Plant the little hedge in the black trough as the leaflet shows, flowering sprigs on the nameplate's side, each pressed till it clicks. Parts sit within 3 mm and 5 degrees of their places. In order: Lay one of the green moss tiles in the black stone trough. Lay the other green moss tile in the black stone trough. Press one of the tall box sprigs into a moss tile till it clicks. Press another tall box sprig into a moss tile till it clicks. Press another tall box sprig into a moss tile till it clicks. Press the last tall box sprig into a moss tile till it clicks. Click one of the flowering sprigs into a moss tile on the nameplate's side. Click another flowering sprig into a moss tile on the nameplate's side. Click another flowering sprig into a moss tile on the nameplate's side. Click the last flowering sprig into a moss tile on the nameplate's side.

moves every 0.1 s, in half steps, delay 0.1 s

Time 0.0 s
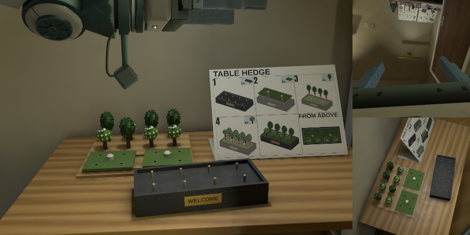C518 R521501365599507514485518597110e419452295

hold
B502500504
B508500515
B517500531
R501502504 B525501547
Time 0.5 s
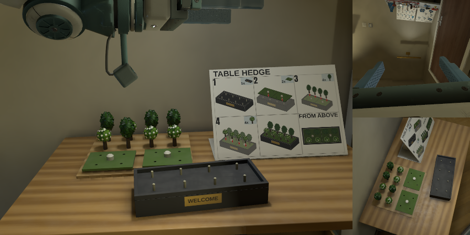C518 R520501372598507518481517597110e421452298

B531502558
R498500502 B536502566
B539502569
B540503572
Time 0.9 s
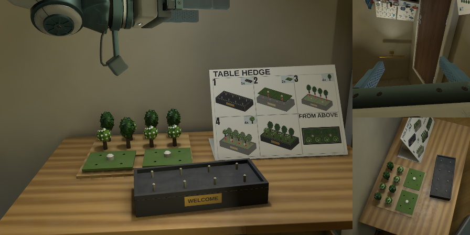C518 R509501403593507536463517591110e426452311

B538503571
B535502564
B531502554
B525501544
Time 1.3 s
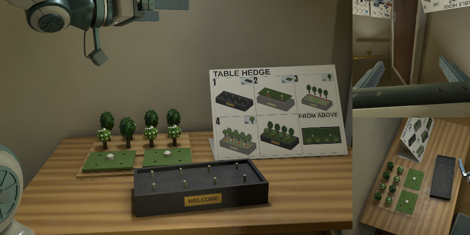C518 R492501432584507554446517582110e429452326

B517501531
B509501515
R503498496
hold
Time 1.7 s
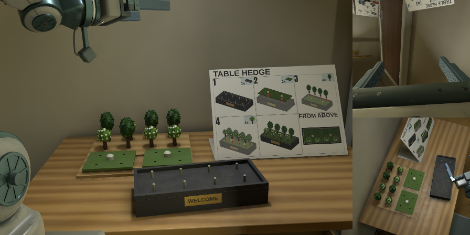C518 R486501440580507559441518579110e429452330

hold
hold
B500500500
R500502500
R502510502501502506500
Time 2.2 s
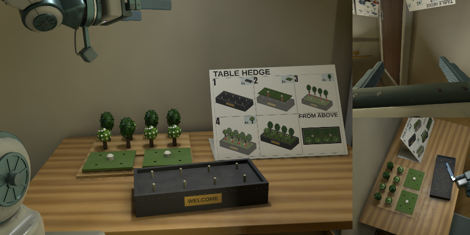C518 R487501440581507559441517579110e429452330

R507524505502504514500
R511540507503506524500
R511558507504510534500
R509574509506514544500
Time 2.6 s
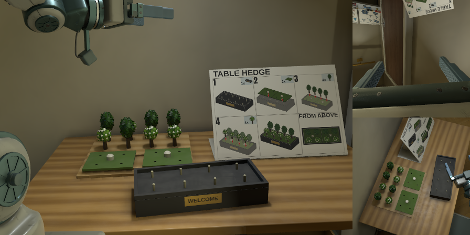C518 R488508441581517556442508581110e430452335

R508586513509518549500
R502598514512522557500
R494606515516526562500
R484610518519532568500
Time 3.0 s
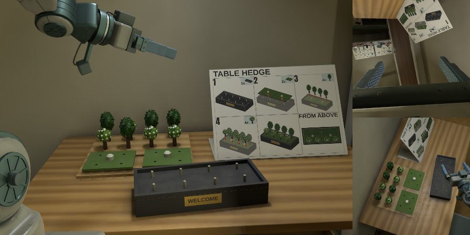C518 R489528444576545547457481588110e433451347

R477610523522538572500
R469608528526542573500
R464604533528548573500
R463596539529552571500
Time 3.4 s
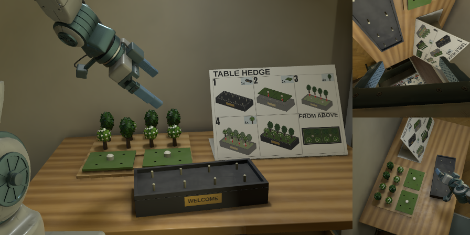C518 R483551449556574537503453588110e437453363

R464588549531556569500
R469578555533560566500
R475568558532564562500
R484560559532564556500
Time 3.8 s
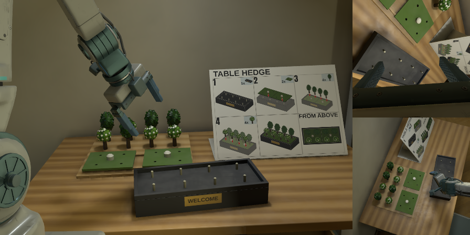C518 R476570460531588537563452561110e443458379

R494552559533562550500
R505544556530560546500
R513538551528558541500
R520534546525554533500
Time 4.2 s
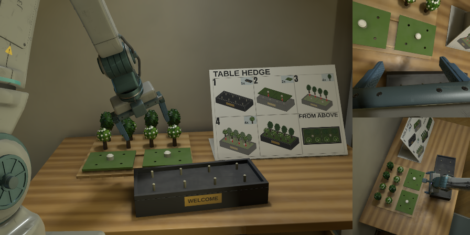C518 R476581472517587546596474512110e450464391

R521530538522546527500
R522524529517538522500
R521518521514532516500
R516514516511524511500
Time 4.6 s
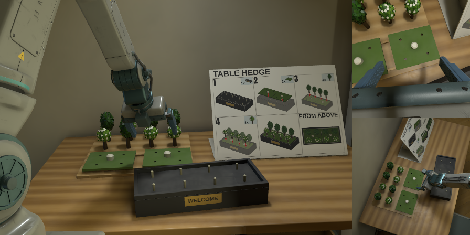C518 R480587480517583552597494477110e452469398

R511510509507514507500
R506504503503506504500
hold
hold
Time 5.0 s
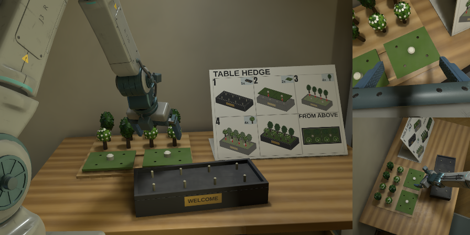C518 R482589482519582554594500467110e453471400

hold
R500502500500500500482
R503514508
R507530519500500500461
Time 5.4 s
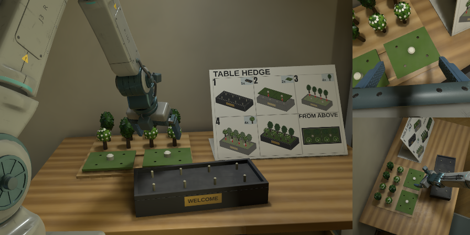C518 R482589482519582554594500467092e453472401

R512550533
R515564540500502500480
R516564542
R513558539
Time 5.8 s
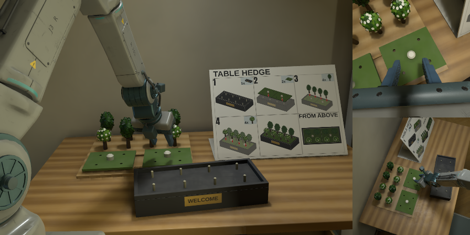C518 R485601490519582554594500466043e456482412

R512542527
R508526517
R503510508
hold
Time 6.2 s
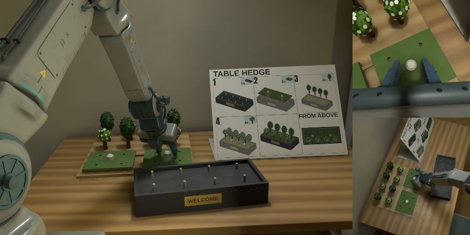C518 R487609495519582554594500466043e458488417

hold
R500498500500500500460
R500500500500500500460
R500500500500500500460
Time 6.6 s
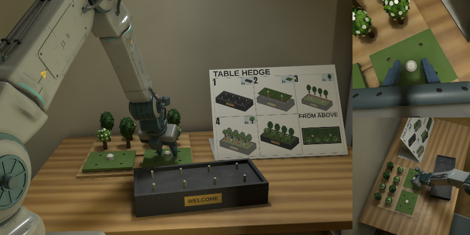C518 R487609495519582554594500466021e458488417

hold
R500498500
R502486498
R503468494
R509450479500498500500
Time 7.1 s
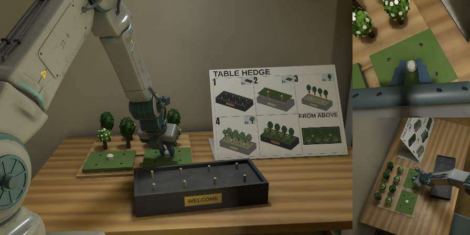C518 R487607495519582554594500466021e458486415

R517438459500496500500
R527438442500496500500
R531446429500494500500
R536468419500494500500
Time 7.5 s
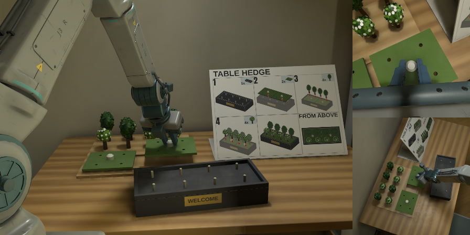C518 R491594485518582555595500469021e464475400

R539486412500494500500
R541496410500494500500
R541498410498494500500
R537500414498494502500
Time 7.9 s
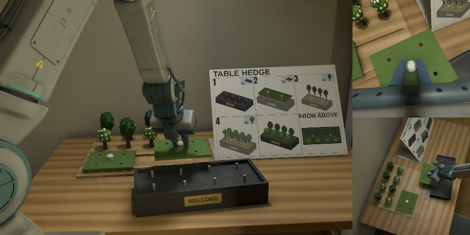C518 R500591466516582555596499473021e475470384

R532500423500494502500
R527500442
R517500461500498500500
R508502481
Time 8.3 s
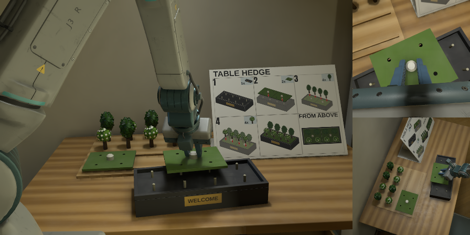C518 R507591451513582556597500476021e483470371

hold
hold
hold
R512500500
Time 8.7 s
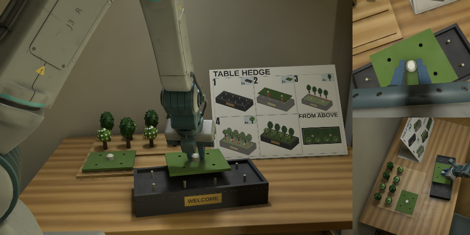C518 R507591450513582556597500477021e484470371

R528500498
R548500498
R564502498
R570506497
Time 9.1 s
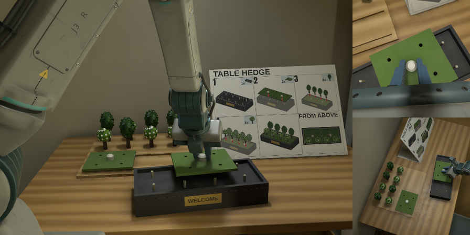C518 R515591450513582556597500477021e491474366

R566510495
R542518496
R518524500
R502516502
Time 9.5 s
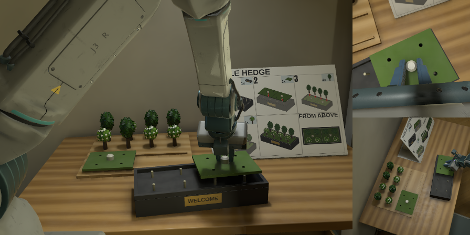C518 R526594449513582556597500477021e499480362

hold
hold
hold
R500500500
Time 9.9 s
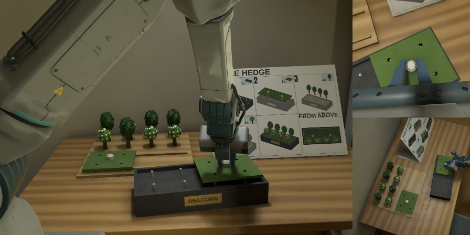C518 R526596450513582556597500477021e499480363

R500504500
R498508500
R498510502
R500512500
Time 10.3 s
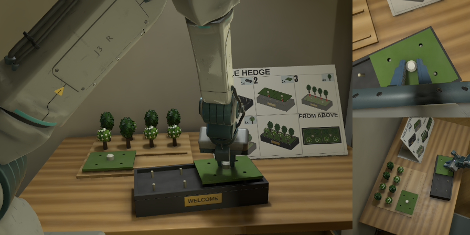C518 R526597450513582556597500477021e500481364

R500512500
R500510500
R500510500
R500510500
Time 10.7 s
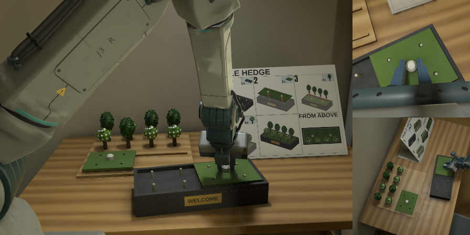C518 R526600450513582556597500477021e500482366

R500510500500498500500
R500508498
R500506500
R500506500
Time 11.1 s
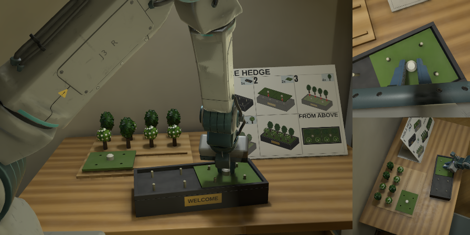C518 R526601450513582556597500478021e501483366

R500500500
hold
hold
hold
hold
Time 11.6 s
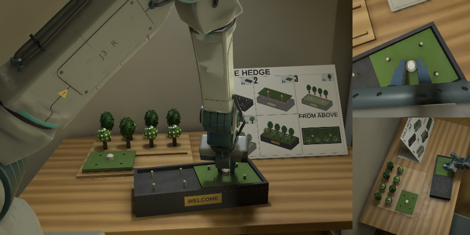C518 R526601450513582556597500478021e501483366

hold
R500500500500500500521
hold
hold
hold
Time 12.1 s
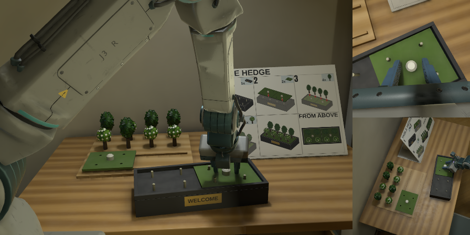C518 R526601450513582556597500478042e501483366

hold
R498490500
R498472500
R485456506
R462446515
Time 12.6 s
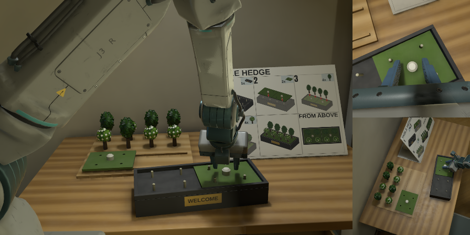C518 R525596450513582556597500478042e499480364

R433458525
R412482534500498500500
R402500539502498500500
R399504542502498500500
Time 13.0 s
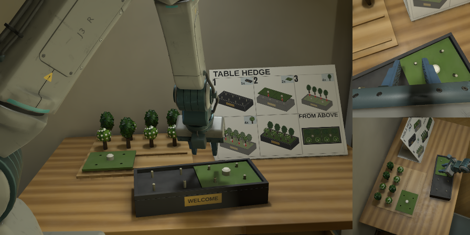C518 R508591457512582557598500478042e485472374

R398502540
R398502540500498498500
R400502539502496498500
R398502540
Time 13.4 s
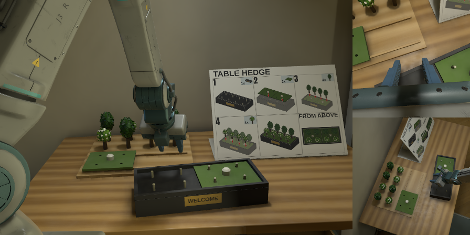C518 R485591465512581557598500480042e467468388

R398504538500498500500
R396504540500498500500
R398504540502498500500
R398502538502498500500
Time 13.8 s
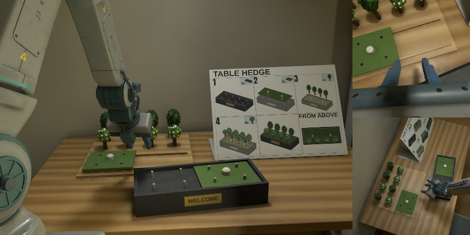C518 R463592473511581558598500481042e449468397

R402502537
R406502537500496500500
R421504531
R444502519
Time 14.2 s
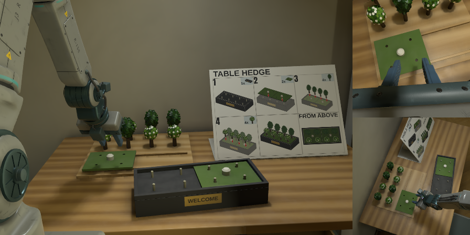C518 R444593481510581558599500483042e432470402

R469500512502500500500
hold
R500500500
R500500500
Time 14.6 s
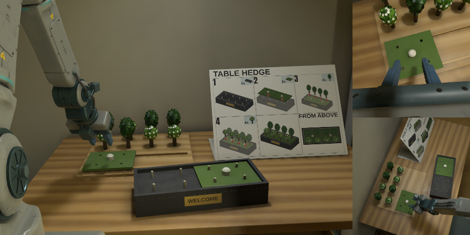C518 R440593482510580559599500483042e428470403

hold
R501508504
R504518512
R507532523
R510548533
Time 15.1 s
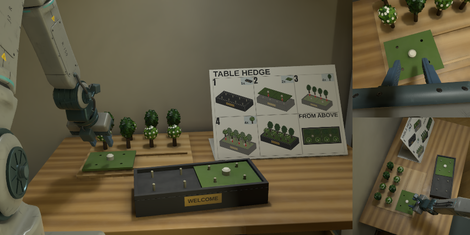C518 R440596484510580559599500483042e429474407

R509554535500498500500
R506548533
R505534524
R504524516
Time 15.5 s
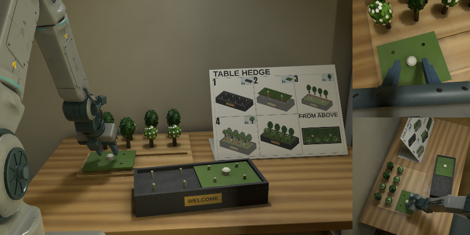C518 R442606491510580559599500484042e431482416

R501512510
hold
hold
R500500500500500500460
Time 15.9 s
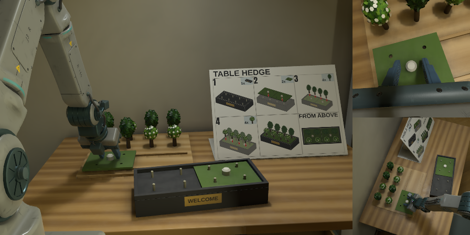C518 R442609493510580559599500484042e432484417

R500500500500500500460
R500500500500500500460
hold
R500496500
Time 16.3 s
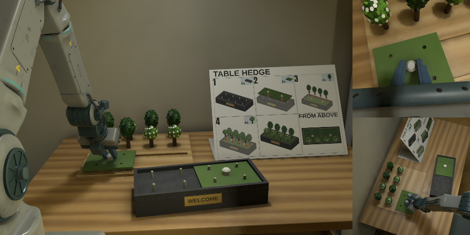C518 R442609493510580559599500484021e432484417

R502482498
R507466493
R521450479
R537440463500498500500
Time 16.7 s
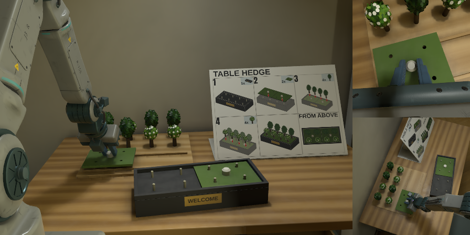C518 R443604492510580559599500484021e433479413

R554440449500496502500
R563450441500496502500
R568466437500496500500
R570482432500496500500
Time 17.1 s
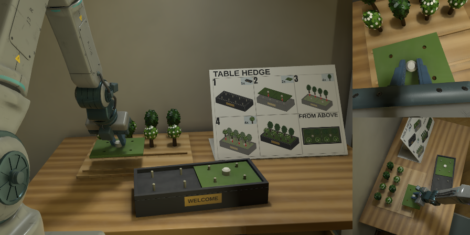C518 R455592481508580560599500487021e447469399

R573492430500496500500
R575498428498496500500
R573500428498494500500
R571502430500494500500
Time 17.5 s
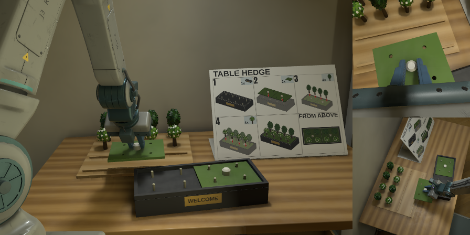C518 R471591465506580559600500490021e463466387

R570500434
R563500439500498500500
R546500454500496500500
R530500470
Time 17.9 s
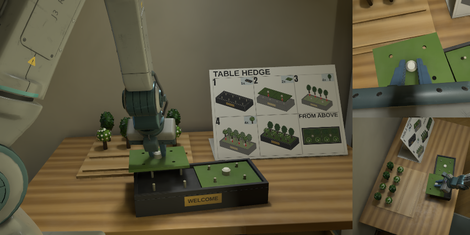C518 R485590452504580560600500493021e475466375

R514500486
hold
hold
R502506488
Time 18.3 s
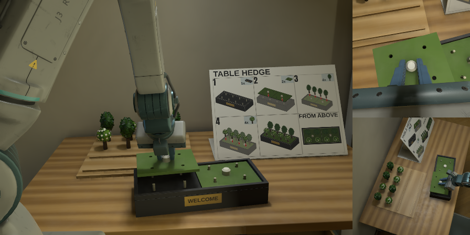C518 R488590449504580560600500494021e477466373

R505512473
R503522473
R502528484
R501520494
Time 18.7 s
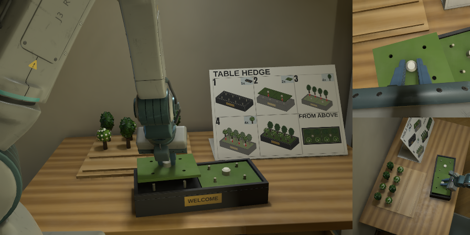C518 R488594445504580560600500494021e478468374

hold
hold
hold
R500500500
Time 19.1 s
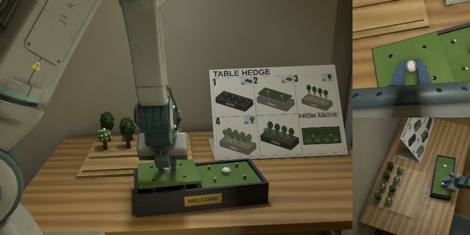C518 R489596444504580560600500494021e479468374

R498504500
R498510500
R498512500
R500510500
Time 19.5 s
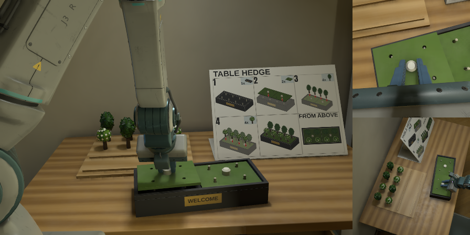C518 R488597444504580560600500494021e479469376

R500510500
R500510500
R500510500
R500510500
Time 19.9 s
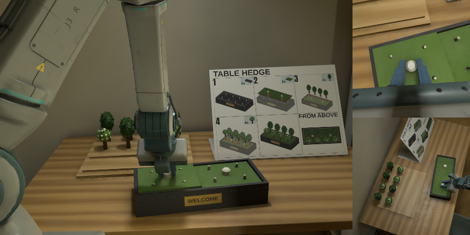C518 R488600444504580560600500494021e480470378

R500510500
R500508500
R500508500
R500506500
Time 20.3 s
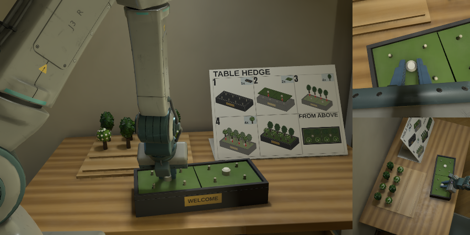C518 R488601444504580560600500494021e481472380

R500500500
hold
hold
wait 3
R498500500500500500521
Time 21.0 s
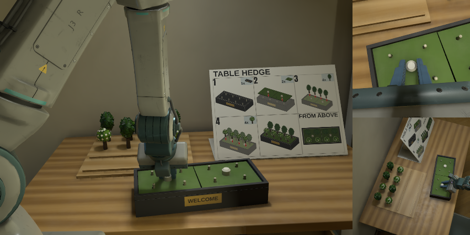C518 R488601444504580560600500494021e481472380

hold
hold
hold
R502498500
R500486500
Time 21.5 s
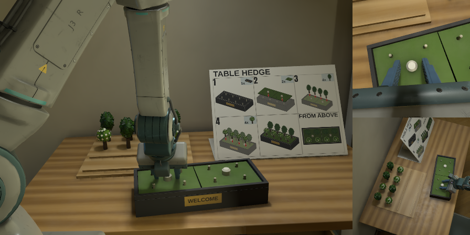C518 R488601444504580560600500494042e481472380

R498470502
R490452515500500500503
R480442535500498500504
R466454561502498500500
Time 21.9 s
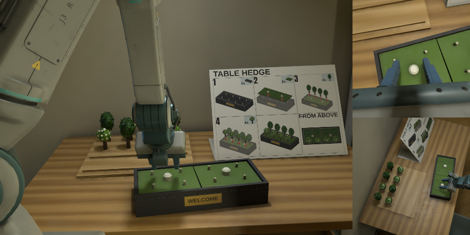C518 R486592448504580560600500494046e476466374

R456476580502498500503
R450488591502498500500
R450490591
R449490589502498500500
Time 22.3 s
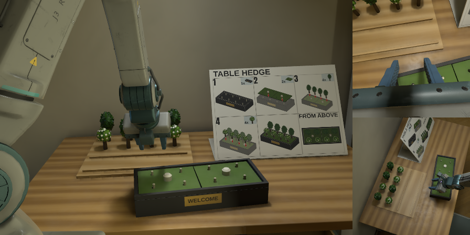C518 R476588467503579561600500496049e468467385

R450490591504498499505
R451490591
R450490591502498500503
R449490589502498500500
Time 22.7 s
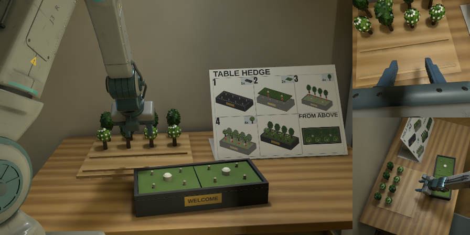C518 R465586487502578563600500497057e459470396

R451490589504500499500
R453490587504500499500
R456492578502498500503
R468494561502498500500
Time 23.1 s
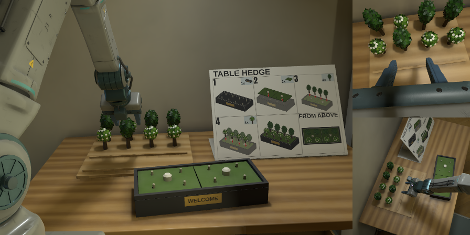C518 R454584505502577564600500498060e451476407

R477494541
R488496520
R497498504
hold
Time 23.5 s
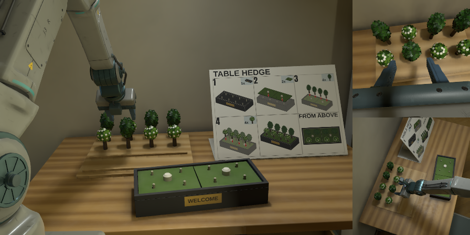C518 R451584511501577564600500498060e448478410

R500500500
R500502502
R501512510
R501524520
R503540536
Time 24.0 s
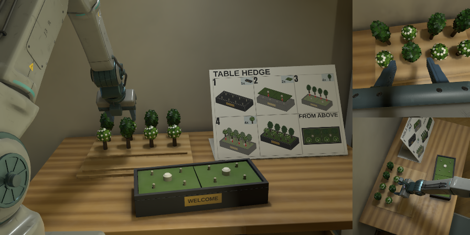C518 R451586513501577564600500498060e448480412

R502552546
R502556548
R502552544502500500500
R502538532
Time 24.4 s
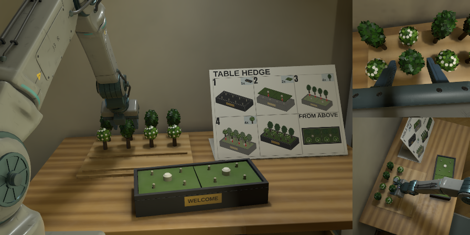C518 R452598523501576564600500498060e449492422

R501524520
R501510510
hold
hold
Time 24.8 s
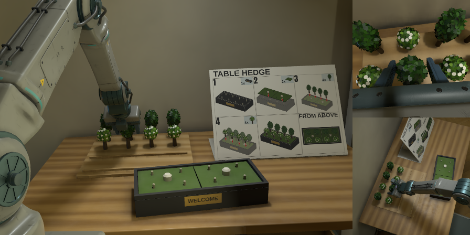C518 R452601526501576565600500498060e449495424

R500500500500500500460
R500500500500500500460
R500500500500500500460
R500500500500500500490
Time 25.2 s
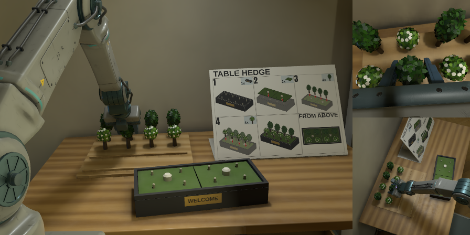C518 R452601526501576565600500498049e449495424

R500498500500500500490
R500486500500500500490
R502472498
R516462484500502500500
R534460467500504500500
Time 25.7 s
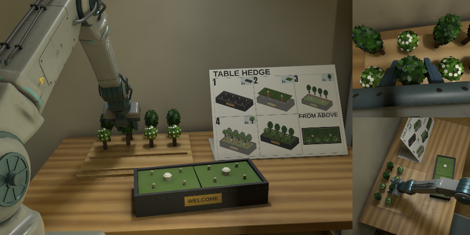C518 R453596525502576565600500497049e449492422

R552462451500506500500
R566470437500508500500
R572476432500510500500
R573478430500510500500
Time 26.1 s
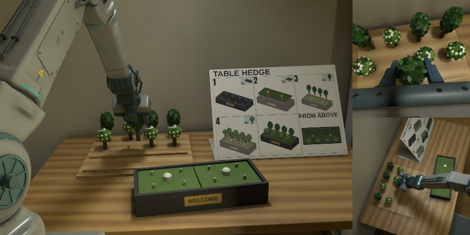C518 R466589512506576565600500492049e456482412

R572478432498510500500
R572476432498510500500
R576478434500510500500
R576482434500510500500
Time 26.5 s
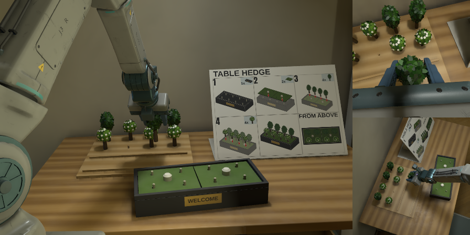C518 R482584497511576564599499484049e464475400

R580486435500510500500
R582488437500510500500
R583492441500510502500
R585494442500510500500
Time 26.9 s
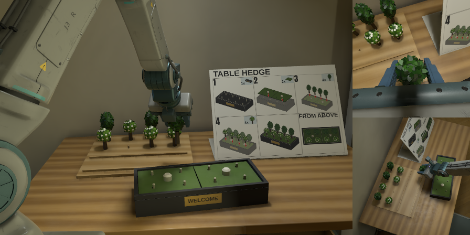C518 R500581484515576563597500477049e474472389

R587496444500510500500
R588498446500510500500
R590500446500512500500
R588500446500512500500
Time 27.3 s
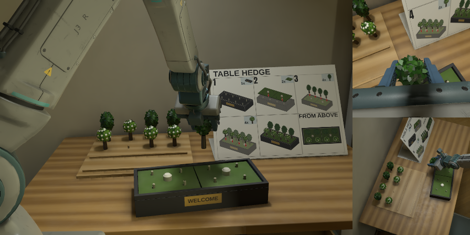C518 R519581472520576562595500469049e485473378

R582500449500510500500
R577504454500508500500
R552512469500506500500
R526522484
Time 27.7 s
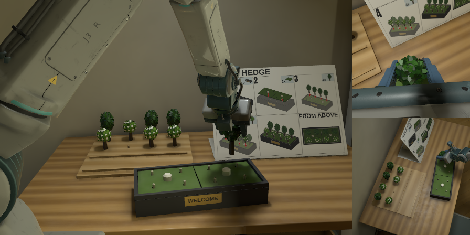C518 R535582462524576560593500463049e493476370

R509518495
hold
hold
hold
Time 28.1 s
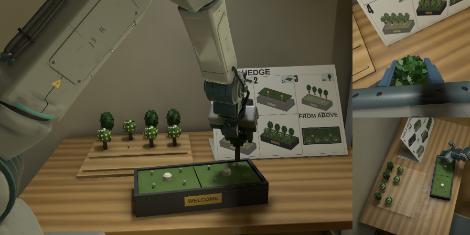C518 R536584462524576560593500463049e494478370

hold
hold
R498502502
R499506504
R501508506
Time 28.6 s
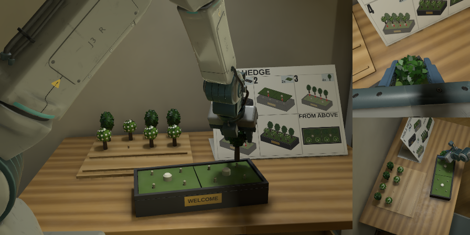C518 R536585462524576560593500463049e494478371

R501508506
R502506502
R500506500
R500508498
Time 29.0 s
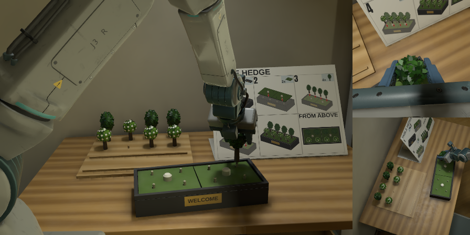C518 R536587463524576560593500463049e495479372

R500510500
R500512500
R500512500
R500518500
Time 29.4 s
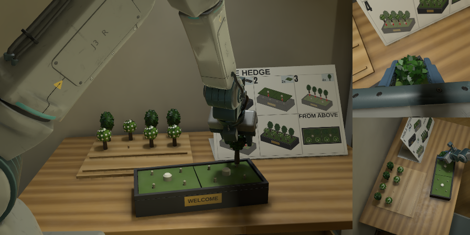C518 R536589462524576560593500463049e496480373

R500514502
R500510500
R500514500
R500520500
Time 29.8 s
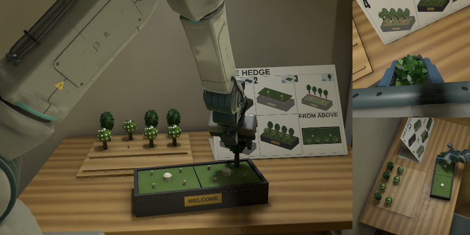C518 R536590463525576561593500463049e496481374

R500524500
R502502502500500500500
R500502502498500500500
hold
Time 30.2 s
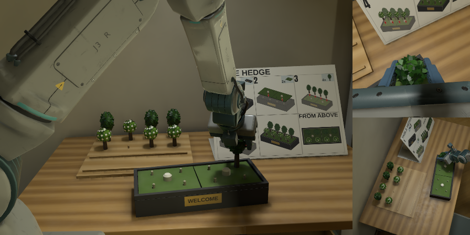C518 R536590463525575561593500463049e496481373

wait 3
R500500502
R500496502
R500496502498500500500
hold
hold
R500498502500500500510
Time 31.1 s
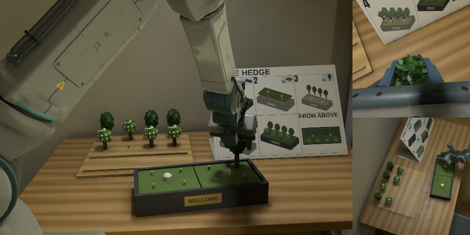C518 R536590462524576560593500463049e496480374

R500496502500500500509
R500484502
R500466500
R497444504
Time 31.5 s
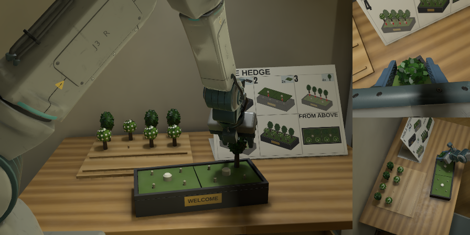C518 R536586463525576560593500463058e495479372

R490432515
R471446540500498500500
R452472567500496500500
R443496584500496500500
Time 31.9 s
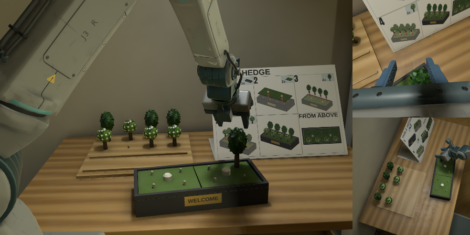C518 R530576471524576561593500464058e488474374

R441506586500496500500
R441510586500494500500
R441512586
R439512587500496500500
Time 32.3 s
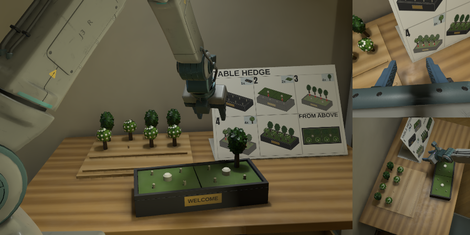C518 R518578490521576561594500467058e480477390

R439510587500494500500
R441512584
R441512584502496498500
R439510587502494498500
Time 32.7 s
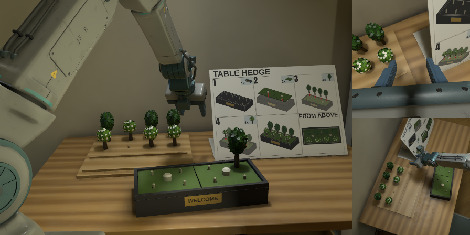C518 R504580509519576562596500471058e472483405

R441510584
R444512582500496500500
R445510576500494500500
R461506556
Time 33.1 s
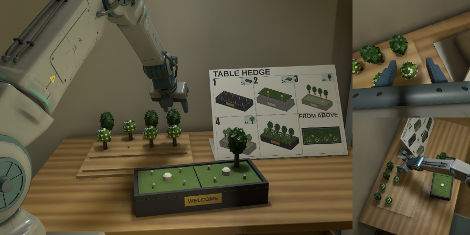C518 R492583527517576563597500474058e464492417

R474504536502498500500
R488502518
hold
hold
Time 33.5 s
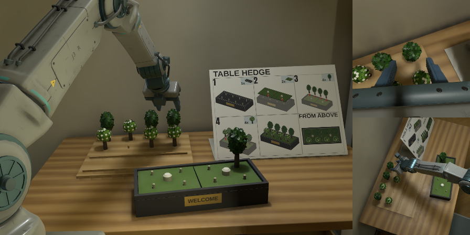C518 R488584531516576563597500475058e462495420

hold
R501512510
R505526522
R509544535
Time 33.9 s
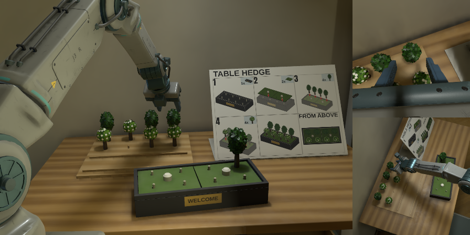C518 R489586534516576563597500475058e463498422

R512554545
R512556545
R511550541
R508536529
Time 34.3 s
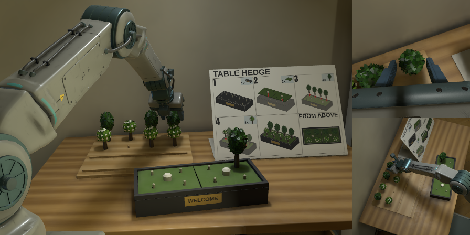C518 R491598543516576563597500475058e465514429

R505522520
R501508510
R500502502
hold
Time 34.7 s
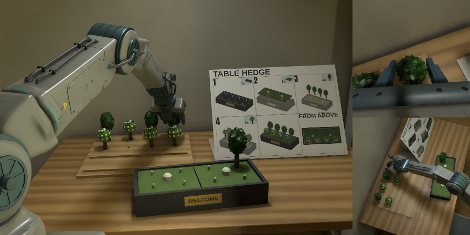C518 R492601546516576563597500475058e465519431

hold
hold
R500500500500500500460
R500500500500500500460
R500500500500500500460
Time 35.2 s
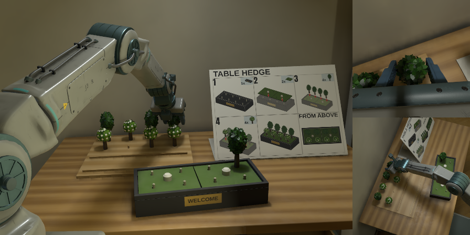C518 R492601546516576563597500475047e465519431

R500500500500500500490
R500492500500500500490
R500478500500500500490
R505458493
R516440482
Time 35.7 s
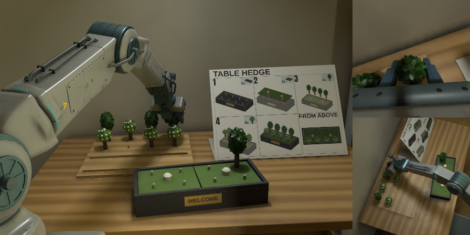C518 R492598546516576563597500475047e465516430

R528430466500498500500
R538428451
R540434438500498500500
R538448424500496500500
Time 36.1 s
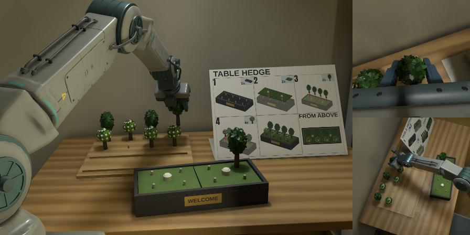C518 R499583537516575564597500476047e471501420

R531468411
R526488404498496500500
R521500400498496500500
R521506398
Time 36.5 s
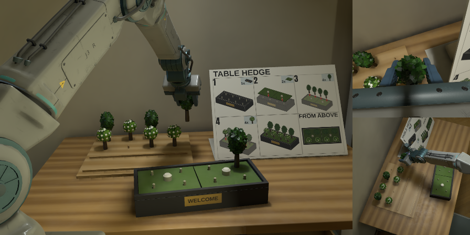C518 R505577518515575564598499479047e477487405

R519508399500496502500
R517508399
R519508399
R519508399498496500500
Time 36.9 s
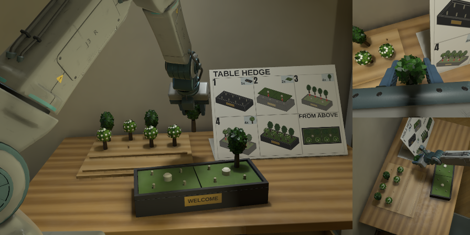C518 R509578495513575565598500480047e484479389

R519508399
R519508399500496500500
R517508403
R518508407500496502500
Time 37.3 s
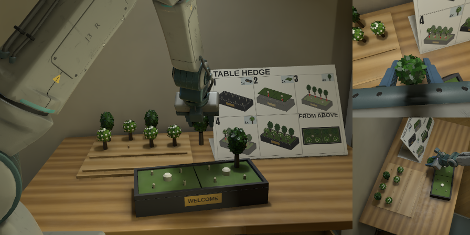C518 R513580473512575565599499483047e491475371

R513514428
R509524459
R502524486
R501512496
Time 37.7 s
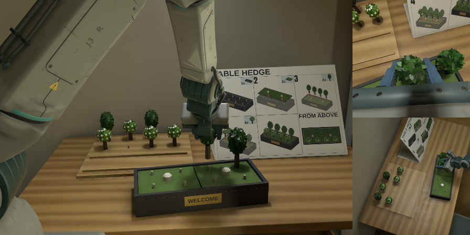C518 R516584461510575565599500485047e496476362

hold
hold
hold
R502504500
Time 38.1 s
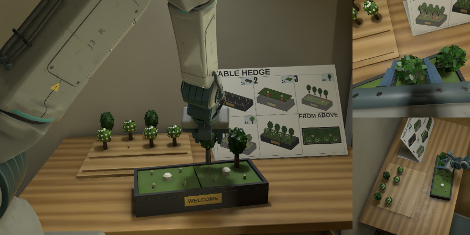C518 R516584460510575565599500485047e496477363

R502508500
R504510499
R502510498
R500508498
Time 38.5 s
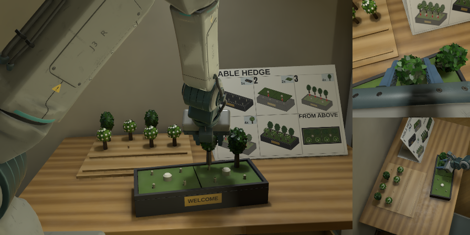C518 R516586460510575565599500484047e497478363

R500508500
R500510500
R500512500
R500516502
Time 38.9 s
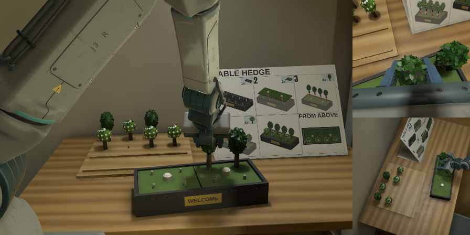C518 R516588460510575565599501484047e497479364

R500514502
R500510500500500498500
R500516500
R502520500
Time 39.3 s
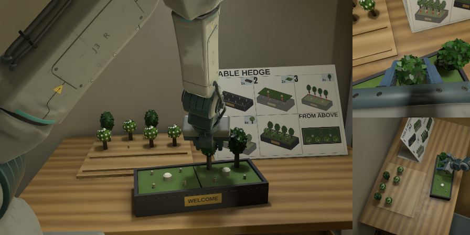C518 R516589460511575565599500484047e497479365

R502524500
R502502502500500500500
R500502502498500500500
R500502502
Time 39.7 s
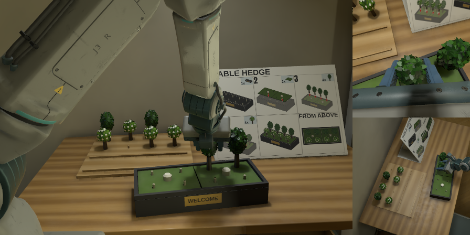C518 R516589460510575565599500484047e498479365

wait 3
R500500502
R500496502
hold
hold
R500498502498500500511
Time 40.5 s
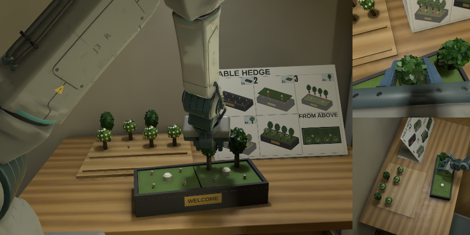C518 R516589460510575565599500484047e498479365

R500498500
R498488488
R497474476
R493452465
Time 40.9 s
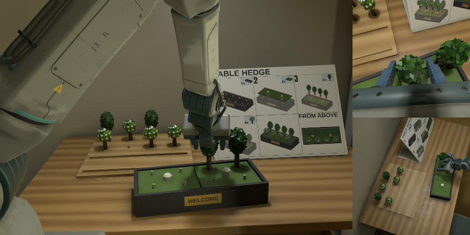C518 R516587457510576565599500484058e496477362

R494436469
R496438513
R496452565500500500500
R482472595500502500500
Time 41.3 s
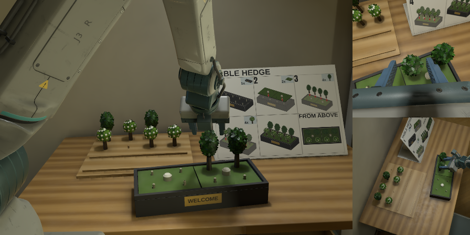C518 R515574460510576565599500484058e491472358

R466486597
R452492595500502500500
R448498596500502500500
R446500594500504498500
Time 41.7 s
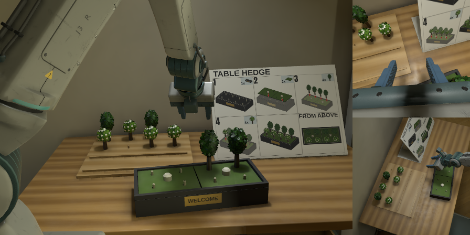C518 R506573481511576564598500483058e483472378

R446500592
R444502592500502500500
R443508590500504500500
R439512589
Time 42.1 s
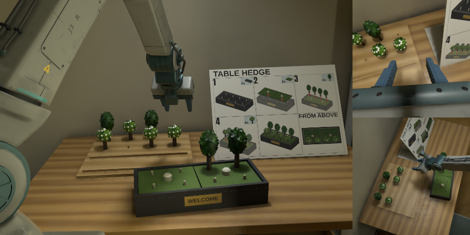C518 R494574501513576563598500480058e470475396

R435516585500502500503
R436522581500504500500
R434526577
R431526574500502498500
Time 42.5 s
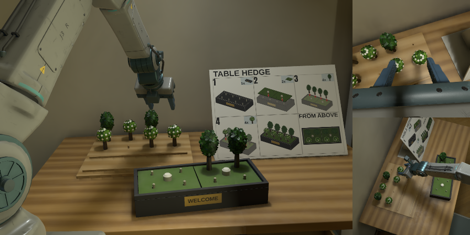C518 R479578519514577563598500478061e457482412

R438526565
R452522549500502500500
R470514532
R486506516
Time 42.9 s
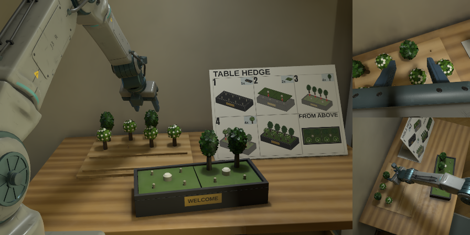C518 R469583530515577562597500477061e447490421

hold
hold
hold
hold
R503512510
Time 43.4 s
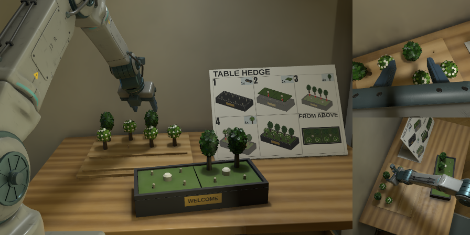C518 R468583531515577562597500477061e446490421

R507528523
R511546537500502500500
R514554543
R514556545
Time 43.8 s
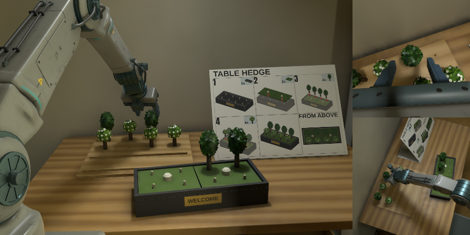C518 R470592538515577562597500476061e448501428

R513552541502500500500
R510538531
R505524520
R501510508
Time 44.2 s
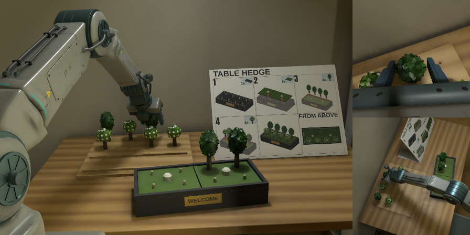C518 R472601545516576563597500476061e450512433

hold
hold
hold
R500500500500500500460
R500500500500500500460
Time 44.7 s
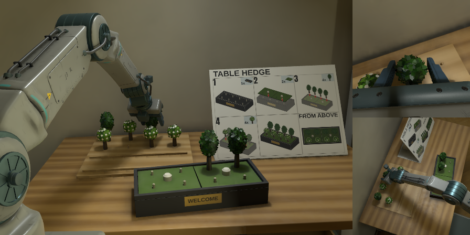C518 R472601545516576563597500476061e450513433

R500500500500500500460
R500500500500500500490
R500496500500500500490
R500484500500500500490
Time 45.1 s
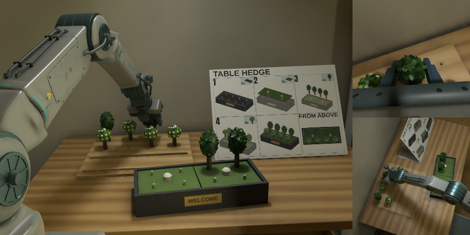C518 R472601545516576563597500476047e450512433

R502468498
R513448488
R523434477
R535430459500498500500
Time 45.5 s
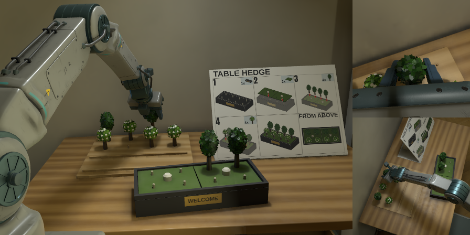C518 R475591542516576563597500476047e451505429

R543436440498496500500
R542456422498496500500
R536478408500496502500
R529494401500496502500
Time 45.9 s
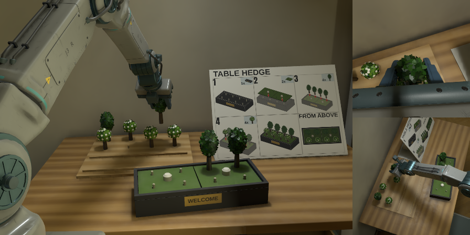C518 R483581526514576563598500479047e460489417

R529498399
R529502399498496500500
R527502400
R527502400500496500500
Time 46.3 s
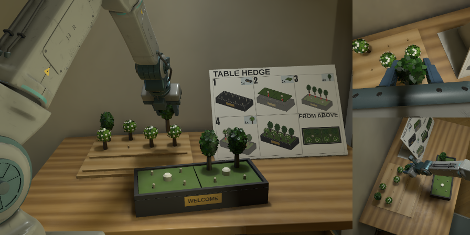C518 R490581504512576563598500481047e468478402

R527500400
R525500398498498500500
R519502399498496500500
R515502397
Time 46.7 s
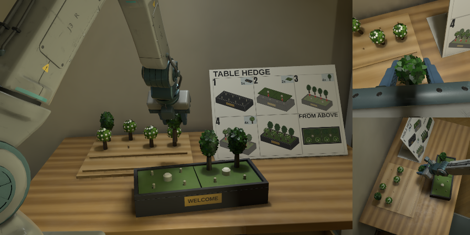C518 R495581482511576564599499484047e475471386

R511502398500498502500
R507502402500498502500
R506504410
R504514441500498500500
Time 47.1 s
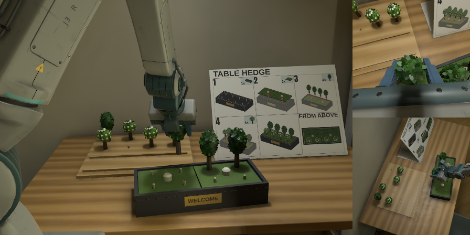C518 R497581461510576564599500485047e480467370

R502524471
R501520492
hold
hold
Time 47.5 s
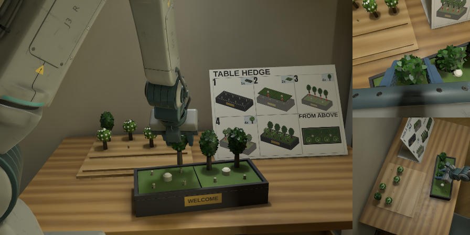C518 R497584457509576564599500486047e482468369

hold
hold
R502504500
R504508499
R504510499
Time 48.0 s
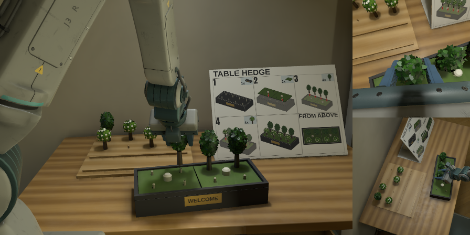C518 R497585457509576564599500486047e482468370

R502510500
R500510500
R500510500
R500510500
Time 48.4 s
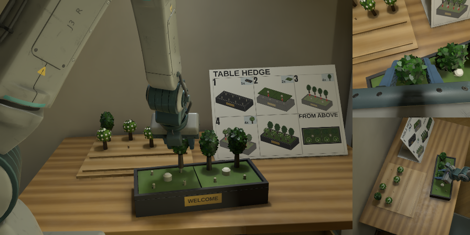C518 R497587457509576564599500486047e483470371

R500512500
R500512500
R500512500
R500510500
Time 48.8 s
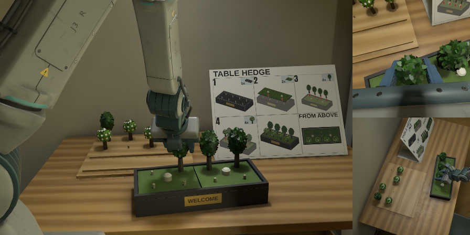C518 R497590457509576564599500486047e484471373

R500514500
R500518500
R500522500
R500526500
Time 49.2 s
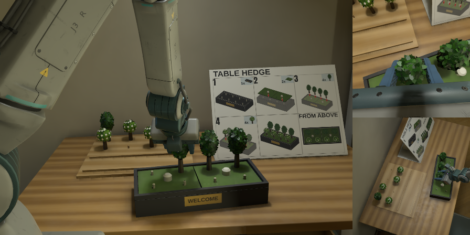C518 R497590457510576565599500485047e485471373

R500502502
hold
hold
hold
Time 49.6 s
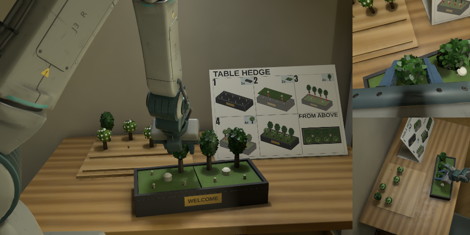C518 R497590457510576564599500485047e484471373

hold
hold
R500498500
R500496500
hold
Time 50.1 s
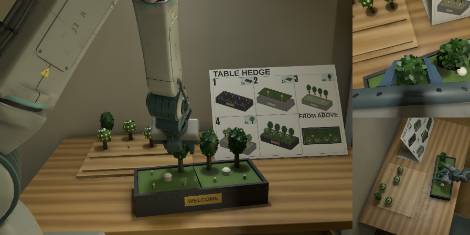C518 R497590457509576564599500485047e484471373

hold
R500498500498500500511
R500496498
R498490488
R497478478
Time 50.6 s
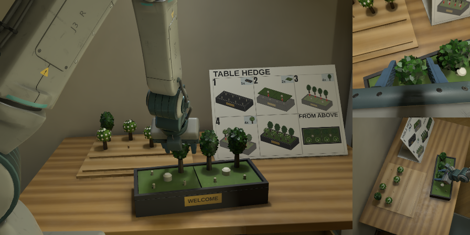C518 R497589457509576564599500485058e483470372

R493458465
R491440459
R482426474500498500500
R474422503
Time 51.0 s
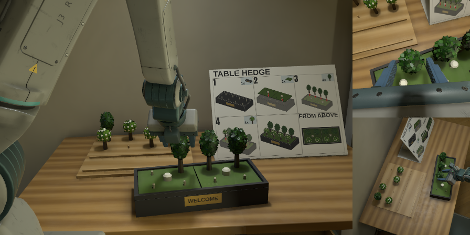C518 R496579449510577564599500485058e477463358

R459442540
R446466566
R438486579500496500500
R438496579
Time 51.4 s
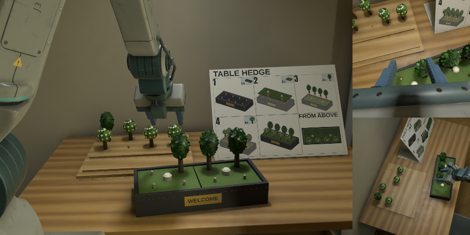C518 R486568459509577564599500486058e468459364

R440498579500498500500
R438498579
R436500577500498500500
R436502579
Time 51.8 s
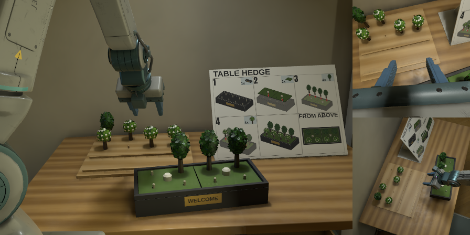C518 R473568476508577563599500488058e457461379

R436506581500498500500
R434508581
R434514579500496500500
R434518579
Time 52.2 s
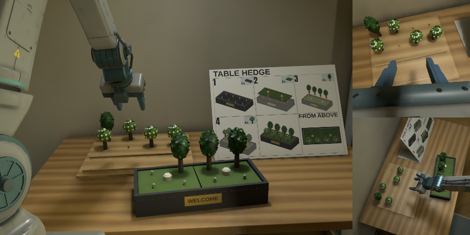C518 R459569493507577563599500490058e447465394

R438522579500498500500
R436526577500498500500
R437530575
R439532577500498500500
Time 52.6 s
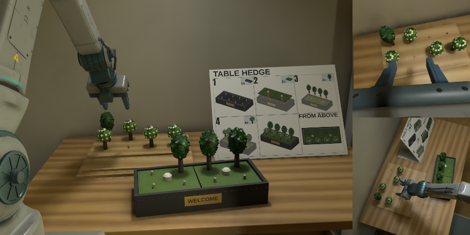C518 R445575510505578563600500491058e436474408

R443534572
R446532566500498500500
R456524552
R472516536
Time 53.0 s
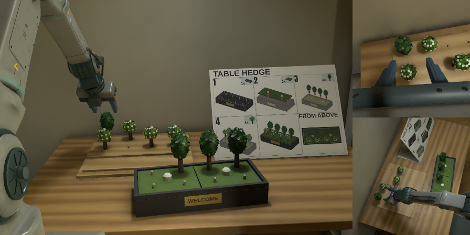C518 R432582525504578562600500493058e429485418

R486508518
hold
hold
hold
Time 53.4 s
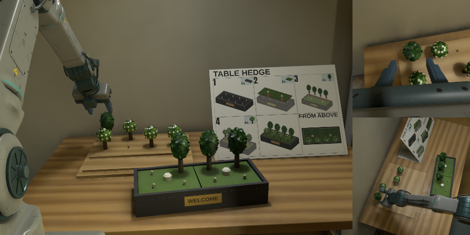C518 R430584529504578563600500493058e427487420

R501512510
R503526524
R507544537
R508554543502500498500
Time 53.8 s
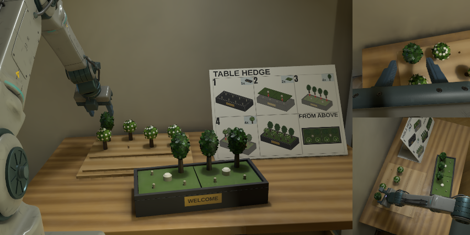C518 R430589534504578563600500493058e428493424

R508556545
R506552544
R506538531
R502522518
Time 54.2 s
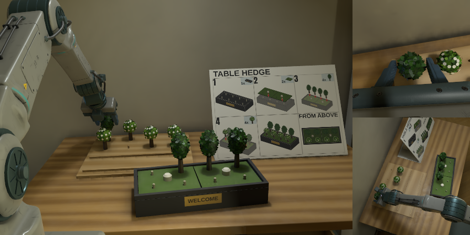C518 R432600543505578563600499493058e429506432

R499508508
hold
hold
R500498500500500500460
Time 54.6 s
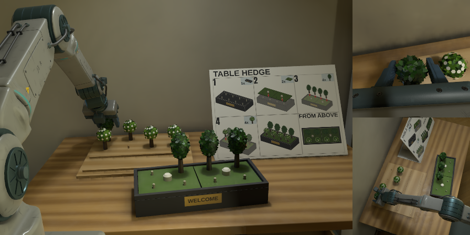C518 R432601544505577563600499493058e429508433

R500500500500500500460
R500500500500500500460
R500500498500500500490
R500498500500500500490
R500486500500500500490
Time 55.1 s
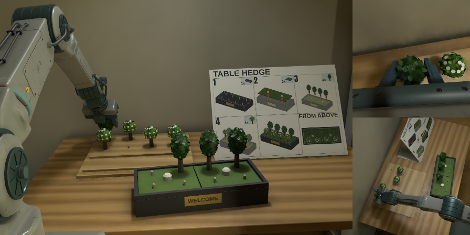C518 R432601544505577563600499493049e428508432

R502470498
R512454486
R527444474500498500500
R543440458
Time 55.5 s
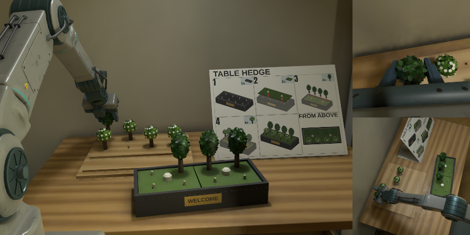C518 R434592541505577563600499493049e431500429

R553442445498496500500
R556454432498496500500
R555466424
R548482417500498502500
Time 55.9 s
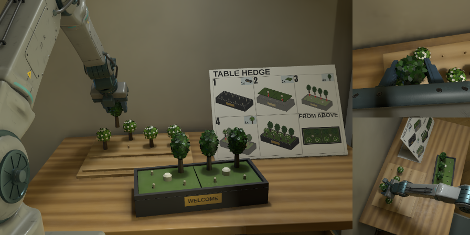C518 R446582527504577563600499495049e441485418

R543492412500496500500
R542498408500496500500
R540500406
R540502408498498500500
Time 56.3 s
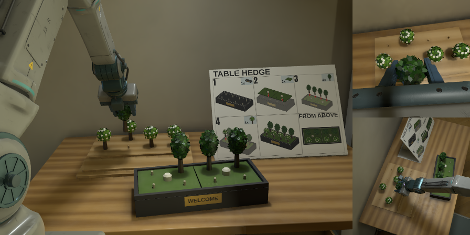C518 R455581507502577564600500497049e451475406

R538502408498496500500
R538500408
R540500408500498500500
R540502408500496500500
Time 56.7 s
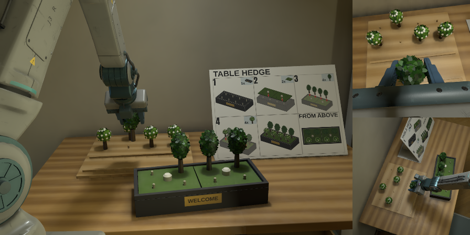C518 R464581487501577564600499500049e460468392

R540502408
R540500408498498502500
R538500408498496502500
R537502414
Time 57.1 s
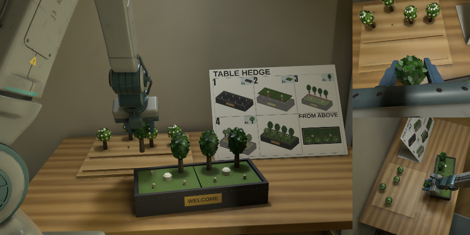C518 R472581467499577563600500502049e471465377

R534504423500498500500
R521514449
R511524474
R503520494
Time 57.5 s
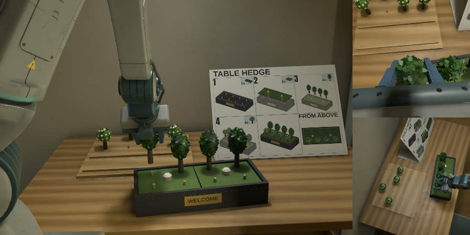C518 R478583455498577564600500503049e476465369

hold
hold
hold
R502500500
R502504500
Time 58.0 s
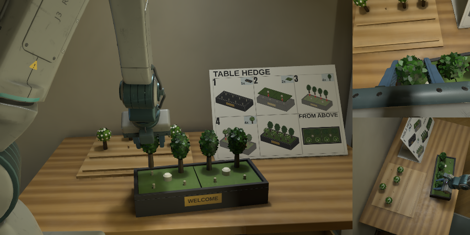C518 R478584455498577563600500503049e476465370

R502510500
R502512502e500504514
R500510502e498502514
R500508500
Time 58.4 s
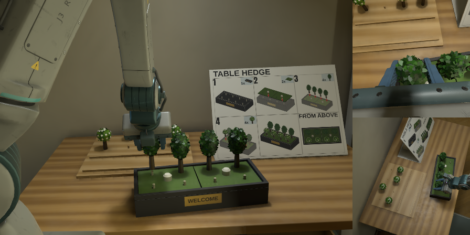C518 R478586455498577563600500503049e476466372

R500510500
R500512500
R500512500
R502516500
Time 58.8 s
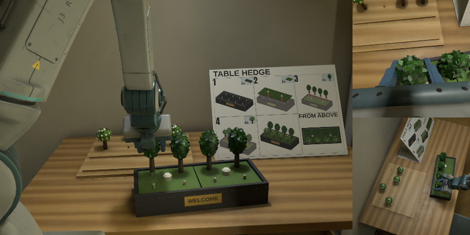C518 R478588455498577563600500503049e477467374

R502512500
R500510500
R500514500
R502520500
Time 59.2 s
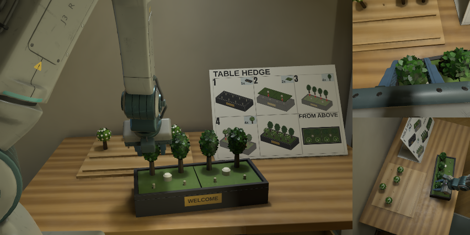C518 R478590455498577564600500503049e477467375

R502524500
R502502502
hold
hold
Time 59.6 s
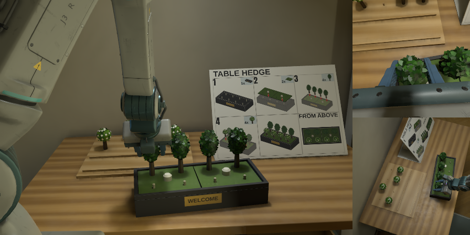C518 R478590455498577564600500503049e477467375

hold
hold
hold
R502498502
R502496502
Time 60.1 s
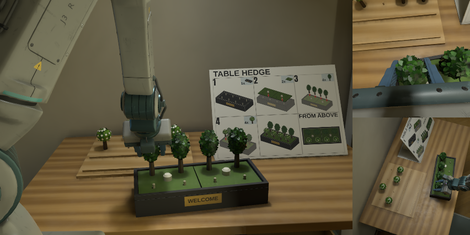C518 R478590455498577564600500503049e477467375

hold
hold
R502496502500500500510
R502496502500500500509
R503488492
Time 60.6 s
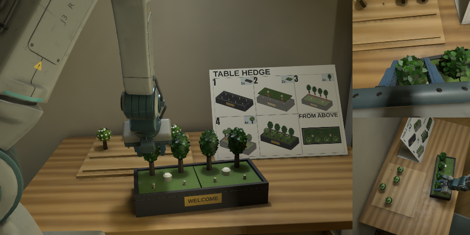C518 R478590455498577564600500503059e477467375

R501476480
R500458466
R499444462
R501436494500508500500
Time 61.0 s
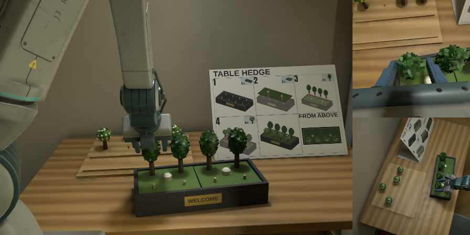C518 R478583449499577564600500503058e474462363

R503440536500514500500
R503462572500516500500
R510484589500518502500
R513496599502516500500e476512582
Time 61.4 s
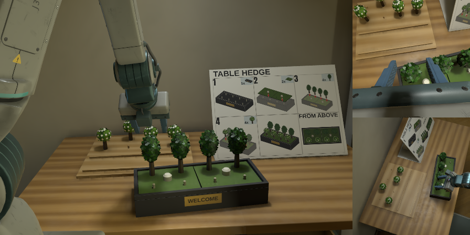C518 R479573458505577563600500492058e467460368

R513498601502516500500
R515502599502516500500
R517508599500516498500
R517518599500516498500
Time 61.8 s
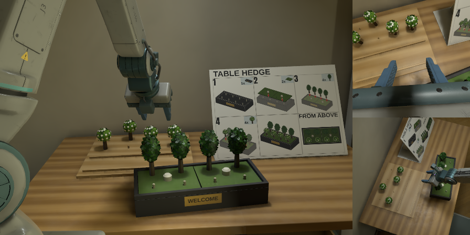C518 R482573480512577563598500481058e461465387

R517528595502514498503
R518540590502514500500
R519550584502512500500
R518556576502510498500
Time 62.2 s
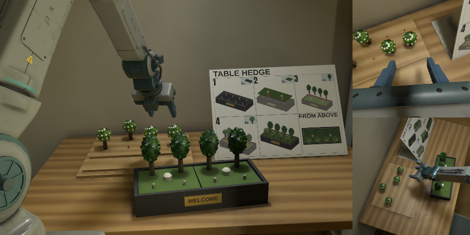C518 R485580501519577561596500471061e456476406

R515556567502508498500
R512546549500506500500
R510534531500504500500
R506518513
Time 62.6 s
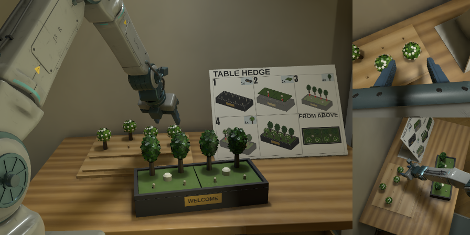C518 R488591514522577560594500465061e454487417

R501506504
hold
hold
R505512509
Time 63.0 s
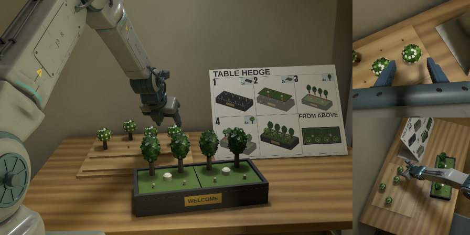C518 R488592515522577560594500465061e454488418

R511524519
R514540528500502500500
R515548536
R515550538
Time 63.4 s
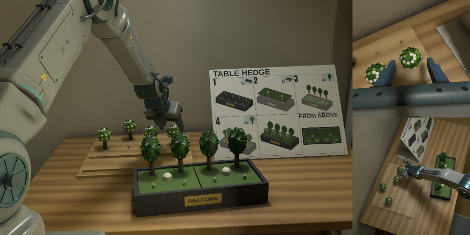C518 R491600521523577560593500464061e455496423

R517544534
R511530525
R504520516
R501508508
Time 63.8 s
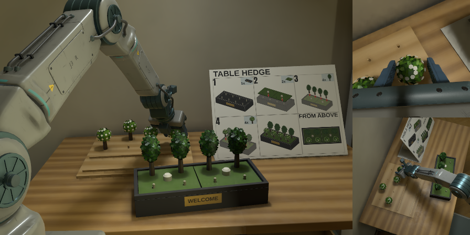C518 R494607527523577560593500464061e458505428

hold
R500498500
R500500500502500500460
R500500500502500500460
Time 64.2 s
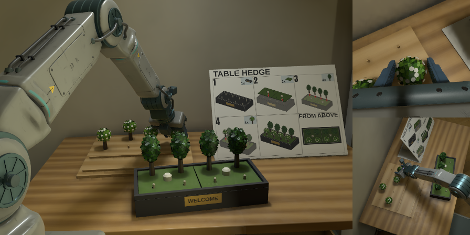C518 R494607527523576561593500464053e458506428

R500500500500500500460
R500500500500500500490
R502496500500500498490
R500482498500500500490
R503466496
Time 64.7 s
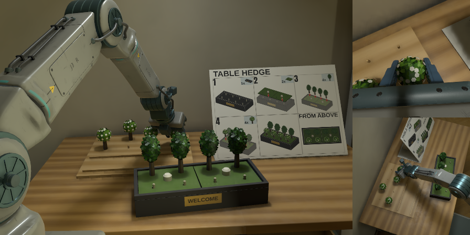C518 R494607527523576561593500464048e457505428

R511452476
R520444455
R532438435500498500500
R538440422
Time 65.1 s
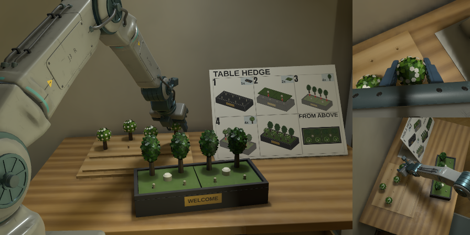C518 R497596520523576561593500464048e461493419

R540442418498496500500
R540442418
R542442418
R542442418500498500500
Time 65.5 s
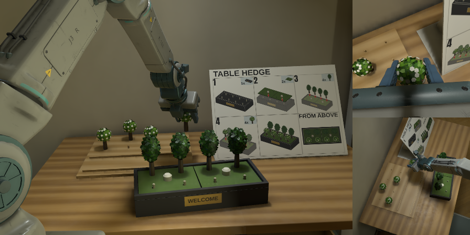C518 R506583503522576561594500466048e470479402

R541442416500496500500
R541444416
R541452414498496502500
R543462410
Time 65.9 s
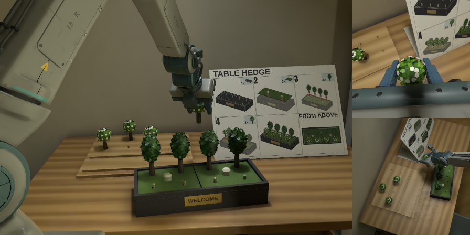C518 R514570484521576562595499468048e477470382

R544476405500496500500
R544492403500496500500
R544506401500496502500
R544522405500496502500
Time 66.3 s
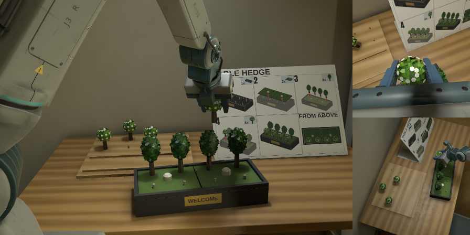C518 R524566464519576562596499471048e486468361

R546544417500496500500
R546566433500496500500
R543580456
R535584475
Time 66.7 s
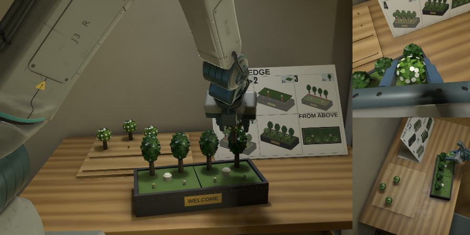C518 R534577447517576563597500474048e498477349

R521570489
R509548495
R503522496
hold
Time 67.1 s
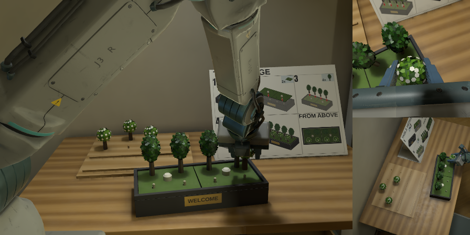C518 R538590445517576563597500474048e505483350

R498500500
hold
hold
R501502504
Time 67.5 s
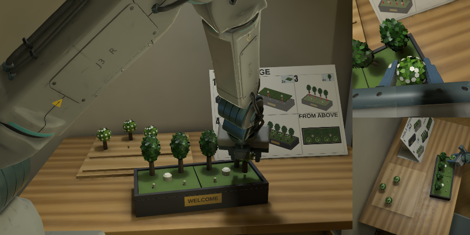C518 R538591445517576563597500474048e505483350

R501504508
R501506506
R500506502
R500508500
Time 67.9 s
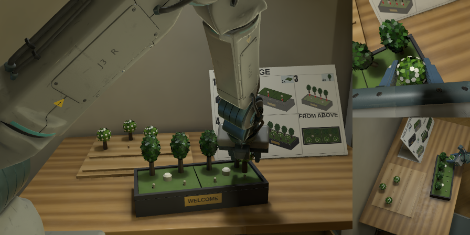C518 R538592446517576563596500474048e505484352

R500508500
R500510500
R500510500
R500512500
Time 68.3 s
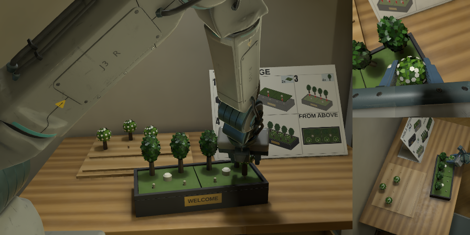C518 R538594446517576563596500474048e506485352

R500514500
R500514500
R498510500
R498512500
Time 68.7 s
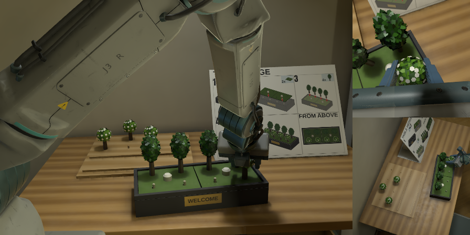C518 R538596446517576563596500474048e507486353

R498518500
R500522500
R502502502500500500500
R500500500498500500500
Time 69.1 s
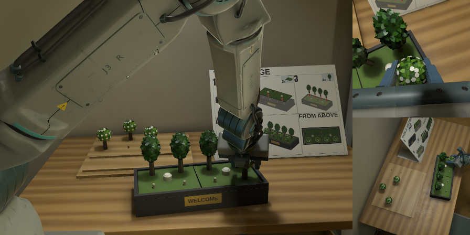C518 R538596446517575563596500474048e507487353

hold
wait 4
R498498500
R498496500
hold
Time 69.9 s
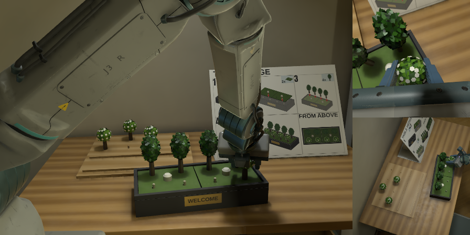C518 R538596446517576563596500474048e507487353

hold
R498498500498500500510
R498496500
R500484500
R500468500
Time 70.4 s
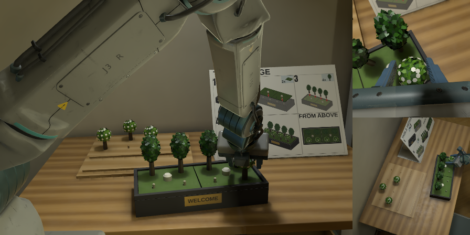C518 R538595446517576562597500474058e506486353

R498444500
R494426499
R485412496
R473410495
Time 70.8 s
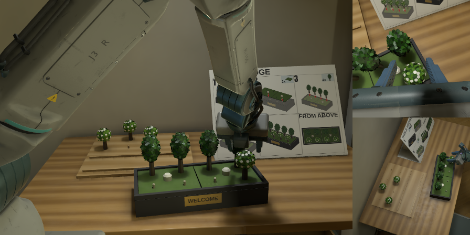C518 R536579446517576562597500474058e499477348

R453422512500498500500
R438442532500496500500
R431468556500496500500
R428490568500496500500
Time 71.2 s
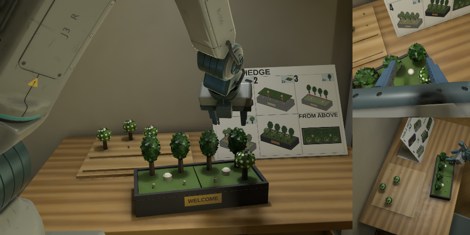C518 R524567452516577562597499476058e487468351

R429500574500494500500
R429500574500494500503
R429502574500496500500
R427506576500496500500
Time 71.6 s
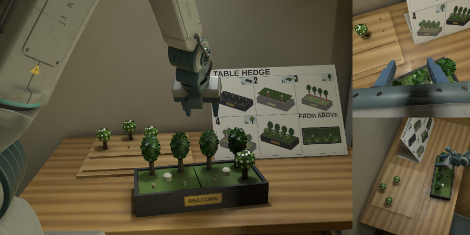C518 R508567467514577563598499479061e479466366

R429512576498496500500
R433518575498496500500
R435526575500496500500
R439532575500496500500
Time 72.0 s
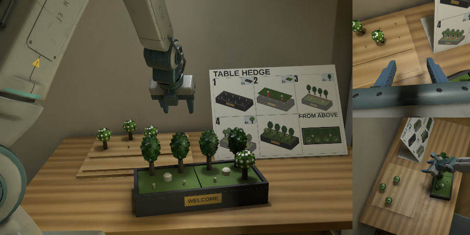C518 R493571484511577562598500482061e471467383

R441540572500496500500
R443546572
R447550572500496500500
R449552569
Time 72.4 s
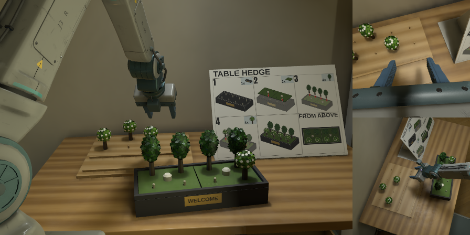C518 R481581500509578562599500485061e464475400

R452550565500498500500
R454546561500496500500
R466534545
R480522529
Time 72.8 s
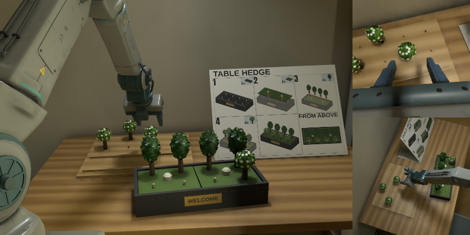C518 R471591512508578562599500487061e458484413

R490510513
R497504504
hold
hold
hold
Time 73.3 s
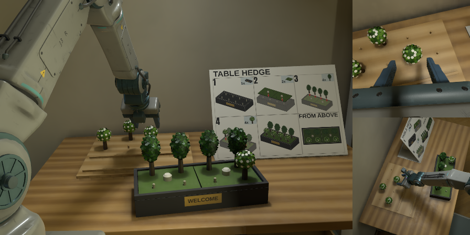C518 R470592514508578562599500487061e456485415

hold
R501510508
R502522518
R506538531
R509548537
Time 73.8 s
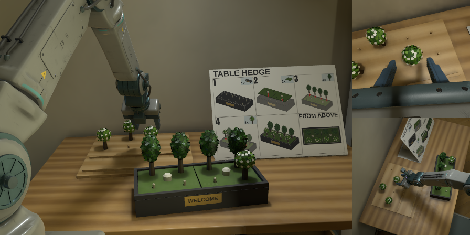C518 R471595517508578562599500487061e457490419

R507550537
R504544534
R503530524
R502518516
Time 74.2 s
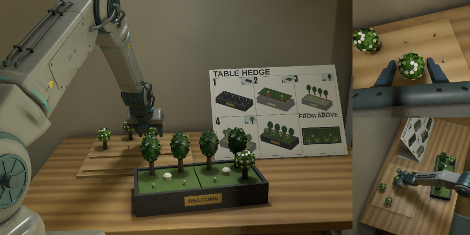C518 R472606525508578562599500487061e458500425

R501508508
hold
hold
R500500498502500498460
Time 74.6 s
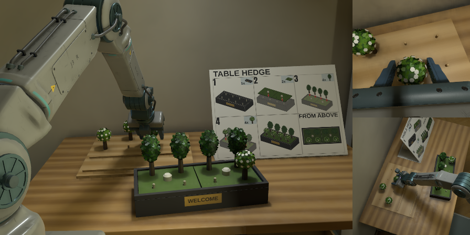C518 R472607526508578562599500487061e458502426

R500500500500500498460
R500500500500500500460
R500500500500500502490
R500496500500500500490
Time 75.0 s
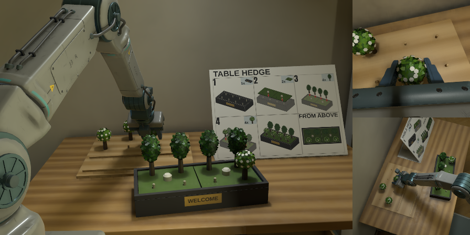C518 R472607526508577563599500487048e458502426

R500482500500500500490
R501466496
R513452476
R524442454500502500500
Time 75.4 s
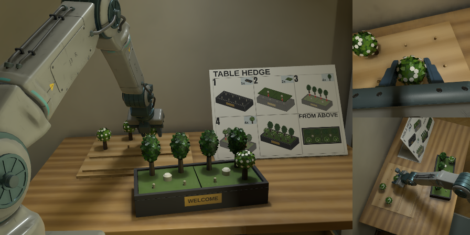C518 R473602525508577563599500487048e458496423

R536440435500504500500
R542442424
R546444419498504500500
R548444417
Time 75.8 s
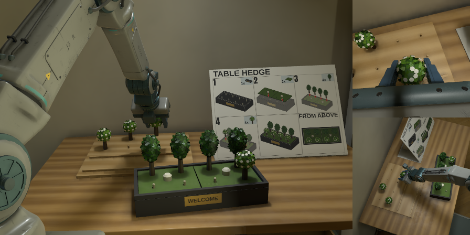C518 R481589511510577563599500485048e464482409

R546444417500504500500
R548444417500504500500
R548444417498504500500
R547446415498504500500
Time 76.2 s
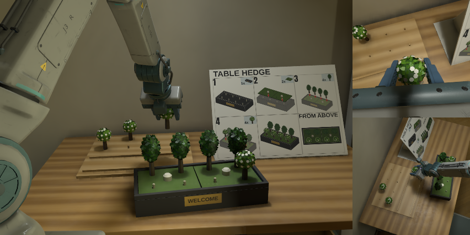C518 R491577493512577562598499482048e469471391

R545452411500506502500
R544460407500506502500
R544474403500506500500
R542488402500506500500
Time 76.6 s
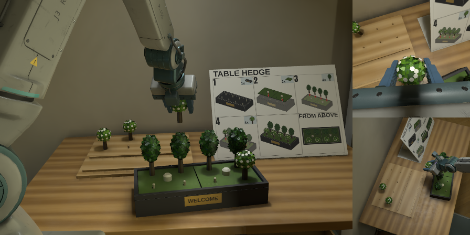C518 R501567473514577562597500478048e473463371

R539502400500508500500
R539516400500508500500
R541542414500506500500
R545566431498504502500
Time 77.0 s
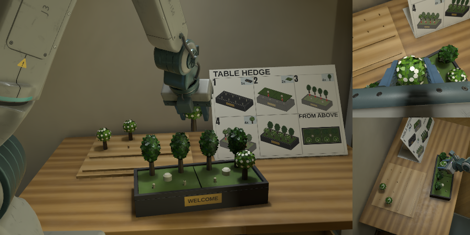C518 R509569452518577561596499472048e478463356

R545582456
R539584475500502500500
R523568489
R509546495
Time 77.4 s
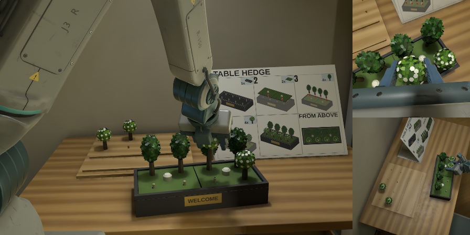C518 R518586443518577561596500471048e491472357

R504522497
R502508498
hold
hold
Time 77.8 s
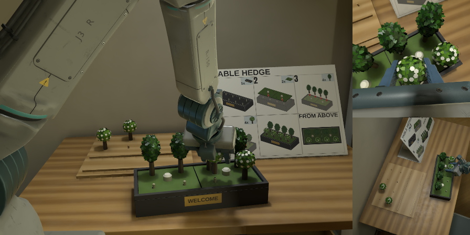C518 R519590443519577561596500470048e493473358

hold
R500504500
R500508500
R502510500
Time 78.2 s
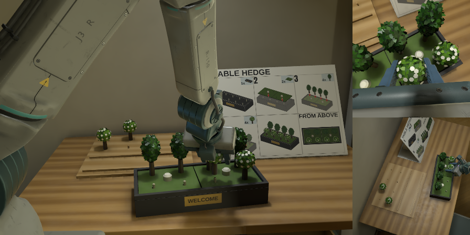C518 R519591443519577561596500470048e494474359

R502510500
R500510500
R500510500
R500512500
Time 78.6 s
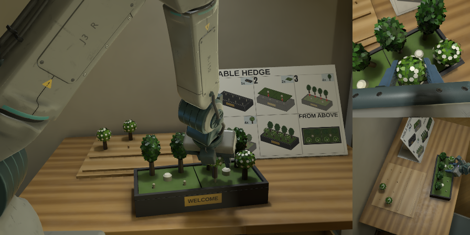C518 R519593443519577561596500471048e495475360

R500512500
R500512498
R500510500
R500510500
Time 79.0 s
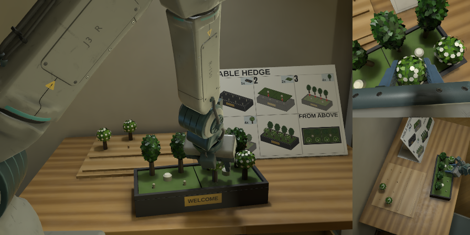C518 R519596443519577561596500471048e496477361

R500512500
R500518500498500500500
R500522500
R500502502500500500500
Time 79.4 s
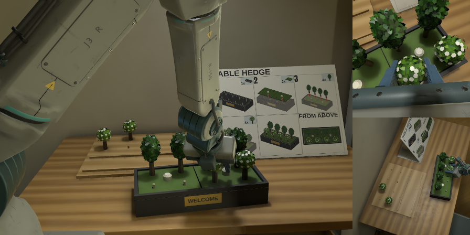C518 R519596443519577561596499470048e497477361

R500502500
hold
hold
hold
hold
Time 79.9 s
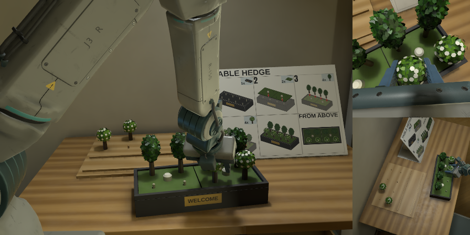C518 R519596443519577561596499470048e496477361

R500498500498500502500
R500496500
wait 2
R500498500500500500510
hold
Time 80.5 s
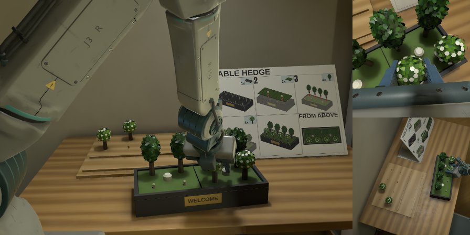C518 R519596443519577560595499470050e496476361

R497488490
R493474479
R486454470
R481436466
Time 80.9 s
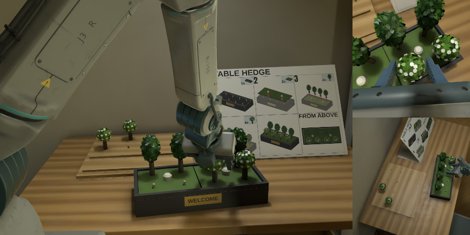C518 R518590439519577560595499470058e492472356

R477420481500498502500
R470414504500496502500
R456428532500494500500
R441448554500494500500
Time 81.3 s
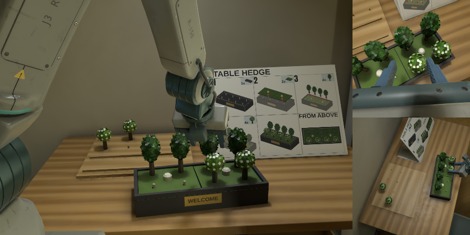C518 R511573439518577561596500472058e480463347

R430472568500492500500
R425492572500492500500
R423500573500492502500
R423498573500492500500
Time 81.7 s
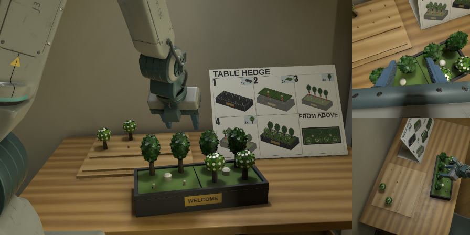C518 R495570454514578561598500478058e471460360

R425498572500492500500
R421500573500492500500
R423504573500492500500
R423506571500490500500
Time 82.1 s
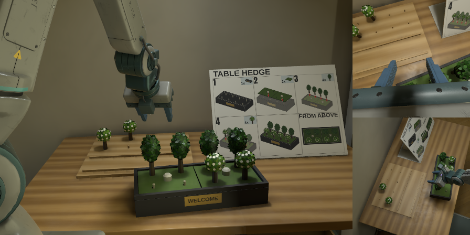C518 R478570469510578562599500484058e461460375

R423510571500490500500
R423516571500492500500
R423524571500492500500
R424530568500492500500
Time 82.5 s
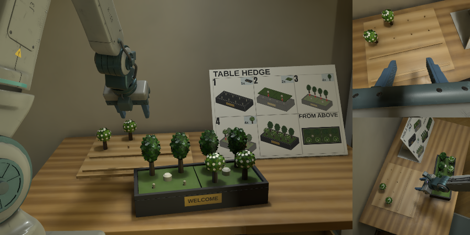C518 R462574485506578562600500490058e452463389

R428534566500492500500
R428538566500492500500
R428540566500492500500
R430542564500494500500
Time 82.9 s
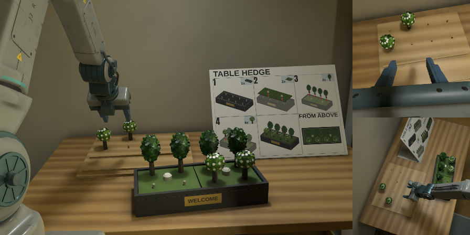C518 R446582499502578562600500496058e442471403

R433540561500494500500
R439536556500494500500
R455528542500494500500
R471518526
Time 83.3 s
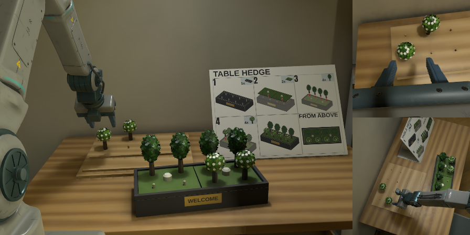C518 R433590511500579562600500501058e434480414

R485508512
hold
hold
hold
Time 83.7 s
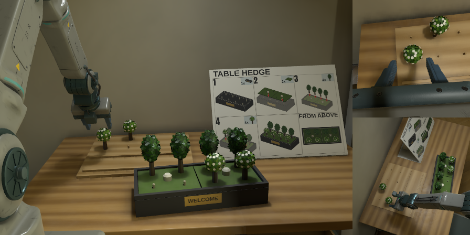C518 R431591513499579562600500501058e432482415

hold
R501512510
R503524520
R502542530
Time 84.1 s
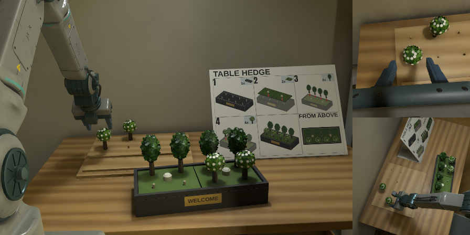C518 R431594515499579562600500501058e433484418

R503550538
R503552540
R503546536
R499534524502500500500
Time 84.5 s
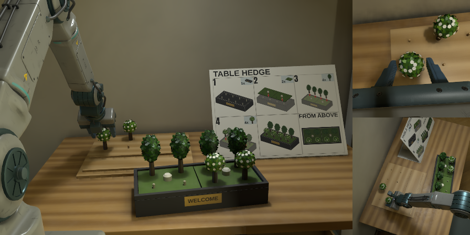C518 R432605523499579562600500501058e433495426

R500522514
R501508508
R500502502
hold
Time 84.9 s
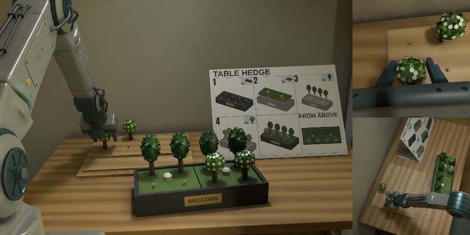C518 R432608525499578562600500501058e433498428

R500498500500500500460
R500498500500500500460
R500500500500500500490
R500500500500500500490
R500498500500500500490
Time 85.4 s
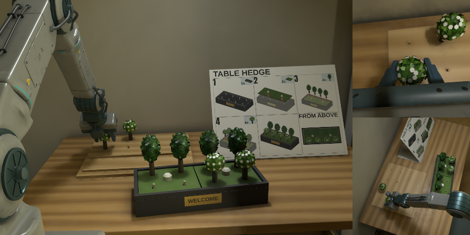C518 R432608525499578562600500501049e433498428

R500484500
R501468496
R513456476500502500500
R526450454
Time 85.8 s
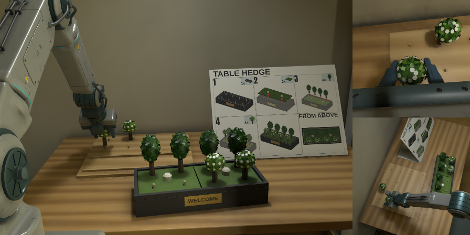C518 R433602523500578562600500500049e433493424

R536450433500504500500
R544454420500506500500
R545458415498506500500
R547458413498508500500
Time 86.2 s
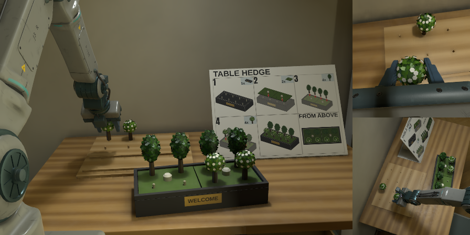C518 R442591507502578562600500497049e439479412

R547458413498508500500
R545456413500506500500
R547456413500506500500
R547458413500506502500
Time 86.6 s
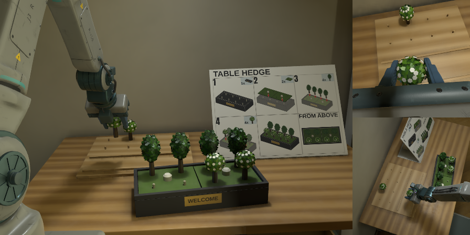C518 R452582488505578562600500492049e445467397

R547458415498506502500
R547458415498506500500
R545458415500506500500
R544458420500506500500
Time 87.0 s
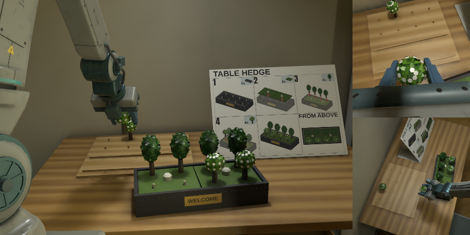C518 R462572469508578562599500487049e450458378

R536468435498506500500
R524478454
R520484465500502500500
R520482465500502500500
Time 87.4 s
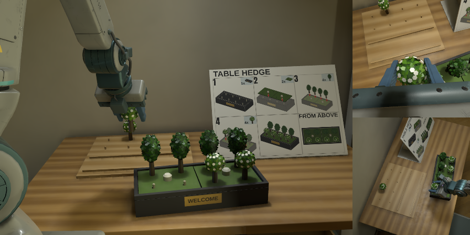C518 R468567458510578561599500484049e451455364

R520482465500504500500
R524486465
R528492464500504500500
R532494464
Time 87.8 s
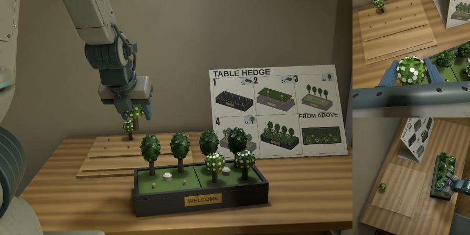C518 R473564450512578561598500482049e453453355

R530494464500504502500
R543510462500506502500
R565536461500506500500
R571558472500506500500
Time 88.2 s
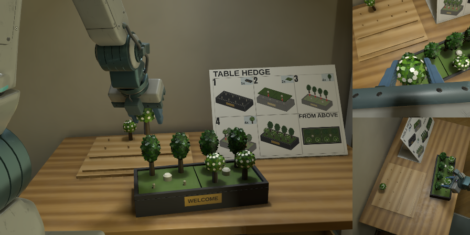C518 R483566442513578561598500478049e460455350

R565570487500506500500
R558574496500508498500
R556576499498508498500
R550570499
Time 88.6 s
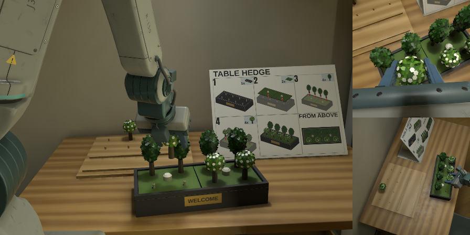C518 R496582440516578560597501474049e474461360

R532556500
R512536498500502498500
R502516500
hold
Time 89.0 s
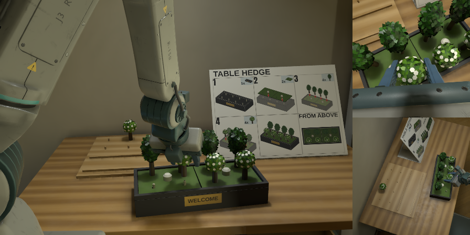C518 R500591440517578560596500473049e481466366

hold
hold
hold
R500502500
R502506500
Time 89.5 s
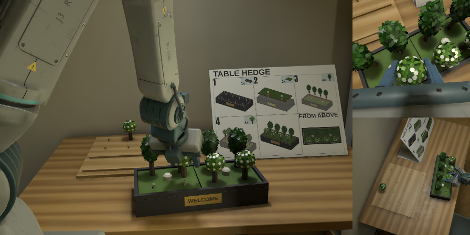C518 R500591440517578560596500473049e481466367

R502510500
R502510500
R500508500
R498510500
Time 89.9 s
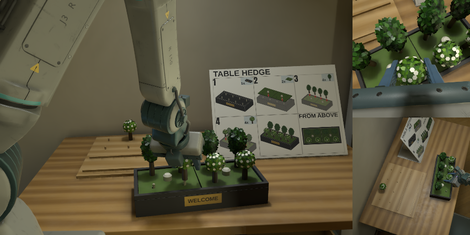C518 R500593440517578560596500473049e482468368

R498512500
R500512500
R500512498
R500512500
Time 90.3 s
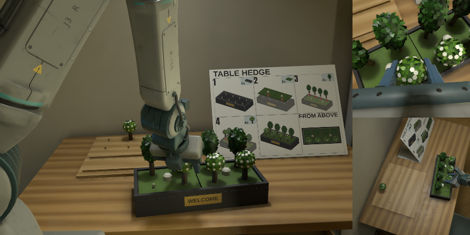C518 R500596440517578560596500473049e484469370

R500510500
R500512500
R500516500
R500522500
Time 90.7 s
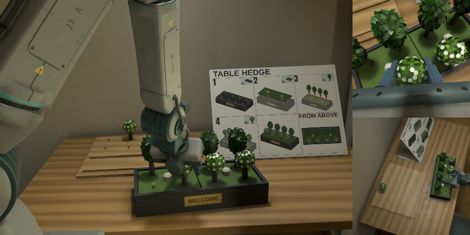C518 R500596440517578560596500473049e485470370

R500500500
hold
hold
hold
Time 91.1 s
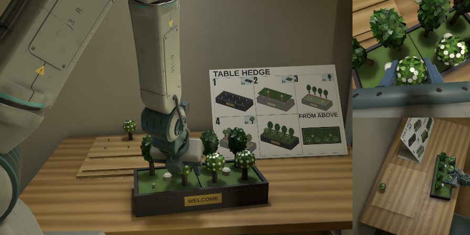C518 R500596440517578560596500473049e484470370

hold
hold
R500498500
R500496500
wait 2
R500498500500500500510
R500496498500500500509
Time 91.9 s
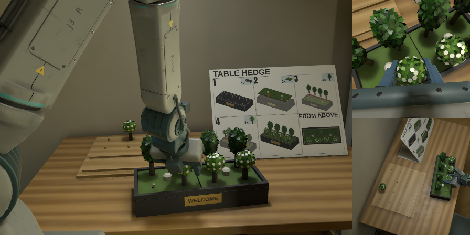C518 R500596440517578560596500473051e484470370

R496488488
R493474481
R490448473
R489428477
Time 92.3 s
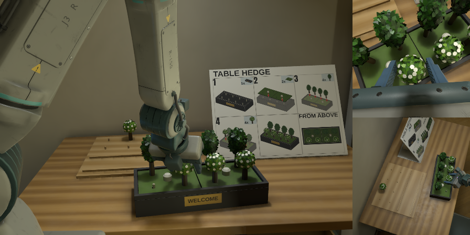C518 R499592437517578560596500473058e479465364

R491420509
R494422547500498502500
R490436578500496502500
R483452589500496500500
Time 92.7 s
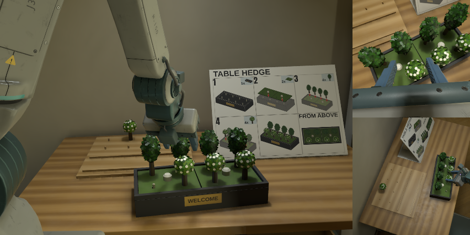C518 R498575442517578560596500473058e470459357

R468472597500496500500
R458488598500494500500
R455498599500494500500
R455498599502494500500
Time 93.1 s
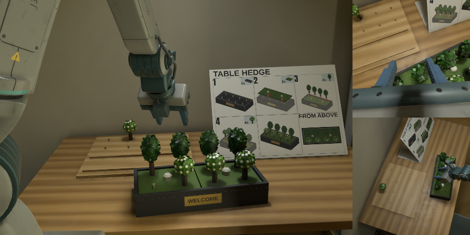C518 R490570463514579560597500477058e465460372

R455500599502494500500
R454500597
R452504595500496500500
R450508595500494500500
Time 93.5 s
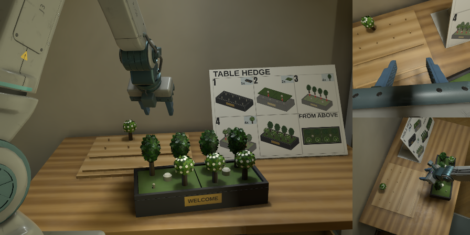C518 R480570484512578561598501480058e459465388

R452516593502494500500
R450524591502494498503
R447532588500494498500
R446538584500494500500
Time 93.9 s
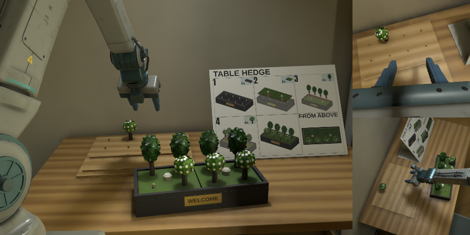C518 R469575505509578561599500485061e453474404

R448544581502494500500
R446548578502494500500
R447550572500494500500
R452546565500496500500
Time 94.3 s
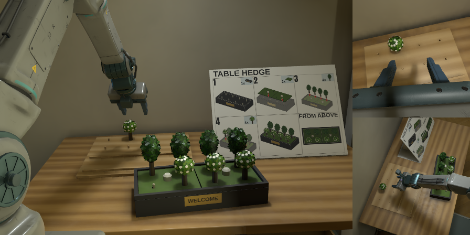C518 R457585522506578562599500490061e447486418

R466536551502496500500
R476524533
R490510515
hold
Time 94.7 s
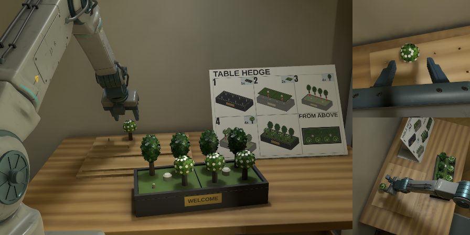C518 R450592532505578562600500492061e444494424

hold
hold
R500500500
R501506504
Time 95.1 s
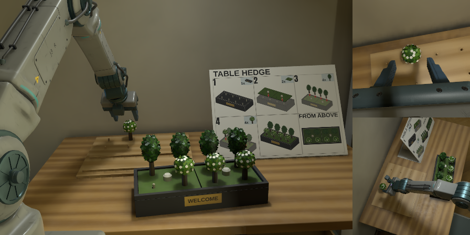C518 R450592532505578562600500492061e444494424

R502516512
R501532524
R503546536
R503552540
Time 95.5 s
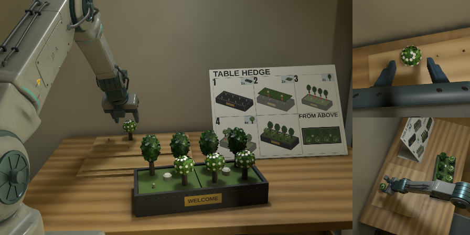C518 R451597536505578562600500492061e444501429

R503550538
R502538530
R503526522
R502514512
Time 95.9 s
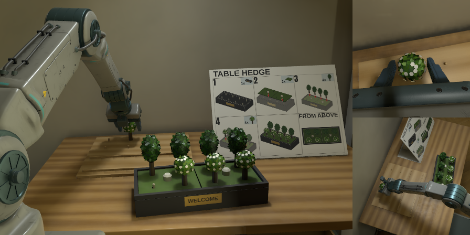C518 R451606543505578562600500492061e445513434

hold
hold
R500500500500500500460
R500500500500500500460
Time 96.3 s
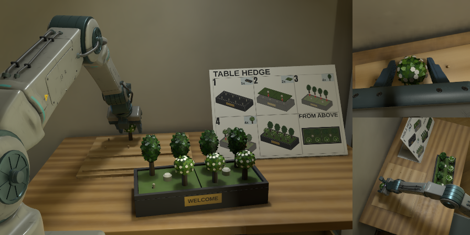C518 R451607544505578562600500492061e445514434

R500500500500500500460
R500498500500500500490
R500496500500500500490
R500484500500500500490
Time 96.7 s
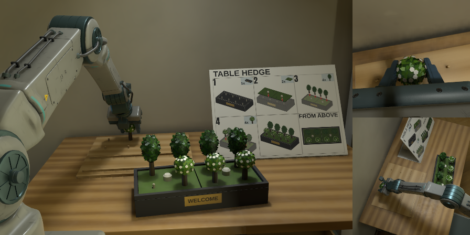C518 R451607544505578562600500492049e445513434

R501468494
R505456473
R509450446
R514450423500498500500
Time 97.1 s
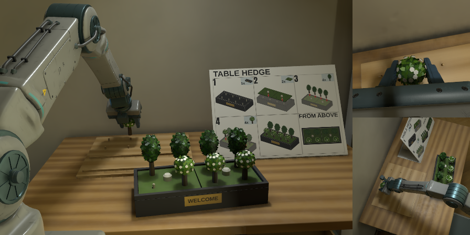C518 R452599539505578563600500492049e445503429

R514454409
R515458401498498500500
R515460399498498500500
R515460401
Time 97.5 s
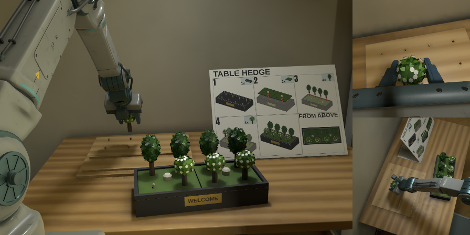C518 R456589518504578563600500493049e449484416

R515460401498496500500
R515458401
R515458401
R513460401500498502500
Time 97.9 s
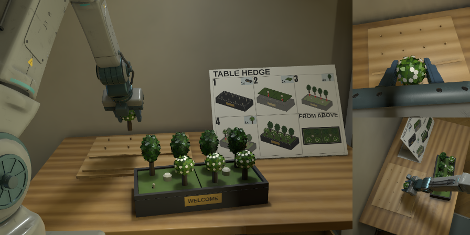C518 R459580496503578562600500495049e452470399

R515460403
R517458403498498500500
R514458405498496500500
R511466418
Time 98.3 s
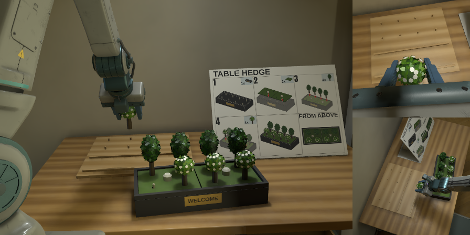C518 R462571475502578562600500497049e457460379

R511472432500498500500
R509476442
R509478444
R511480446500498500500
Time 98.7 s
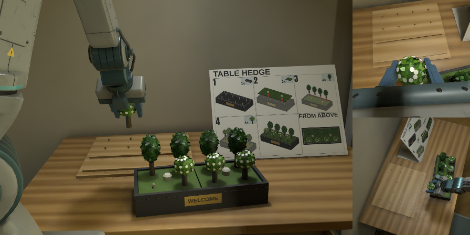C518 R465565461502578563600500498049e459456363

R509482448
R511484448
R520502439500498502500
R533526427500496502500
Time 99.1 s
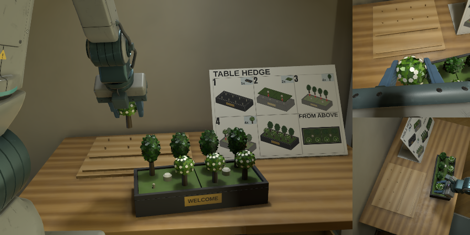C518 R467563449501578562600500499049e462456350

R542556438
R541582460500498500500
R538594479498498498500
R536592483498498498500
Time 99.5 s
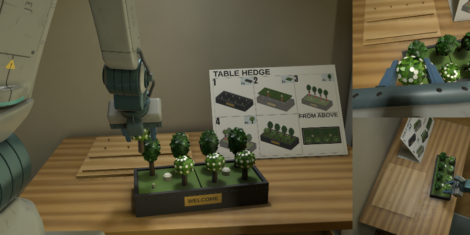C518 R476579439499578563600500501049e474461352

R526572486
R513550494
R504528497
hold
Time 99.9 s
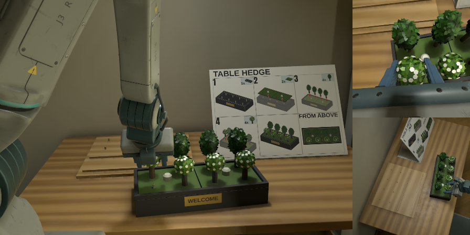C518 R480591438499578563600500502049e483466361

hold
R500498500
hold
hold
R500502500
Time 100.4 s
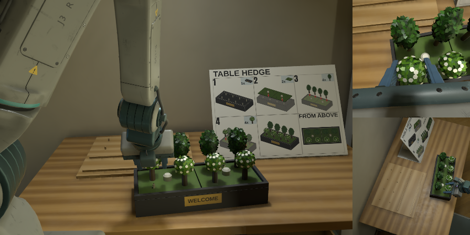C518 R480591438499578562600500502049e482466361

R502506502
R502508502
R502510500
R502510500
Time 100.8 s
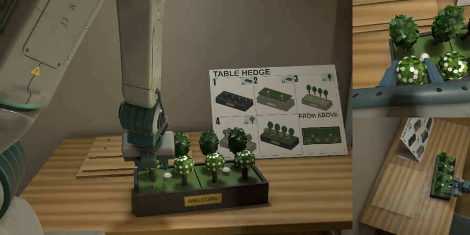C518 R480592438499578563600500502049e484467363

R500510500
R500510500
R500512500
R500512500
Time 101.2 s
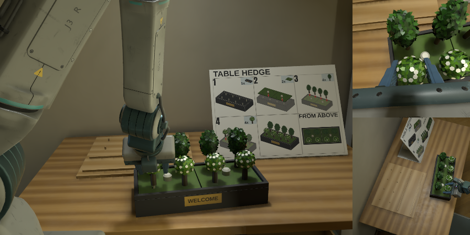C518 R480595438499578562600500502049e485469364

R500512500
R500510500
R500512500
R500516500
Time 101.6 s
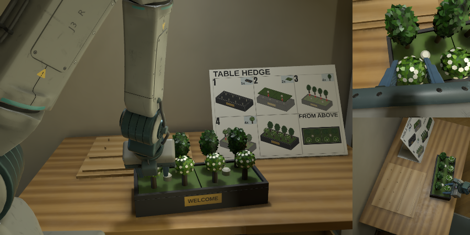C518 R480596438499578563600500502049e486470366

R500520500
R500500502
hold
R500500502
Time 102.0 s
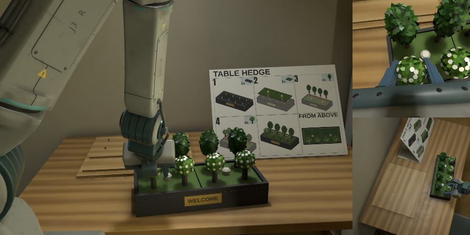C518 R480596438499578563600500502049e486470366

hold
hold
hold
R500498500
R500496500
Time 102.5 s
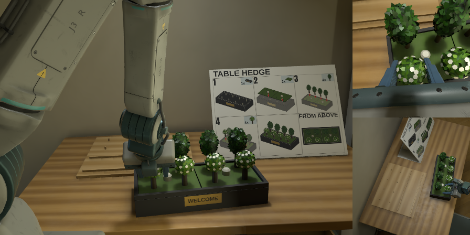C518 R480596438499578563600500502049e486470366

hold
hold
R500496500500500500510
hold
R500486500
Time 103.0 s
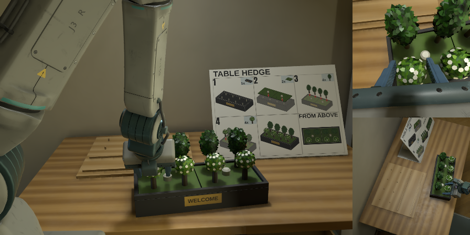C518 R480596438499578563600500502059e486469366

R500472500498500502503
R500450500
R500432498500500500505
R500420498
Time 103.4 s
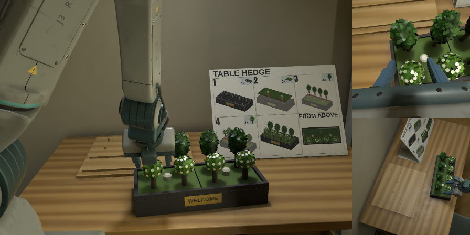C518 R480586438499578562600500501067e480464356

R500416500500498500509
R500416502
R502420502502500502504
R500436502
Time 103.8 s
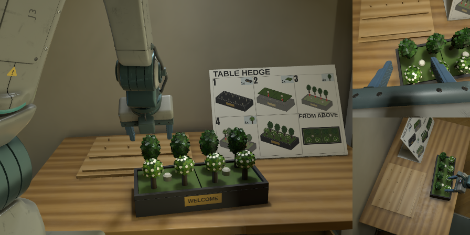C518 R480568438499578562600500502080e476461337

R500456502
R500478502
R500492500500500500500
hold
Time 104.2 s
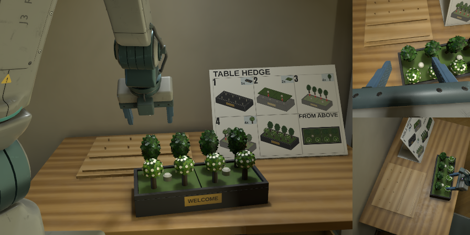C518 R480562438499578562600500502080e475462332

hold
hold
hold
hold
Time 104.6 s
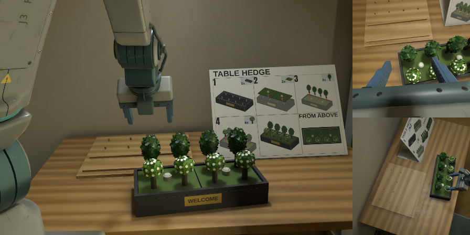C518 R480562438499578562600500502080e475462332

hold
hold
hold
hold
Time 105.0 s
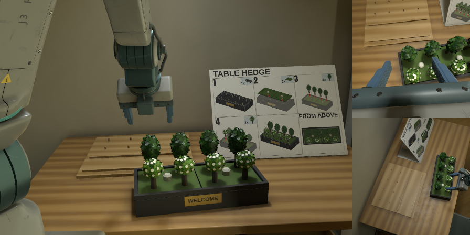C518 R480562438499578562600500502080e475462332

done
